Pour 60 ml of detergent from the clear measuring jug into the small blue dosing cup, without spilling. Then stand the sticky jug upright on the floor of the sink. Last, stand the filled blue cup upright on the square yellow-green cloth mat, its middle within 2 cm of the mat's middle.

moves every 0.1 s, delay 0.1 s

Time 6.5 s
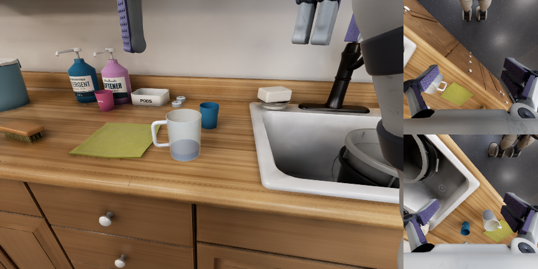C528 R548500327500600500419500442120e518473275 L474500280500600500419500442120e448473225

hold
R499503504500499501500
R498507510501497502500
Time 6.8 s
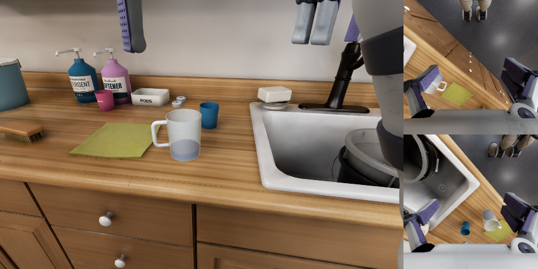C528 R548500327500600500419500441120e518473275 L474500280500600500419500442120e448473225

R496513520502493503500
R494520530503490505500
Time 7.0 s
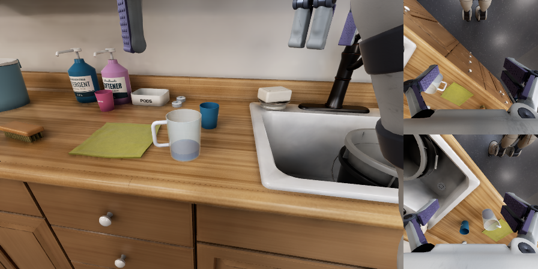C528 R548502330498600501421499439120e518473276 L474500280500600500419500442120e448473225

R493526539504488506500
R492529545504486507500e511507526
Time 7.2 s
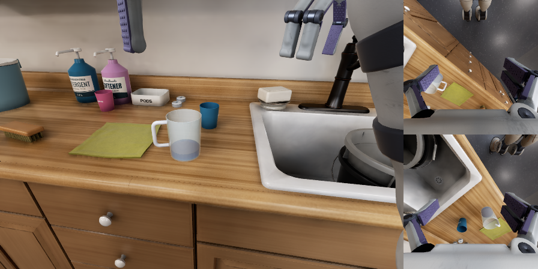C528 R546507337494600502426497433120e520473279 L474500280500600500419500442120e448473225

R487529542505485508500e510508525
R481529537506484509500e507507519
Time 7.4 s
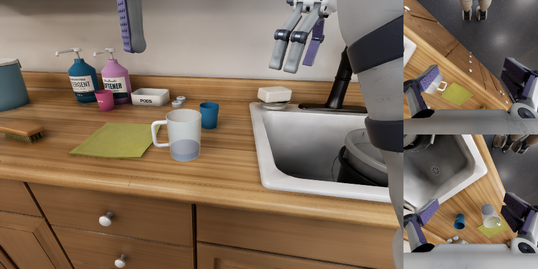C528 R544513347489599503434495425120e522474285 L474500280500600500419500442120e448473225

R473527527506484509500
R464524517506483509500
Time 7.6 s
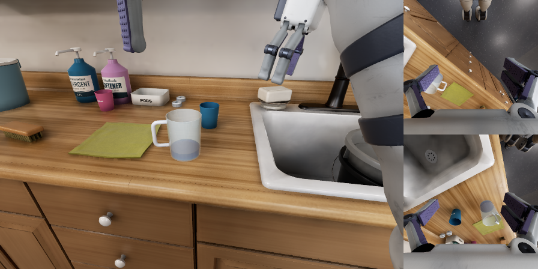C528 R540520354481598505444494417120e524476289 L474500280500600500419500442120e448473225

R457522508506483509500
R452520504506483509500
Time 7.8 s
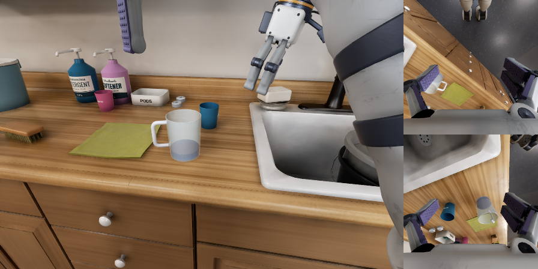C528 R531525357475597506455493411120e523477291 L473500280500600500419500442120e448473225

R451520501506483509500e486503494
R450520501505483509500e486505497
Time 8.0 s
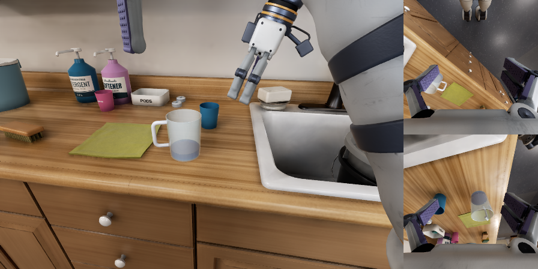C528 R521529357468595506467495406120e521477290 L474500280500600500419500442120e448473225

R453520501505484509500e489505500
R457518501505485508500e492505501
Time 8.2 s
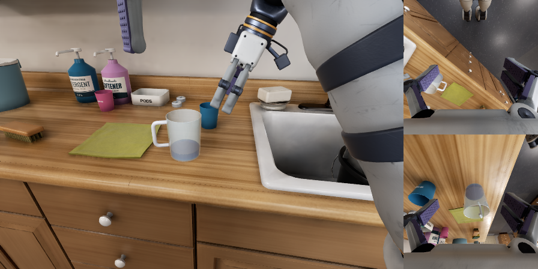C528 R511534358462592505479496402120e518479289 L474500280500600500419500442120e448473225

R466514500504488507500e494505502
R477509500502492505500
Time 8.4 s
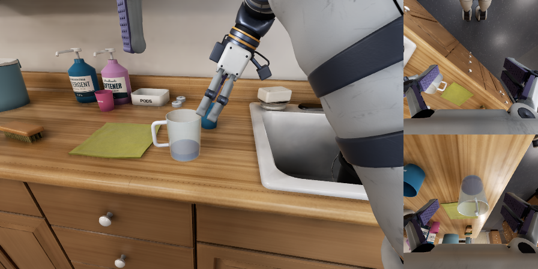C528 R502537358456590503490499401120e516480289 L474500280500600500419500442120e448473225

R487504500501496503500
R495502500
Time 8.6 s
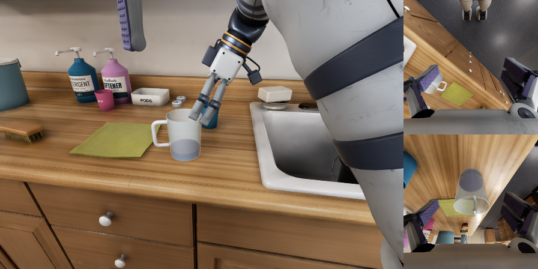C528 R498539358454589502495499400120e515481290 L474500280500600500419500442120e448473225

hold
hold
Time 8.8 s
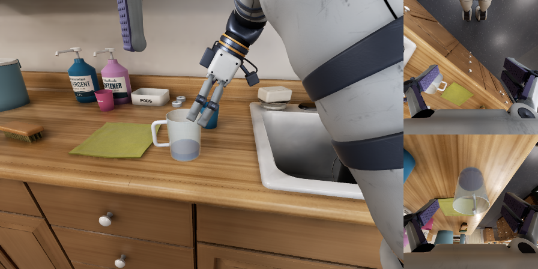C528 R497539358453588502495500400120e515481290 L474500280500600500419500442120e448473225

R498503500
R496507500
R493513500
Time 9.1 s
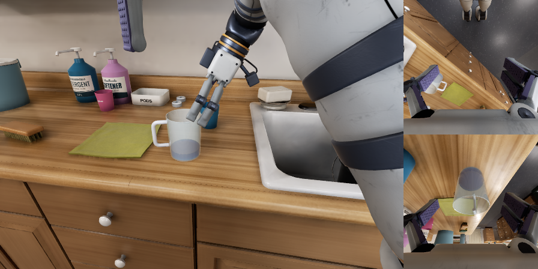C528 R497539358453588502495500400120e515481290 L474500280500600500419500442120e448473225

R490518501501499500500
R487523501
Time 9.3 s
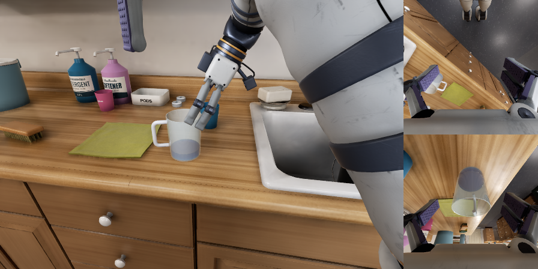C528 R496542358453588502495500400120e514481290 L474500280500600500419500442120e448473225

R486525501
R487524501
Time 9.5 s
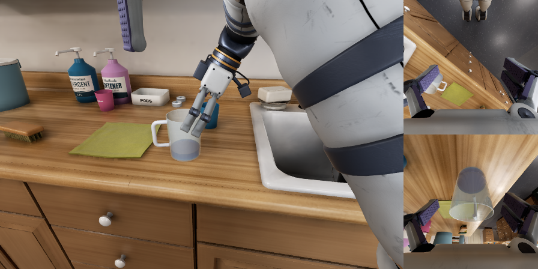C528 R493547358453588502496500400120e513483291 L474500280500600500419500442120e448473225

R488520500e490508502
R492514500e492507502
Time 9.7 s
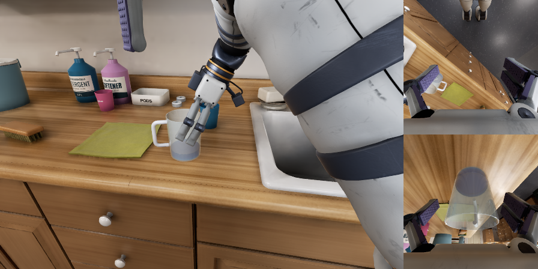C528 R490552358453588502496500400120e511485292 L474500280500600500419500442120e448473225

R495510500
hold
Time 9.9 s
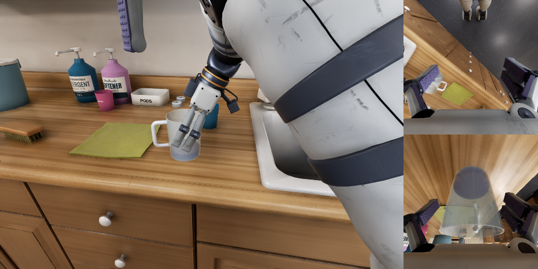C528 R488556358453588502496500400120e509486292 L474500280500600500419500442120e448473225

hold
hold
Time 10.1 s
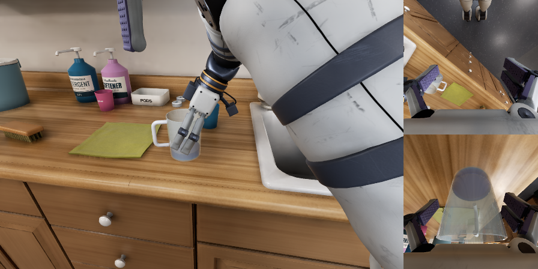C528 R488557358453588502496500400120e509487292 L474500280500600500419500442120e448473225

hold
R499500500500500501460
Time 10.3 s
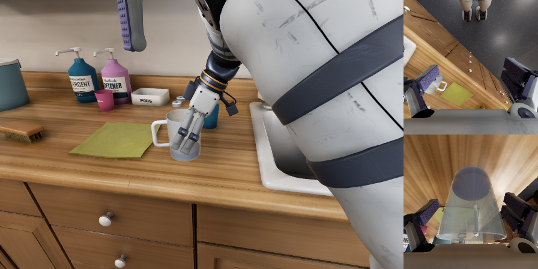C528 R488557358453588502496500400120e509487292 L474500280500600500419500442120e448473225

R499500500500500501460
R500500500500500500460
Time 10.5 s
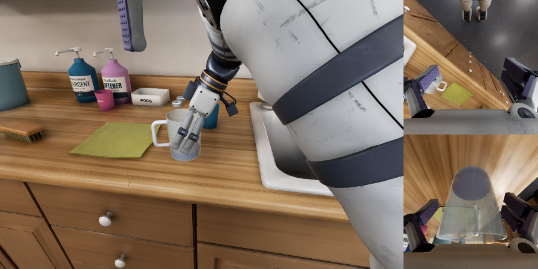C528 R487557358452588502496500400120e509487292 L474500280500600500419500442120e448473225

hold
R500500500500500500460
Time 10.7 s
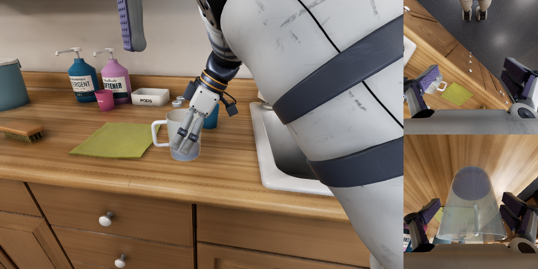C528 R488557358452588502496500400107e509486292 L474500280500600500419500442120e448473225

R500500500500500500460
R500501500500500500490
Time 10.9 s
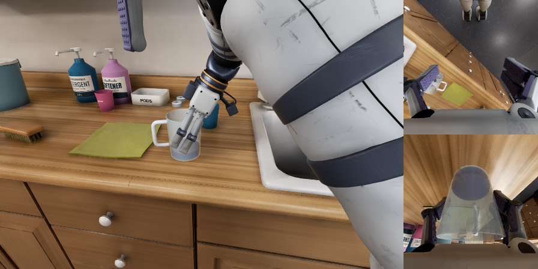C528 R488556358452588502496500400086e509486292 L474500280500600500419500442120e448473225

R500501500500500500490
R500501500500500500490
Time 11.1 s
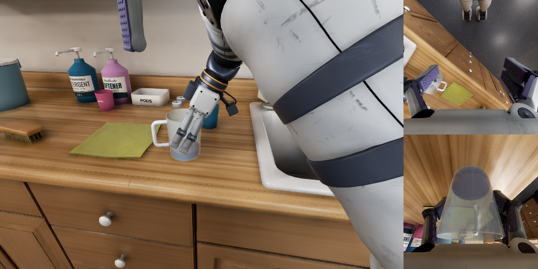C528 R488556358452588503496501400085e509486292 L474500280500600500419500442120e448473225

R499497501
R499493501499501500500
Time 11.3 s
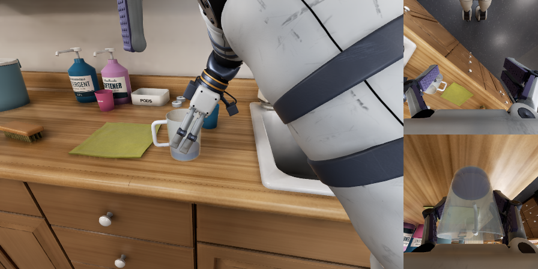C528 R488556358452588503496501400085e509486292 L474500280500600500419500442120e448473225

R500487502497503501500
R501485502496506502500
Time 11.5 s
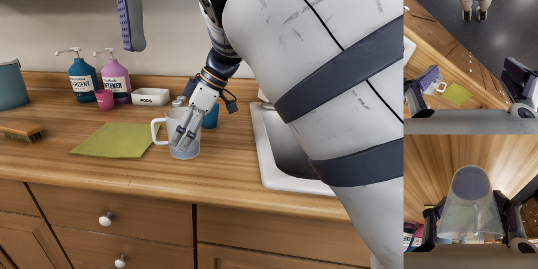C528 R487554358452588502495500400085e509486292 L474500280500600500419500442120e448473225

R501488505494510503500
R500492507491513504500
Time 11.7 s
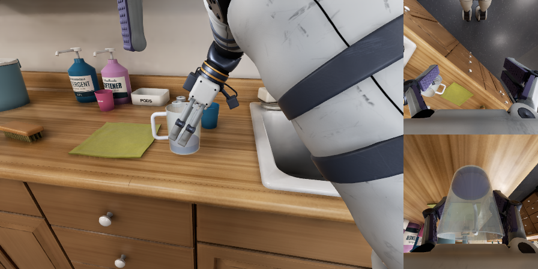C528 R488551359451587502489496401084e510485292 L474500280500600500419500442120e448473225

R500495508489514504500
R500496508489515504500
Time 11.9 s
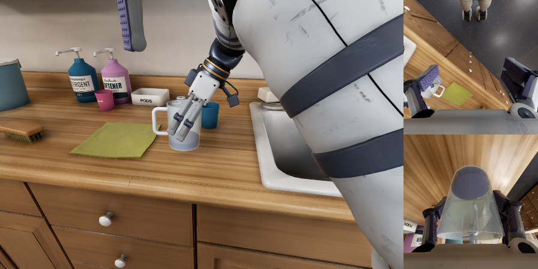C528 R488550361449586500479488403084e512486294 L474500280500600500419500442120e448473225

R500497508490516505500e502505508
R500497507490516505500
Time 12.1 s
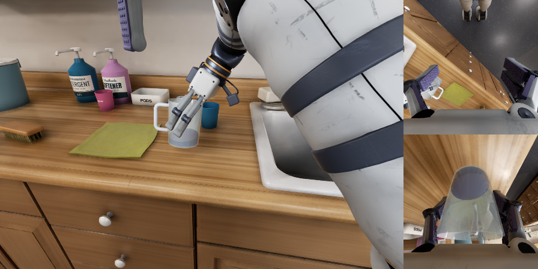C528 R488549362446584499469479407084e513487296 L474500280500600500419500442120e448473225

R500497508490515504500
R500497508489515504500
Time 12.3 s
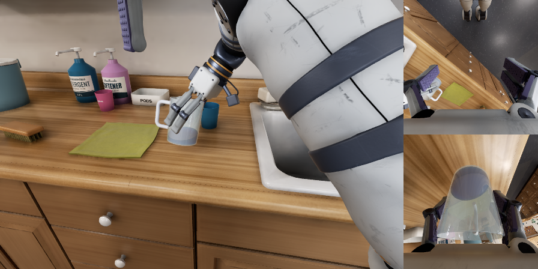C528 R488548364443582499459471414084e513488298 L474500280500600500419500442120e448473225

R500497508489516505500
R500497508490516505500
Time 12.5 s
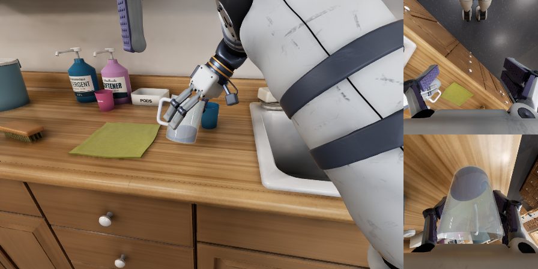C528 R488548366441581499450463422084e514489300 L474500280500600500419500442120e448473225

R499497509490515504500
R498497511490515504500
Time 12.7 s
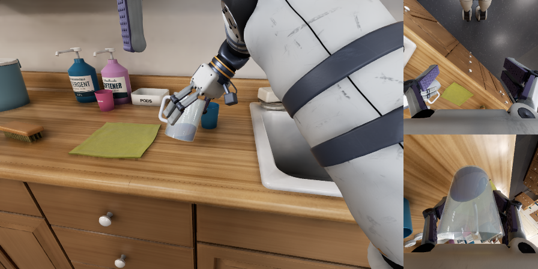C528 R487547368438578500443455431084e516489301 L474500280500600500419500442120e448473225

R497497513490515505500
R497497514489516505500
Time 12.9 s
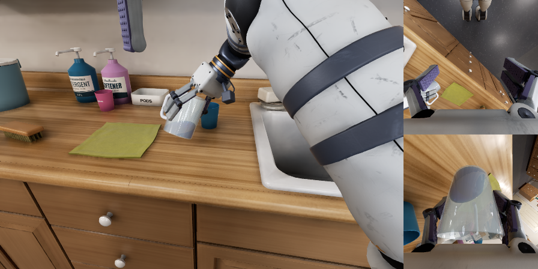C528 R487547370436577501437448442084e517490303 L474500280500600500419500442120e448473225

R497496515489516505500
R496496516490516505500
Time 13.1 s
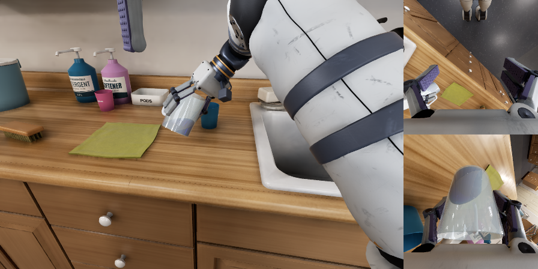C528 R486546373433574502433441454084e518491305 L474500280500600500419500442120e448473225

R495497517490516504500
R495497517490515504500e502510509
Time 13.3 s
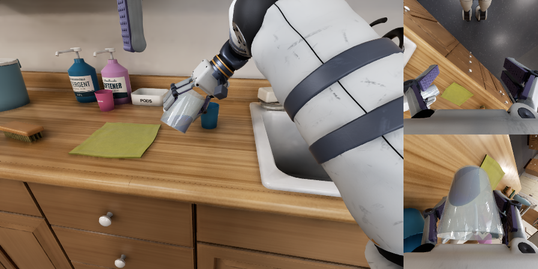C528 R485545377431572504430436468084e520493307 L474500280500600500419500442120e448473225

R496497516490515505500e501510508
R496497517490516505500
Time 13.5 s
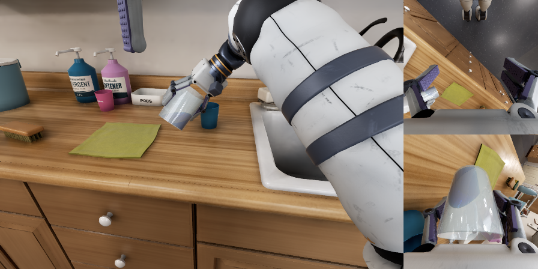C528 R484545381430571506429432481084e520496309 L474500280500600500419500442120e448473225

R495497517490516505500
R495496516490515505500
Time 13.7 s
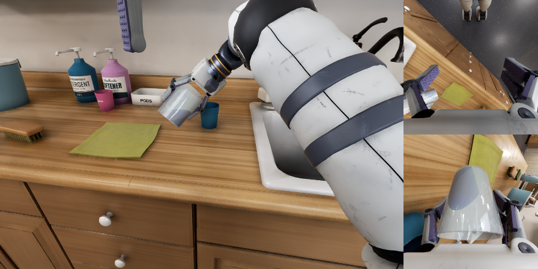C528 R483544384428569509430429495084e521497311 L474500280500600500419500442120e448473225

R496497515491514504500
R497497514492513504500
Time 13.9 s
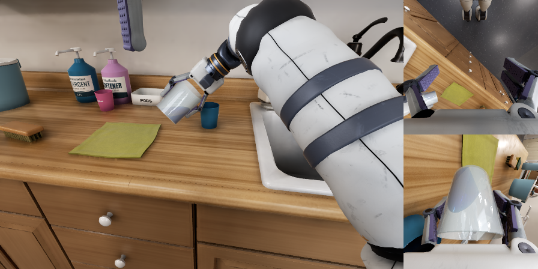C528 R482544387427568512433426508084e522499313 L474500280500600500419500442120e448473225

R497498510494510503500
R498498506496506502500
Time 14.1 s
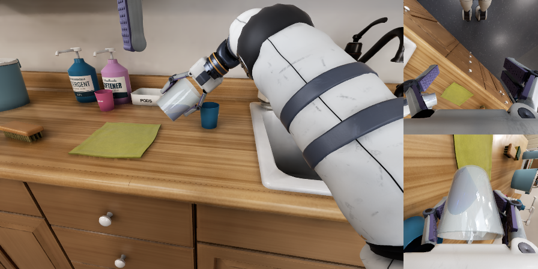C528 R481543390427567514436426518084e522501314 L474500280500600500419500442120e448473225

R499499503498503501500
hold
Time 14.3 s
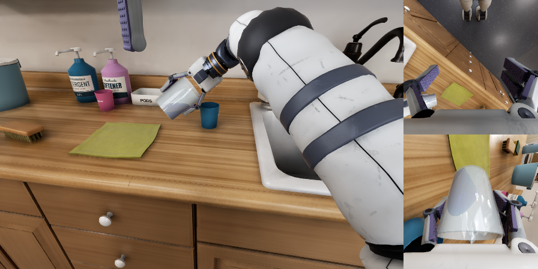C528 R481543391427566515437426523084e523502315 L474500280500600500419500442120e448473225

R500500500
hold
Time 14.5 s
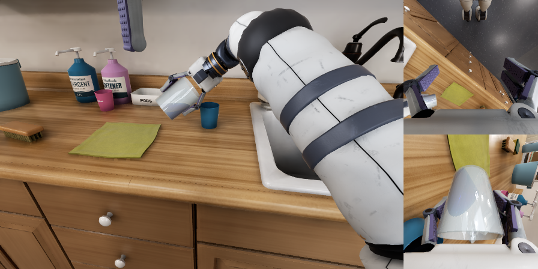C528 R481543391427566516438425523084e523502315 L474500280500600500419500442120e448473225

R501499500500500501500
R508497502498500506500
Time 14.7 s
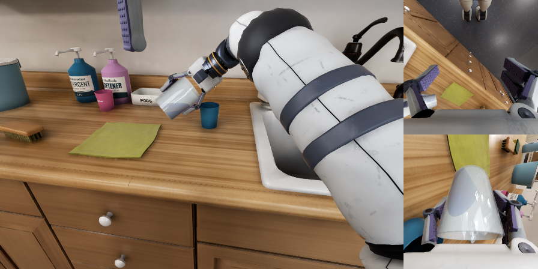C528 R481543391427566516438425523084e523502315 L474500280500600500419500442120e448473225

R515495505496500511500
R518492507495500513500
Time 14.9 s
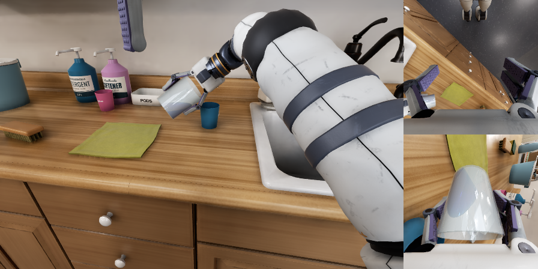C528 R483542392423562515442422524084e525502316 L474500280500600500419500442120e449473225

R516490507494500513500
R511492504495500512500
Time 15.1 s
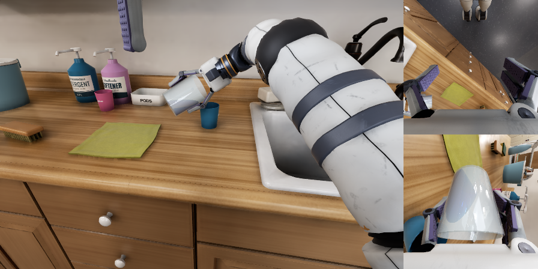C528 R487540394418555512449418528084e530504318 L474500280500600500419500442120e448473225

R506496502496500510500
R503498501497500508500
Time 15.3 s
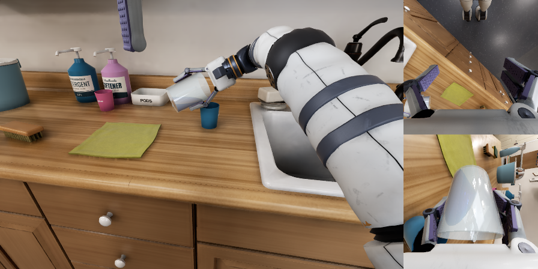C528 R489539394413548510456415531084e534507321 L474500280500600500419500442120e448473225

R501498501498500506500
R501498500498500505500
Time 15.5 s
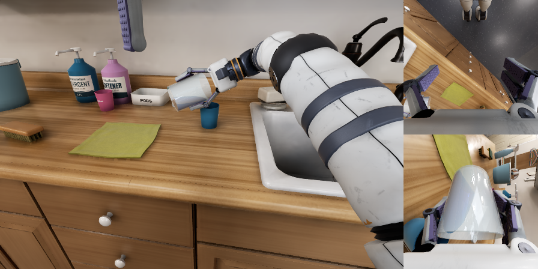C528 R489539395411544509461414533084e536508322 L474500280500600500419500442120e448473225

R501499500498500505500
R501499500498500505500
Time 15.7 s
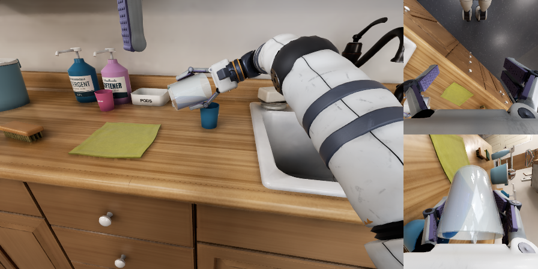C528 R490538395409541509464413534084e537509322 L474500280500600500419500442120e448473225

R501499501498500505500
R501498501498500505500
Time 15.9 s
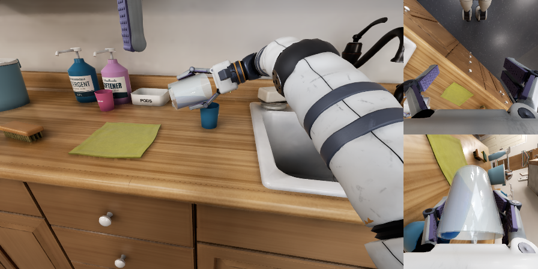C528 R490538395408538508467412535084e538510323 L474500280500600500419500442120e448473225

R501498500499500504500
R502498500499500504500
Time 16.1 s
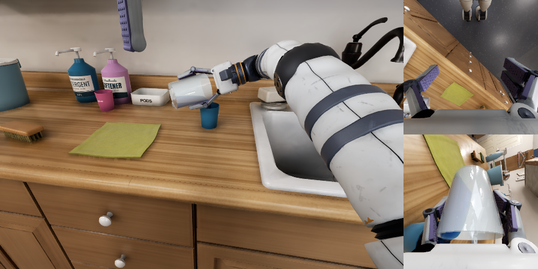C528 R490538395406534507470412536084e539511323 L474500280500600500419500442120e448473225

R501498500498500504500
R501499500498500504500
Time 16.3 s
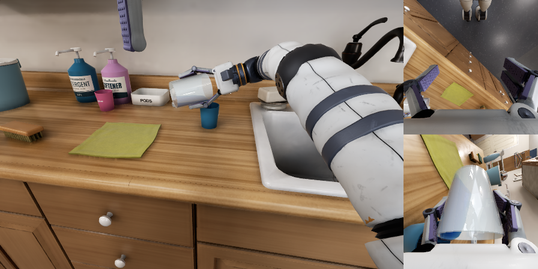C528 R490537395406532507473411537084e540512324 L474500280500600500419500442120e448473225

R501499500499500503500
R501500500499500503500
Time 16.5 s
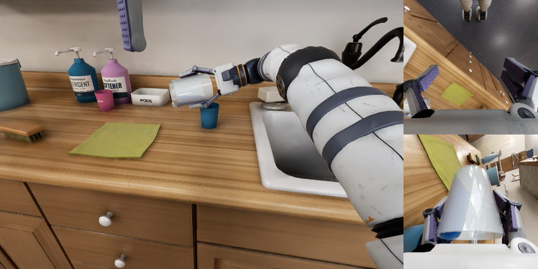C528 R490537395405529507475411538084e541512324 L474500280500600500419500442120e448473225

R501499501499500503500
R501499501499500503500
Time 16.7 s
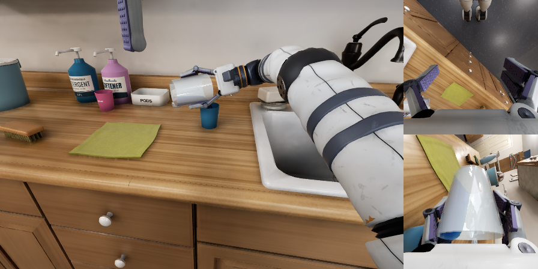C528 R491537395404527507477411539084e541513324 L474500280500600500419500442120e448473225

R501498500499500502500
hold
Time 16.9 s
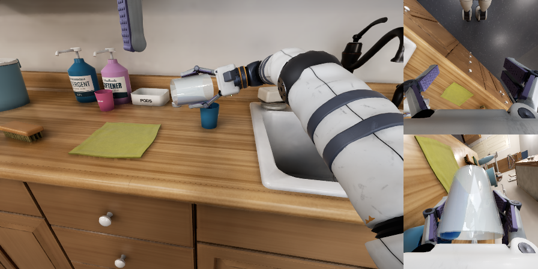C528 R491537395404526506479411540084e542514325 L474500280500600500419500442120e448473225

hold
hold
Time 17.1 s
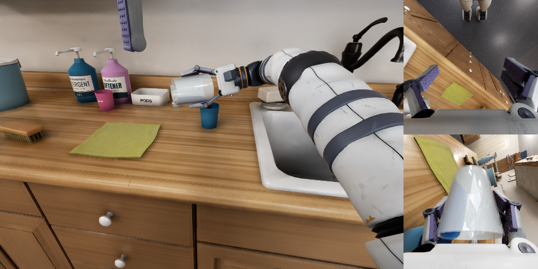C528 R491537395403525506479411540084e542514325 L474500280500600500419500442120e448473225

hold
hold
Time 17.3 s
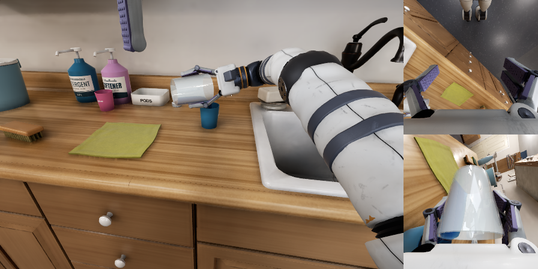C528 R491537395403525506479411540084e542514325 L474500280500600500419500442120e448473225

R500500500
hold
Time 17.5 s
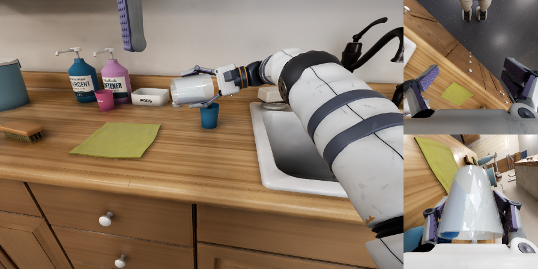C528 R491537395403525506479411540084e542514325 L474500280500600500419500442120e448473225

hold
hold
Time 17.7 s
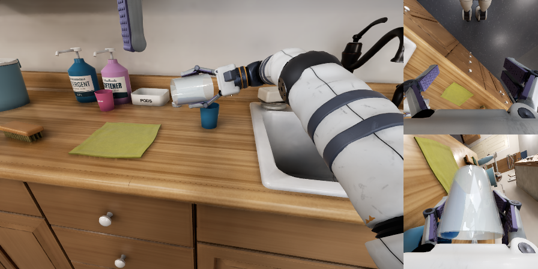C528 R491537395403525506479411540084e542514325 L474500280500600500419500442120e448473225

hold
R499501500501500497500
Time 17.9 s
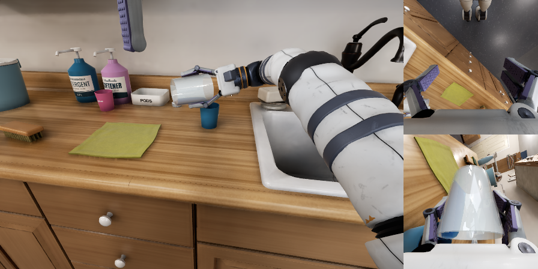C528 R491537395403525506479411540084e542514325 L474500280500600500419500442120e448473225

R498502499503500494500
R496503498505500489490
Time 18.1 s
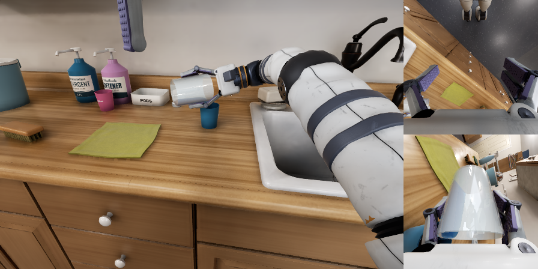C528 R491537395404528507477411539084e542514324 L474500280500600500419500442120e448473225

R496504498506500485500
R496503499506500484500e483489493
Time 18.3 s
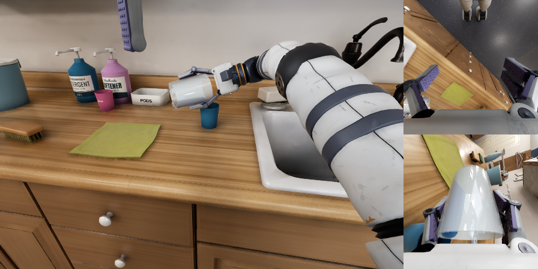C528 R490538395407536508469412535084e540511323 L474500280500600500419500442120e448473225

R497503499506500486500
R498501499504500491500
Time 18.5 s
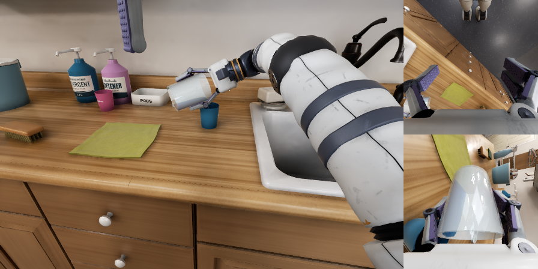C528 R489539395412546510459414531084e536509322 L474500280500600500419500442120e448473226

hold
hold
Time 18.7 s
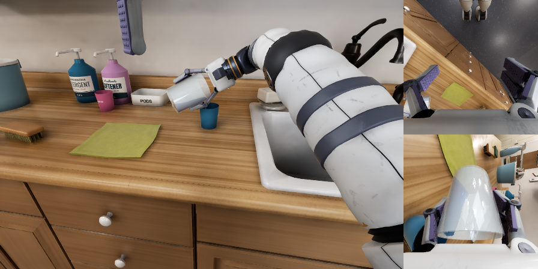C528 R489539395414551511454416529084e534507321 L473501281500600500419500442120e448473226

R500500500
hold
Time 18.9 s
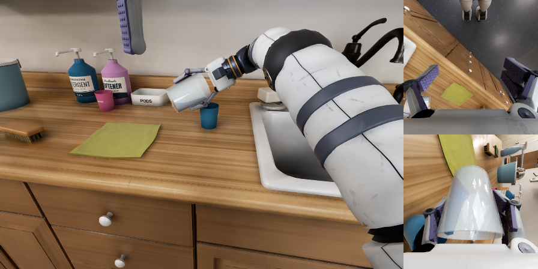C528 R489539395414551511454416529084e534507321 L473500280500600500419500442120e448473225

hold
hold
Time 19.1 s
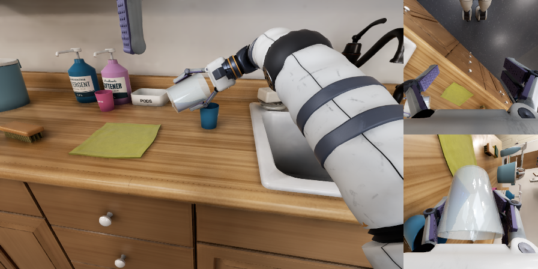C528 R489539395414551511454416529083e534507321 L473500280500600500419500442120e448473225

hold
hold
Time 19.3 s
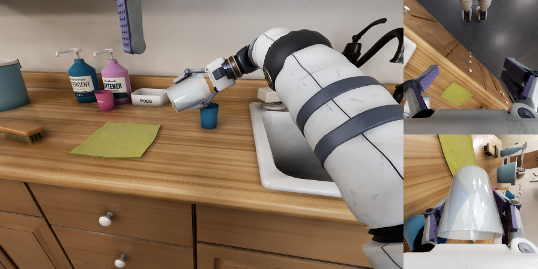C528 R489539395414551511454416529083e534507321 L473500280500600500419500442120e448473225

hold
hold
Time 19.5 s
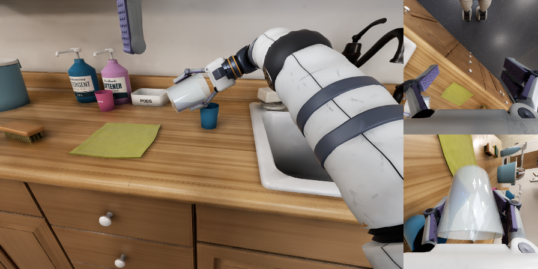C528 R489539395414551511454416529083e534507321 L473500280500600500419500442120e448473225

hold
hold
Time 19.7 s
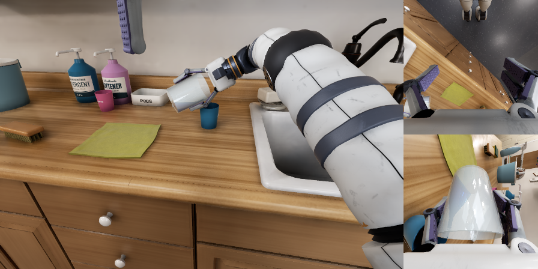C528 R489539395414551511454416529083e534507321 L473500280500600500419500442120e448473225

hold
hold
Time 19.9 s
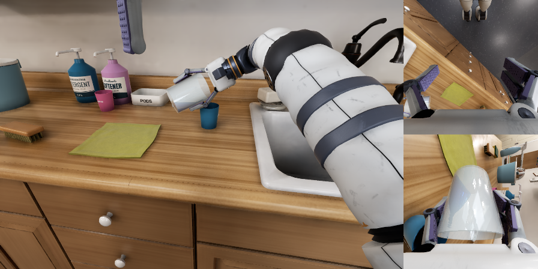C528 R489539395414551511454416529083e534507321 L473500280500600500419500442120e448473225

R507496498501500498500
R515493496502500495500
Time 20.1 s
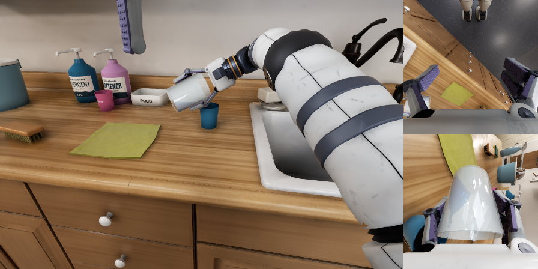C528 R489539395415551511454416529083e534507321 L473500280500600500419500442120e448473225

R525489492504499492500
R535488489505498488500
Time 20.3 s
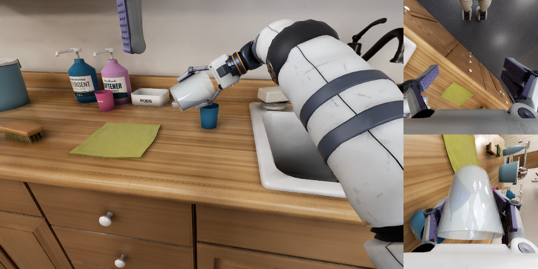C528 R493537394417554512450418527083e534505320 L473500280500600500419500442120e448473225

R544492486506498485500
R549499485507498483500
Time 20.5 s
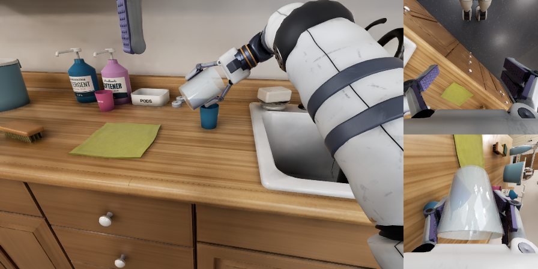C528 R501535391422561514443421523083e535500317 L473500280500600500419500442120e448473225

R551508484507498482500e496481485
R551514485507498482500e493486486
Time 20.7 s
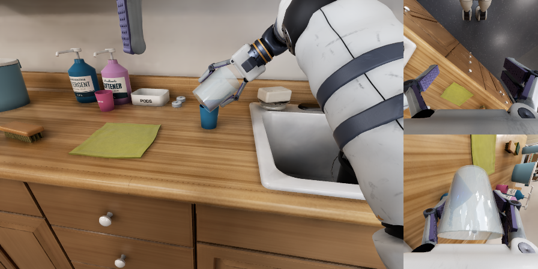C528 R512535388430569517433428518083e536494314 L473500280500600500419500442120e448473226

R549518487507498482500
R549519490507498482500
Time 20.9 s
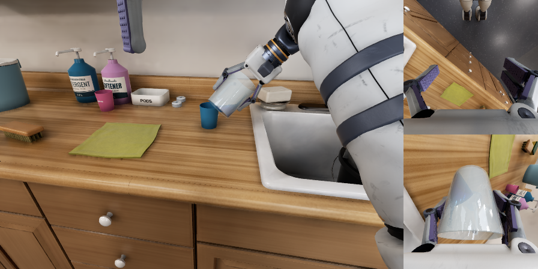C528 R523539385438576521425435513083e535490310 L474500280500600500419500442120e448473225

R548516494507499482500
R547512498508499482500
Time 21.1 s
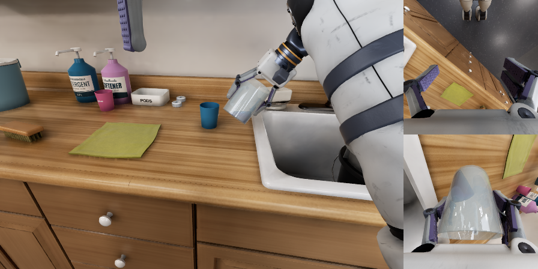C528 R533543383448582524417445509083e534488308 L474500280500600500419500442120e448473225

R546508501508498481500e496500499
R546506503508498481500
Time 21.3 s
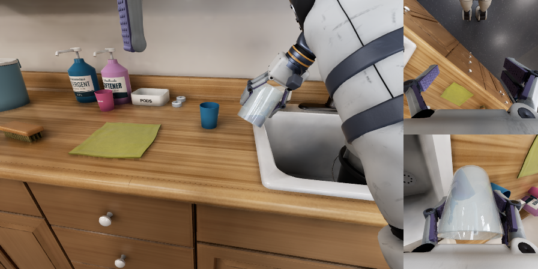C528 R543545383458586529411455505083e534487307 L474500280500600500419500442120e448473225

R546505504508499481500
R546504503508499482500
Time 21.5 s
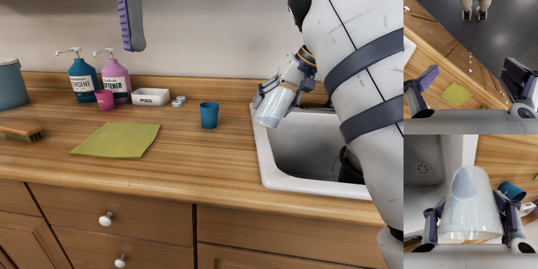C528 R553546383470589534405467501083e534487307 L474500280500600500419500442120e448473225

R545505503508499482500
R542508503508499483500e497502502
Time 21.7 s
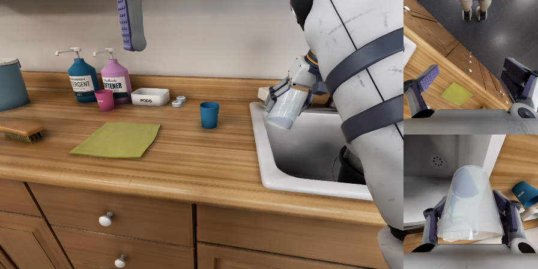C528 R563547384481590539402480499083e534487307 L474500280500600500419500442120e448473225

R535517502506499485500e496505504
R526527500505500489500e497506505
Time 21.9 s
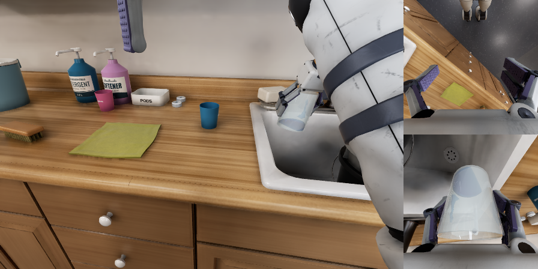C528 R571549385491589544400491497083e534488308 L474500280500600500419500442120e448473225

R515541498503500493500e497510508
R506548497
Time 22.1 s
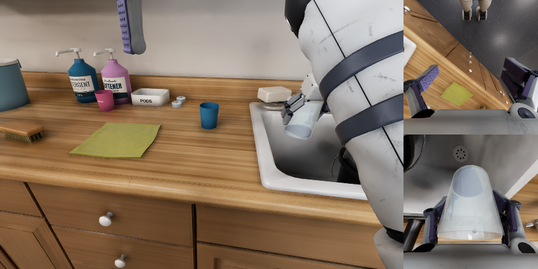C528 R576556384497589546400498497083e534489309 L473500280500600500419500442120e448473226

R501554496
R500556496
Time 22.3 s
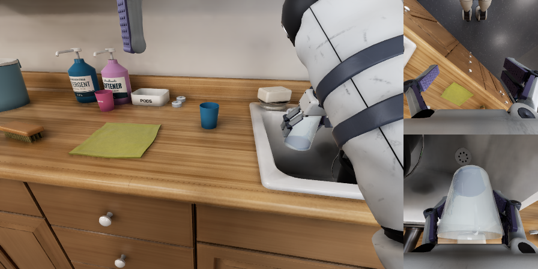C528 R577567384498588547400499497083e534491311 L474500280500600500419500442120e448473225

R499556495e510517514
R499556495e510520515
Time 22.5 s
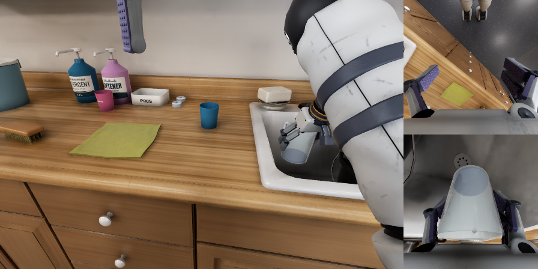C528 R577579383498588547400499497083e536494313 L474500280500600500419500442120e448473225

R499556494e514521515
R499555494e517523515
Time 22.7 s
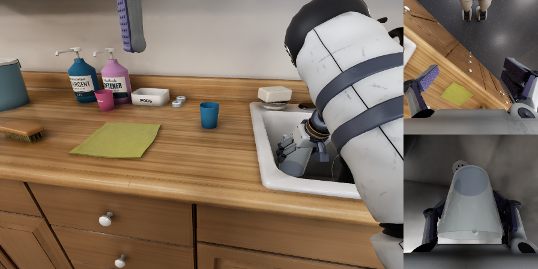C528 R577591382498588547400500497083e538498317 L474500280500600500419500442120e448473225

R499555494e516526515
R499551495e513528513
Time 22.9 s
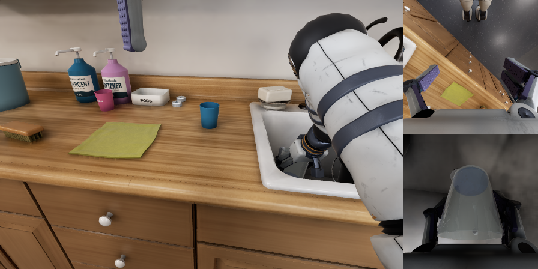C528 R577602381498588547400500497083e542503320 L474500280500600500419500442120e448473225

R500544495e509529512
R500535497
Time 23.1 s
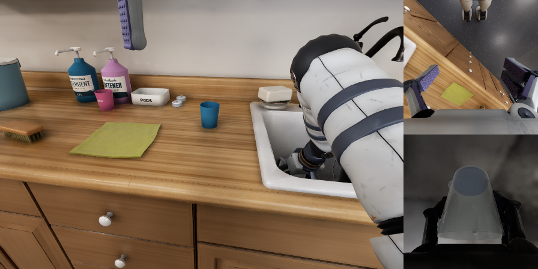C528 R576613379498589546400500497083e545509323 L474500280500600500419500442120e448473225

R500526498
R500520498
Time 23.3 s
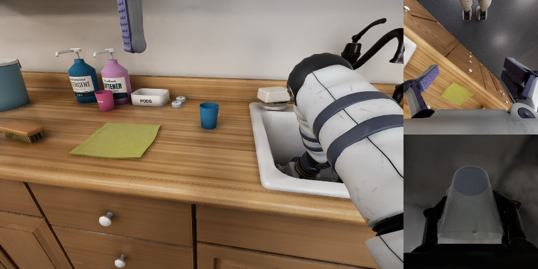C528 R576620380498588547400500497083e546515325 L473500280500600500419500442120e448473226

R500512500
R500507500
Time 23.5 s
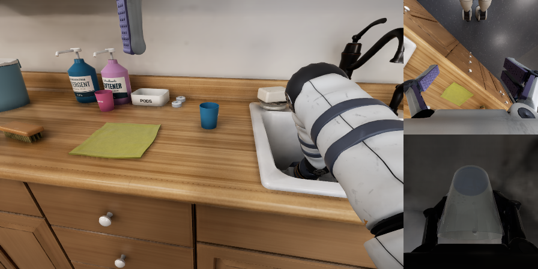C528 R576624379498588547400500497083e546518326 L473500280500600500419500442120e448473226

hold
hold
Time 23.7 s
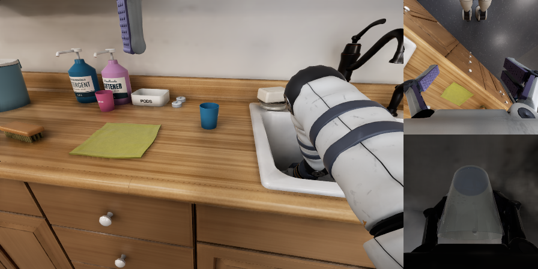C528 R576624380499588548400500497083e546519327 L473500280500600500419500442120e448473226

hold
hold
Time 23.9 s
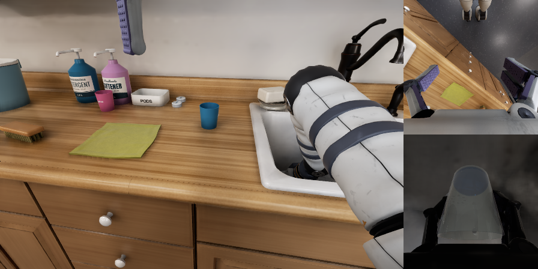C528 R576624380499588548400500497083e546519327 L473501281500600500419500442120e448473226

hold
hold
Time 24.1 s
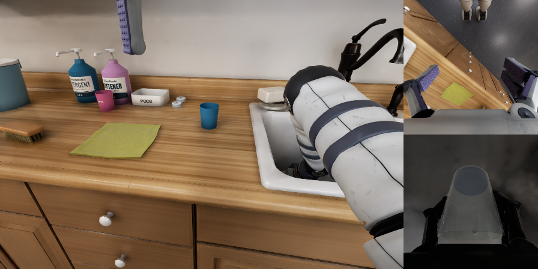C528 R576624380499588548400500497083e546519327 L473501281500600500419500442120e448473226

hold
R500505500499500501520
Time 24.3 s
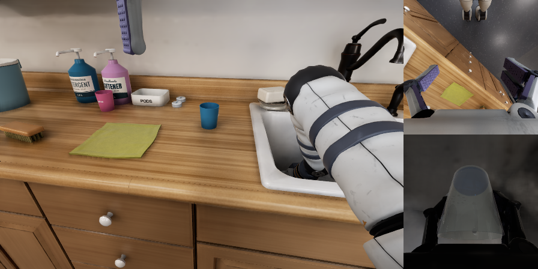C528 R576624380499588548400500497083e546519327 L473501280500600500419500442120e448473226

hold
hold
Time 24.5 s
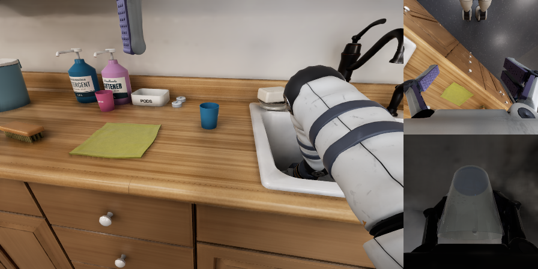C528 R576624380499588548400500497083e546519327 L473500280500600500419500442120e448473226

hold
hold
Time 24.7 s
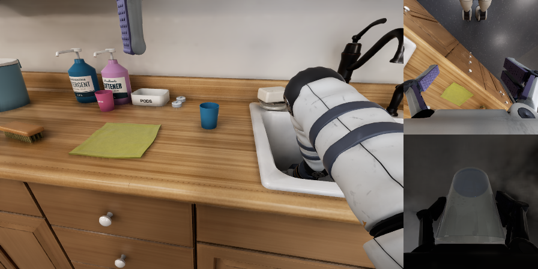C528 R576625379498588547400500497104e546520326 L473500280500600500419500442120e448473226

R500499499500500500500
R500498499
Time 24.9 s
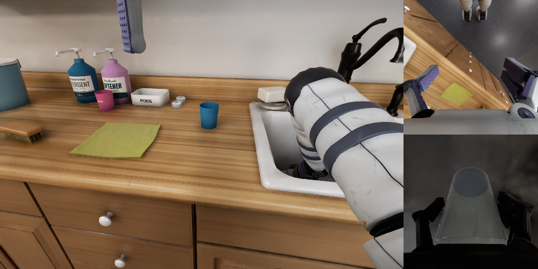C528 R576625380498588547400500497104e546520327 L473500280500600500419500442120e448473226

R500494500
R500487500
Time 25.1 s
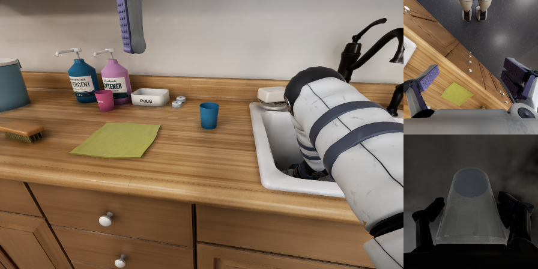C528 R576625379498588547400500497104e546520326 L473500280500600500419500442120e448473226

R500475500
R500465501
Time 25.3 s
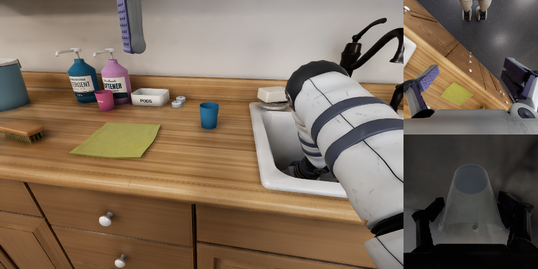C528 R576621379498588547400500497104e546517326 L473500280500600500419500442120e448473226

R500455503
R501449504
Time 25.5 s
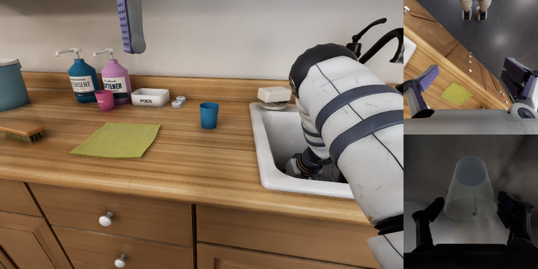C528 R576613380498588547400500497104e546511324 L473500280500600500419500442120e448473226

R501446505e485472485
R501444506
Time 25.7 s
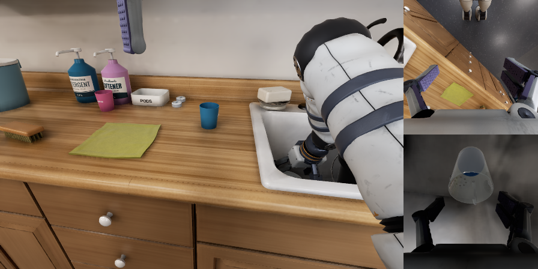C528 R576601381498588547400500497104e544504321 L473500280500600500419500442120e448473226

R501444506
R501443507
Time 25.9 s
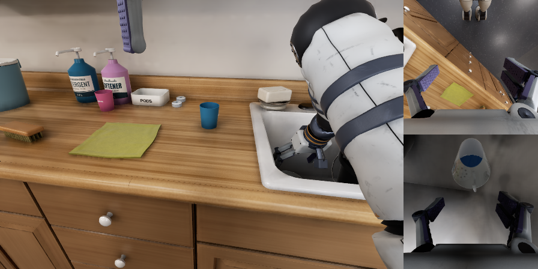C528 R577589381498588547400500497104e541498317 L474500280500600500419500442120e448473226

R501443506e487486488
R500444506e487488488
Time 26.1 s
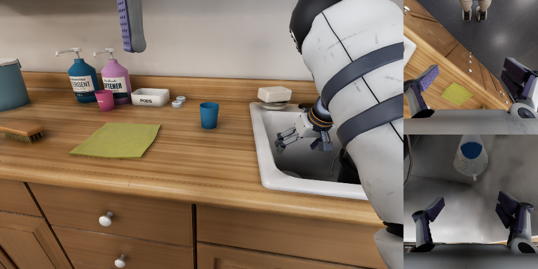C528 R577577383498588547400500497104e538494314 L474500280500600500419500442120e448473226

R494450506500498500500e490489489
R487456506502496501500e492489489
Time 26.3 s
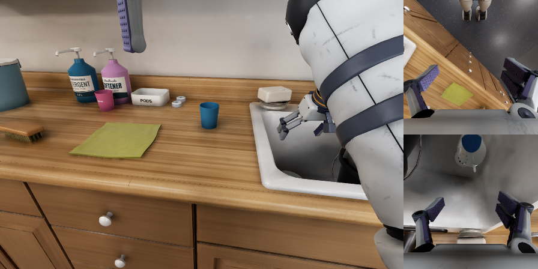C528 R577565384498588547400500496104e535491311 L474500280500600500419500442120e448473226

R473467507504492501500e490489487
R460479507505489501500
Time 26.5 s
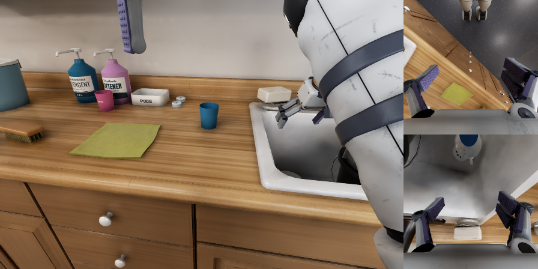C528 R573556385496587549400499493104e533489309 L473500280500600500419500442120e448473226

R450487507506487502500
R445490506507485503500
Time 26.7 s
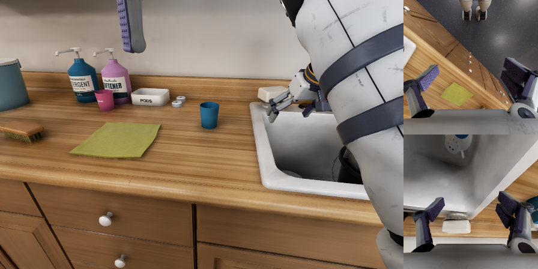C528 R564552386491585551401499484104e531486305 L474500280500600500419500442120e448473226

R444494506507484503500
R443494506507484503500e489496491
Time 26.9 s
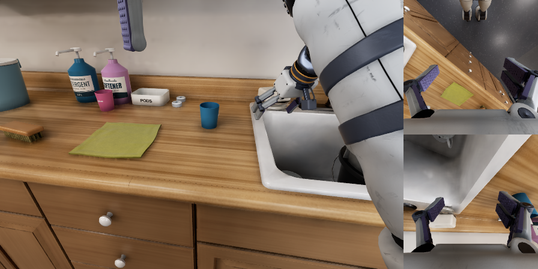C528 R551550388483582554404498473104e528484302 L474500280500600500419500442120e448473226

R442494506507483503500e489498493
R442494506507483503500e491499494
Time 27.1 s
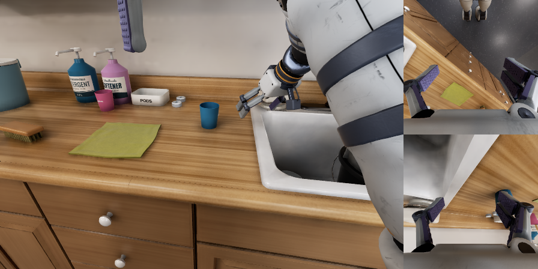C528 R539549389475579556408498462104e525483300 L474500280500600500419500442120e448473226

R446495506506485503500
R452496505506487503500
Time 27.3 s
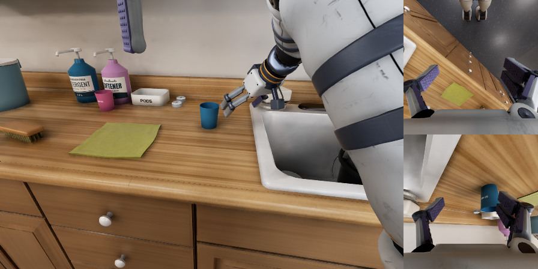C528 R527548390467576556413499451104e523483298 L474500280500600500419500442120e448473226

R465496503505490503500
R478497502503493502500
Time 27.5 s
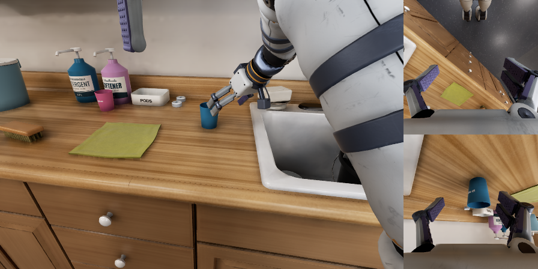C528 R518547391461573556418500443104e522483298 L474500280500600500419500442120e448473226

R489499501
hold
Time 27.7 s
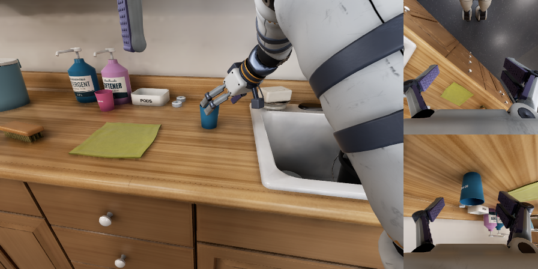C528 R514546392458572556420500440104e521483298 L474500280500600500419500442120e448473226

hold
hold
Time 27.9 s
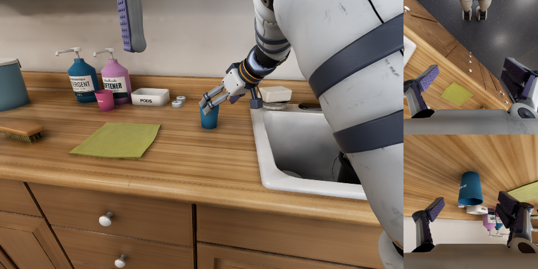C528 R513546391458572556420500440104e521483298 L474500280500600500419500442120e448473226

hold
R500500501
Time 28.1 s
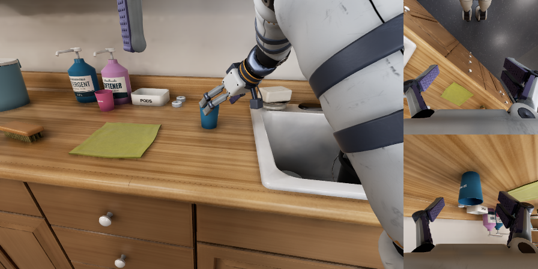C528 R513546391458571556420500440104e521483298 L474500280500600500419500442120e448473226

R499501502500500500488
R498504503
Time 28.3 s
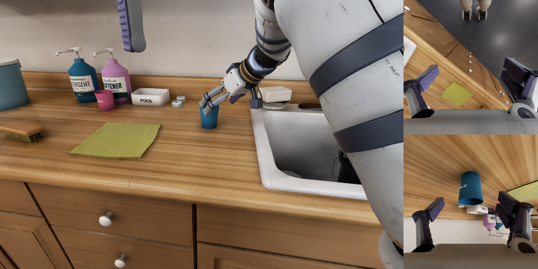C528 R513546392458571556420500440104e521483298 L474500280500600500419500442120e448473226

R496508506
R493511510
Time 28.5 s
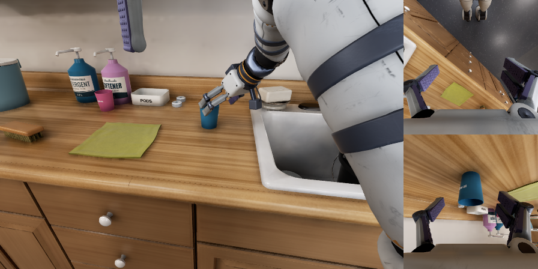C528 R513548393458571556420500440099e521484298 L474500280500600500419500442120e448473226

R491515513
R489518515501499500500e495516514
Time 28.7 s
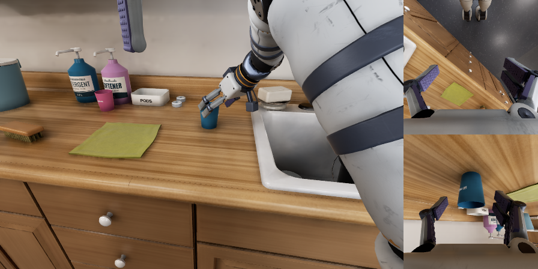C528 R511550395458572555420500440092e521485300 L474500280500600500419500442120e448473226

R489518515
R490517514
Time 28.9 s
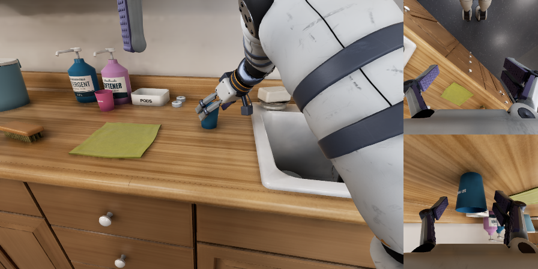C528 R509554398457572555421500439092e520489304 L474500280500600500419500442120e448473226

R492513511
R494508507
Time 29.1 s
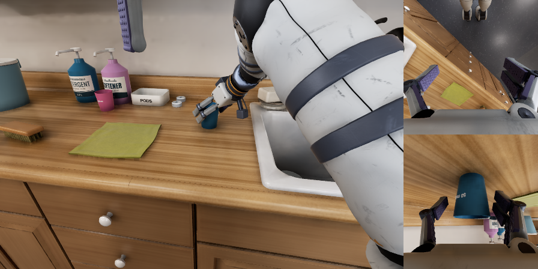C528 R507558401457571555421500439092e520492306 L474500280500600500419500442120e448473225

R497504504
hold
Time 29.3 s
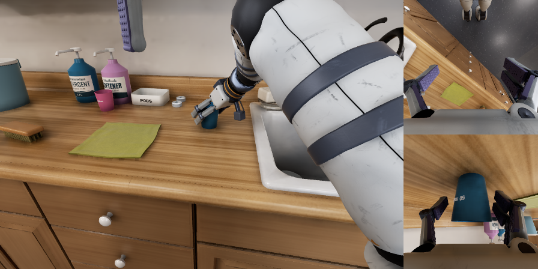C528 R505559402457571556421500439092e519494308 L474500280500600500419500442120e448473226

hold
hold
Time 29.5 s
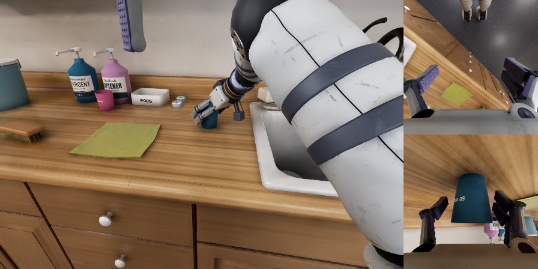C528 R505559403457571556421500439092e519495308 L474500280500600500419500442120e448473226

R500500500500500500460
R500500500500500500460
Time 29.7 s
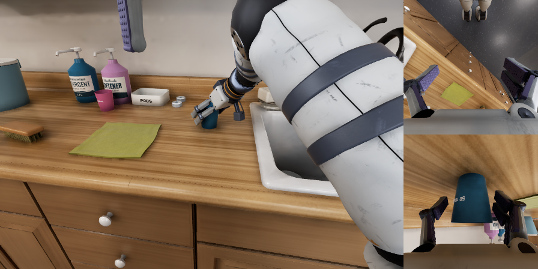C528 R505559403457571556421500439092e519494308 L474500280500600500419500442120e448473226

R500501500500500500460
hold
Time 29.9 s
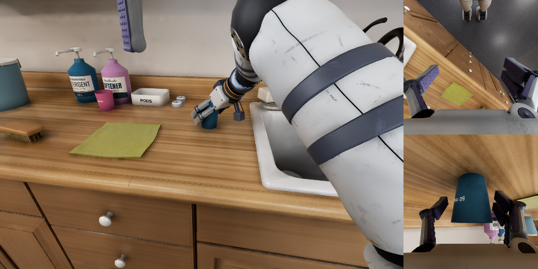C528 R505559403457571556421500439088e519494308 L474500280500600500419500442120e448473226

R500500500500500500460
R500500500500500500460
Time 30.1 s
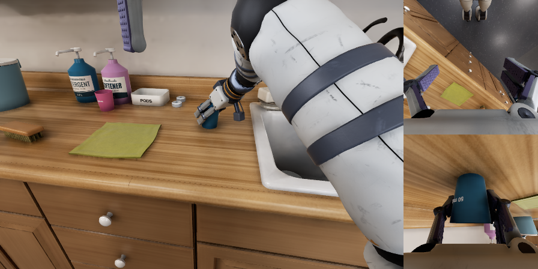C528 R505560403457571556421500439061e519494308 L474500280500600500419500442120e448473226

R500500500500500500490
R500500500500500500490
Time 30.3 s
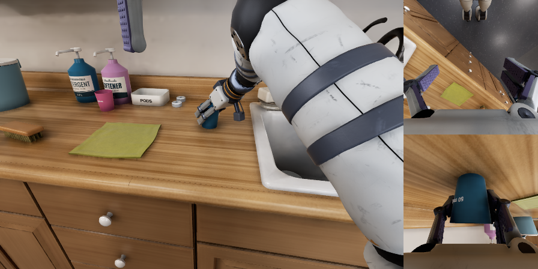C528 R505560403457571556421500439061e519494308 L474500280500600500419500442120e448473226

R500498500500500500490
R500495500
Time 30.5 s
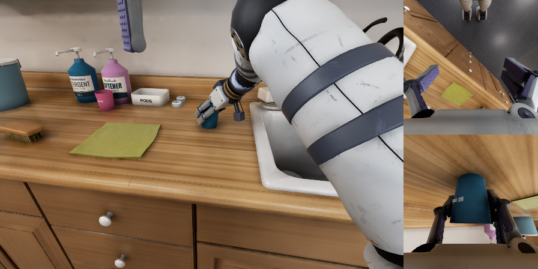C528 R505560403457571556421500439061e519494308 L474500280500600500419500442120e448473226

R496491499500499500500
R491490497500498500500
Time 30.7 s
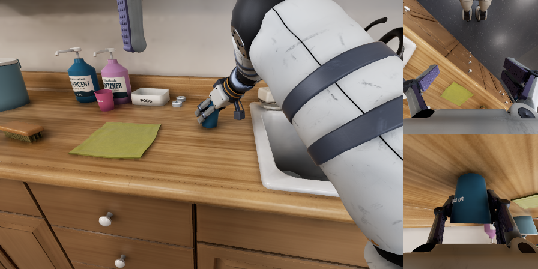C528 R505558403457571556421500439061e519494308 L474500280500600500419500442120e448473226

R483489494500495500500
R474490491500492500500
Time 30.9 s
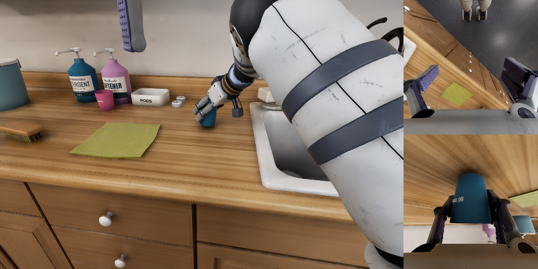C528 R503556402456571555422500437061e519493307 L474500280500600500419500442120e448473226

R465492488500490500500e490499493
R459496485500488500500e487502494
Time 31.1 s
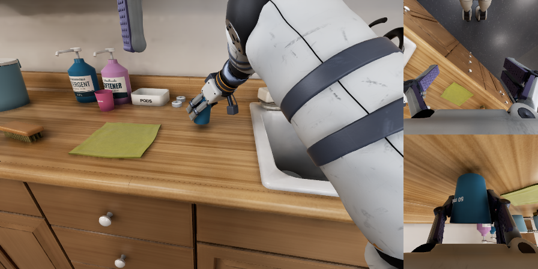C528 R497554400453571552426501432061e518493306 L474500280500600500419500442120e448473226

R455498484500487501500e487504495
R454499484500487501500
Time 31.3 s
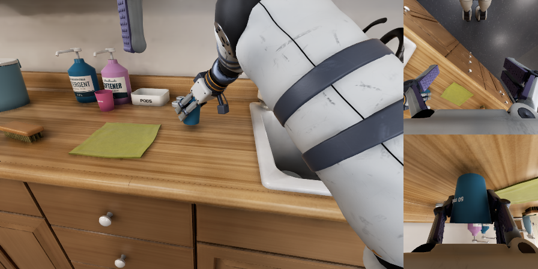C528 R487553396448571548433501426061e515493304 L474500280500600500419500442120e448473226

R454500483500487500500
R454499484500487500500
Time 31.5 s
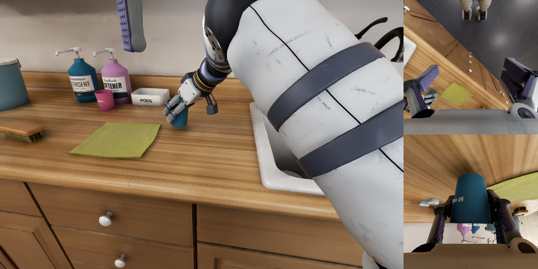C528 R478553393444571542440500420061e512494303 L474500280500600500419500442120e448473226

R454500483500486501500
R455499484500486501500
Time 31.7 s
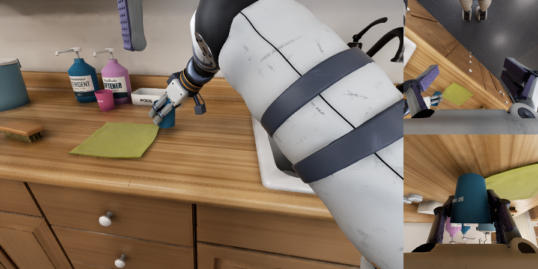C528 R468553389440571537448500415061e510495303 L474500280500600500419500442120e448473226

R455499484500487501500e488514503
R456499484500487500500e488516503
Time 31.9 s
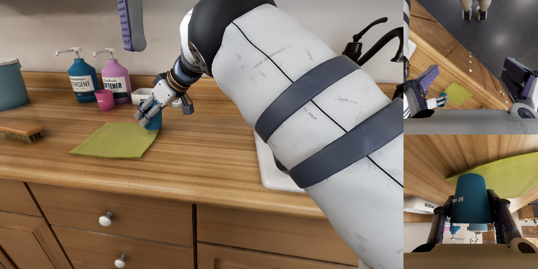C528 R458553386437571530457500410061e508498303 L474500280500600500419500442120e448473225

R459499485500488500500e491517505 Le500500501
R465501488500490501500e493518506
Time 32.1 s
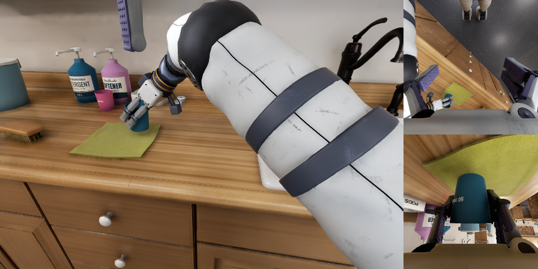C528 R448553382435572524466500406061e505501304 L474500280500600500419500442120e448473225

R473498491501492502500
R483500494500494501500
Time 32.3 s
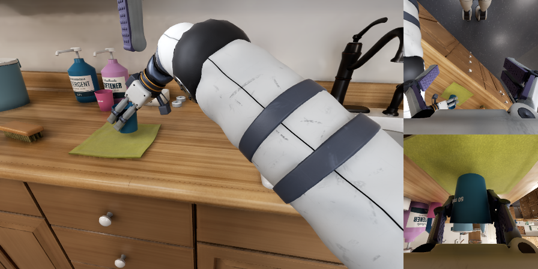C528 R441553380433571519473500404061e503505305 L474500280500600500419500442120e448473226

R491500497
R497500499
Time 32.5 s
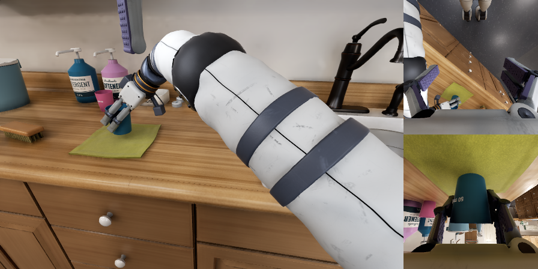C528 R438553378432571517476500403061e503508306 L474500280500600500419500442120e448473226

hold
R500499500
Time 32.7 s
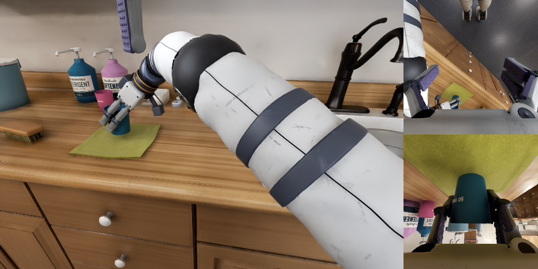C528 R437553378431571517476500403061e503508306 L474500280500600500419500442120e448473226

hold
hold
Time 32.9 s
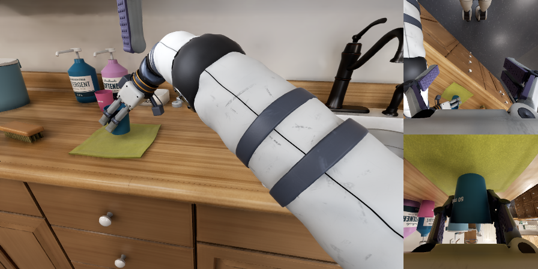C528 R437553378431571517476500403061e503508306 L474500280500600500419500442120e448473226

hold
R500502500
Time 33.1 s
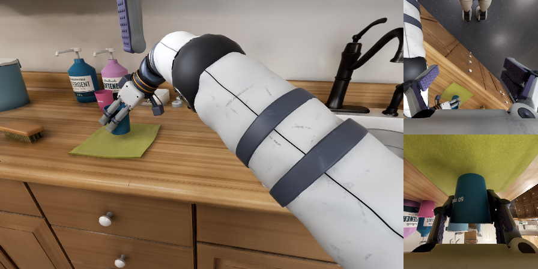C528 R437553378431571517476500403061e503508306 L474500280500600500419500442120e448473226

R500506500
R500510500
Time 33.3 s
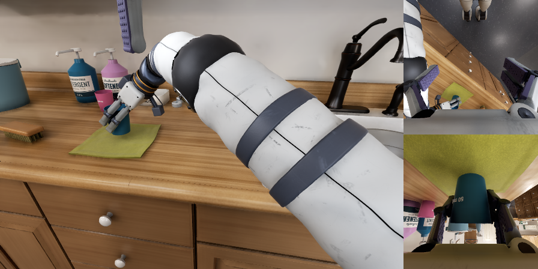C528 R437554378431571517476500403061e503508306 L474500280500600500419500442120e448473226

R500512500500499499500
R500510500
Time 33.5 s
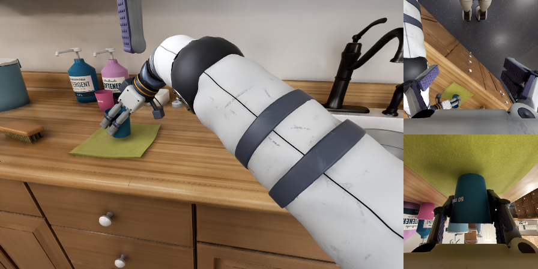C528 R437556378432571517476500403061e502509306 L474500280500600500419500442120e448473226

R500507500
hold
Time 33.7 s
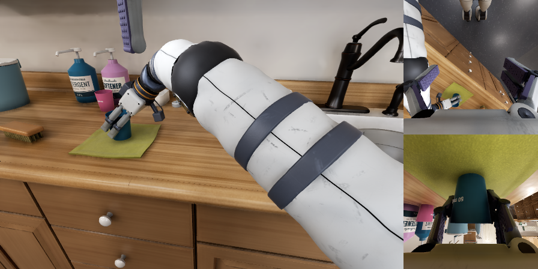C528 R437558378432571516477500403061e502510307 L474500280500600500419500442120e448473226

R500501500
hold
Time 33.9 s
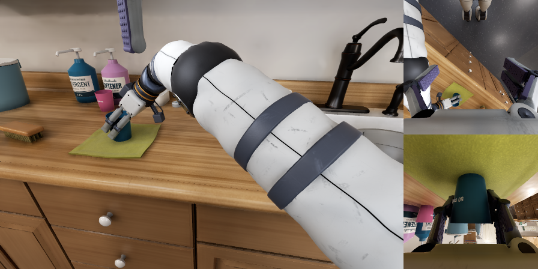C528 R437559378432571516477500403061e502510307 L474500280500600500419500442120e448473226

hold
R500501500500500500534
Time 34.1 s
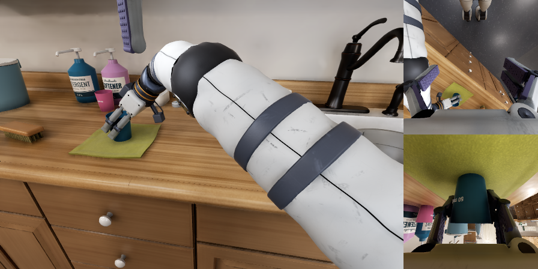C528 R437559378432571516477500403061e502510307 L474500280500600500419500442120e448473226

hold
hold
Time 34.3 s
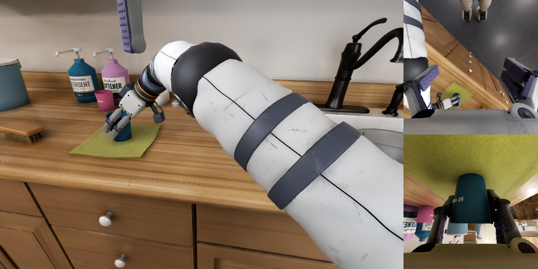C528 R437559378432571516477500403061e502510307 L474500280500600500419500442120e448473226

hold
hold
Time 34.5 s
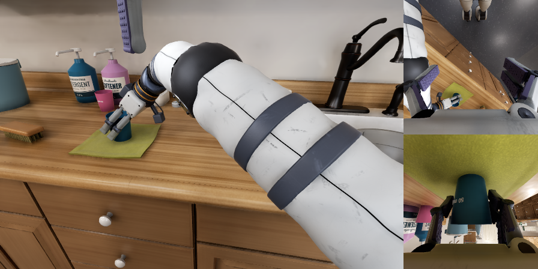C528 R437559378432571516477500403079e502510307 L474500280500600500419500442120e448473226

hold
R502496499
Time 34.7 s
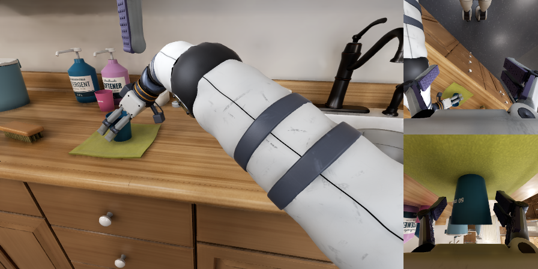C528 R437559378432571516477500403096e502510307 L474500280500600500419500442120e448473226

R506491498
R511483497
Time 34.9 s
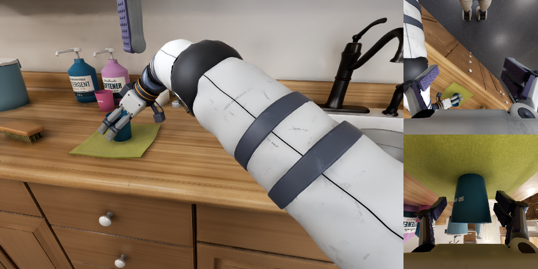C528 R438558378432571516477500403096e502510307 L474500280500600500419500442120e448473226

R518474496
R523466495
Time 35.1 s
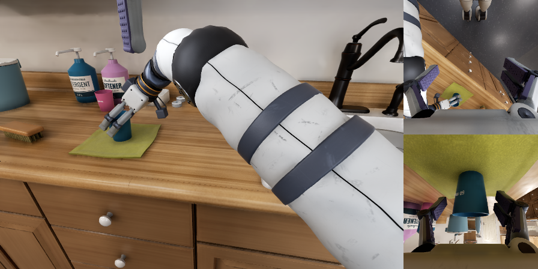C528 R441554377432571516477500403096e503506305 L474500280500600500419500442120e448473226

R526461494
R527460493e511475488
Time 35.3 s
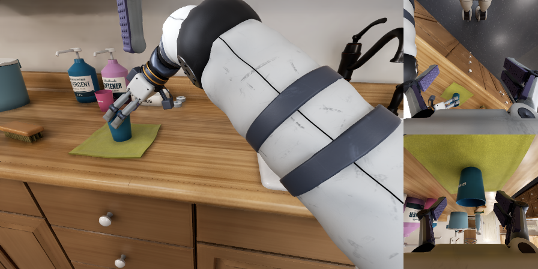C528 R446546376432571517477500403096e505501303 L474500280500600500419500442120e448473226

R525463493e509480489
R519470495
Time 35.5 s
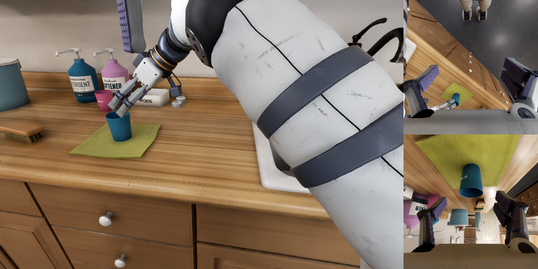C528 R452537375432571517477501403096e507495301 L474500280500600500419500442120e448473226

R514479497
R508489498
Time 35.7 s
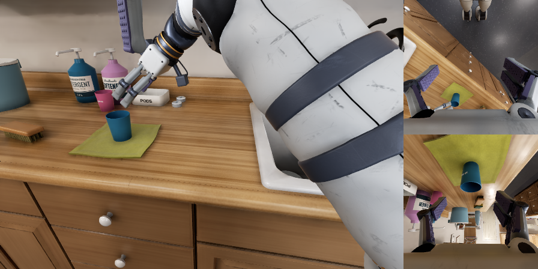C528 R456531374432571517477500403096e509491299 L474500280500600500419500442120e448473226

R503496499
hold
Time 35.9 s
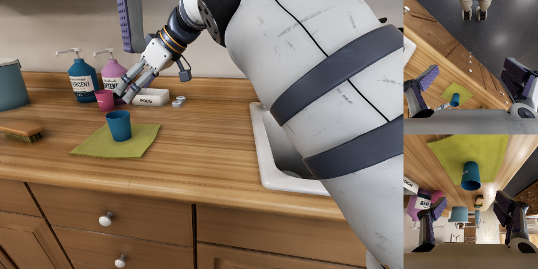C528 R457530374432571516477500403096e510490298 L474500280500600500419500442120e448473226

hold
hold
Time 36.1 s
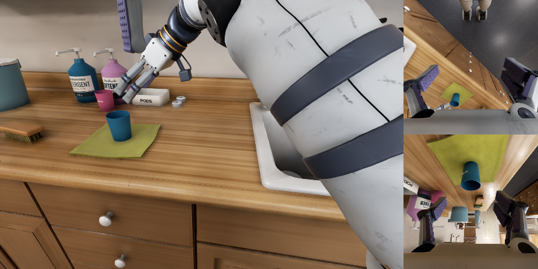C528 R457530374432571516477500403096e511490298 L474500280500600500419500442120e448473226

hold
hold
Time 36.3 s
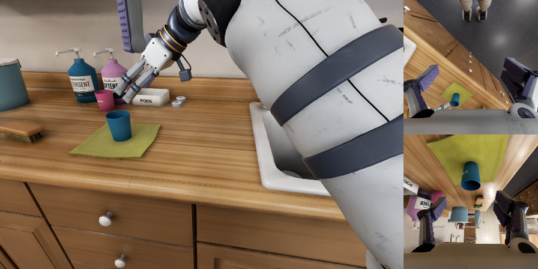C528 R457530374432571516477500403096e511490298 L474500280500600500419500442120e448473226

hold
hold
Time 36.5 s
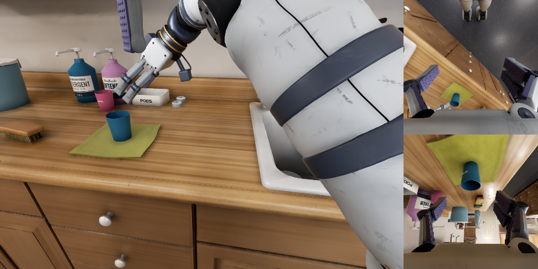C528 R457530374432571516477500403096e511490298 L474500280500600500419500442120e448473226

hold
hold
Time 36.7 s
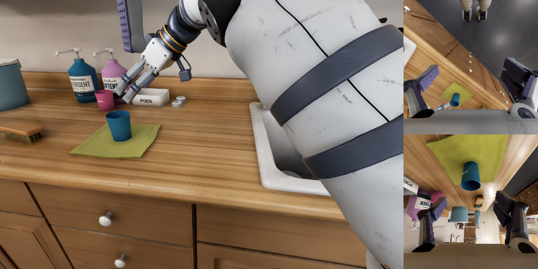C528 R457530374432571516477500403096e511490298 L474500280500600500419500442120e448473226

hold
hold
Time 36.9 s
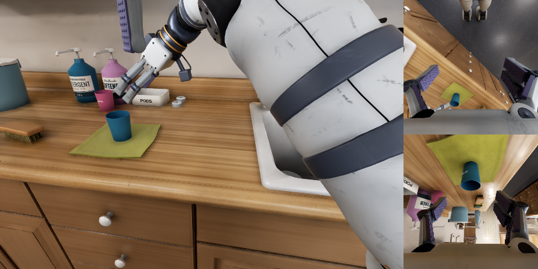C528 R457530374432571516477500403096e511490298 L474500280500600500419500442120e448473226

hold
hold
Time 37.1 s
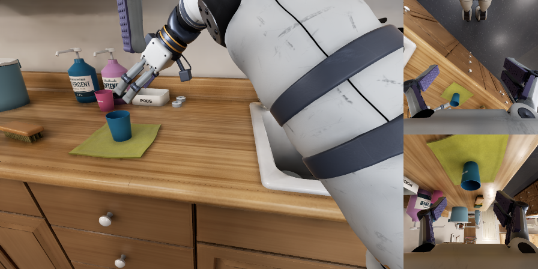C528 R457530374432571516477500403096e511490298 L474500280500600500419500442120e448473226

hold
hold
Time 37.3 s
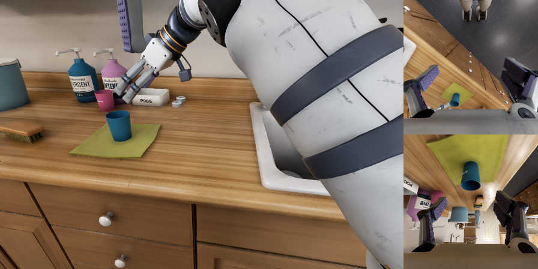C528 R457530374432571516477500403096e511490298 L474500280500600500419500442120e448473226

done
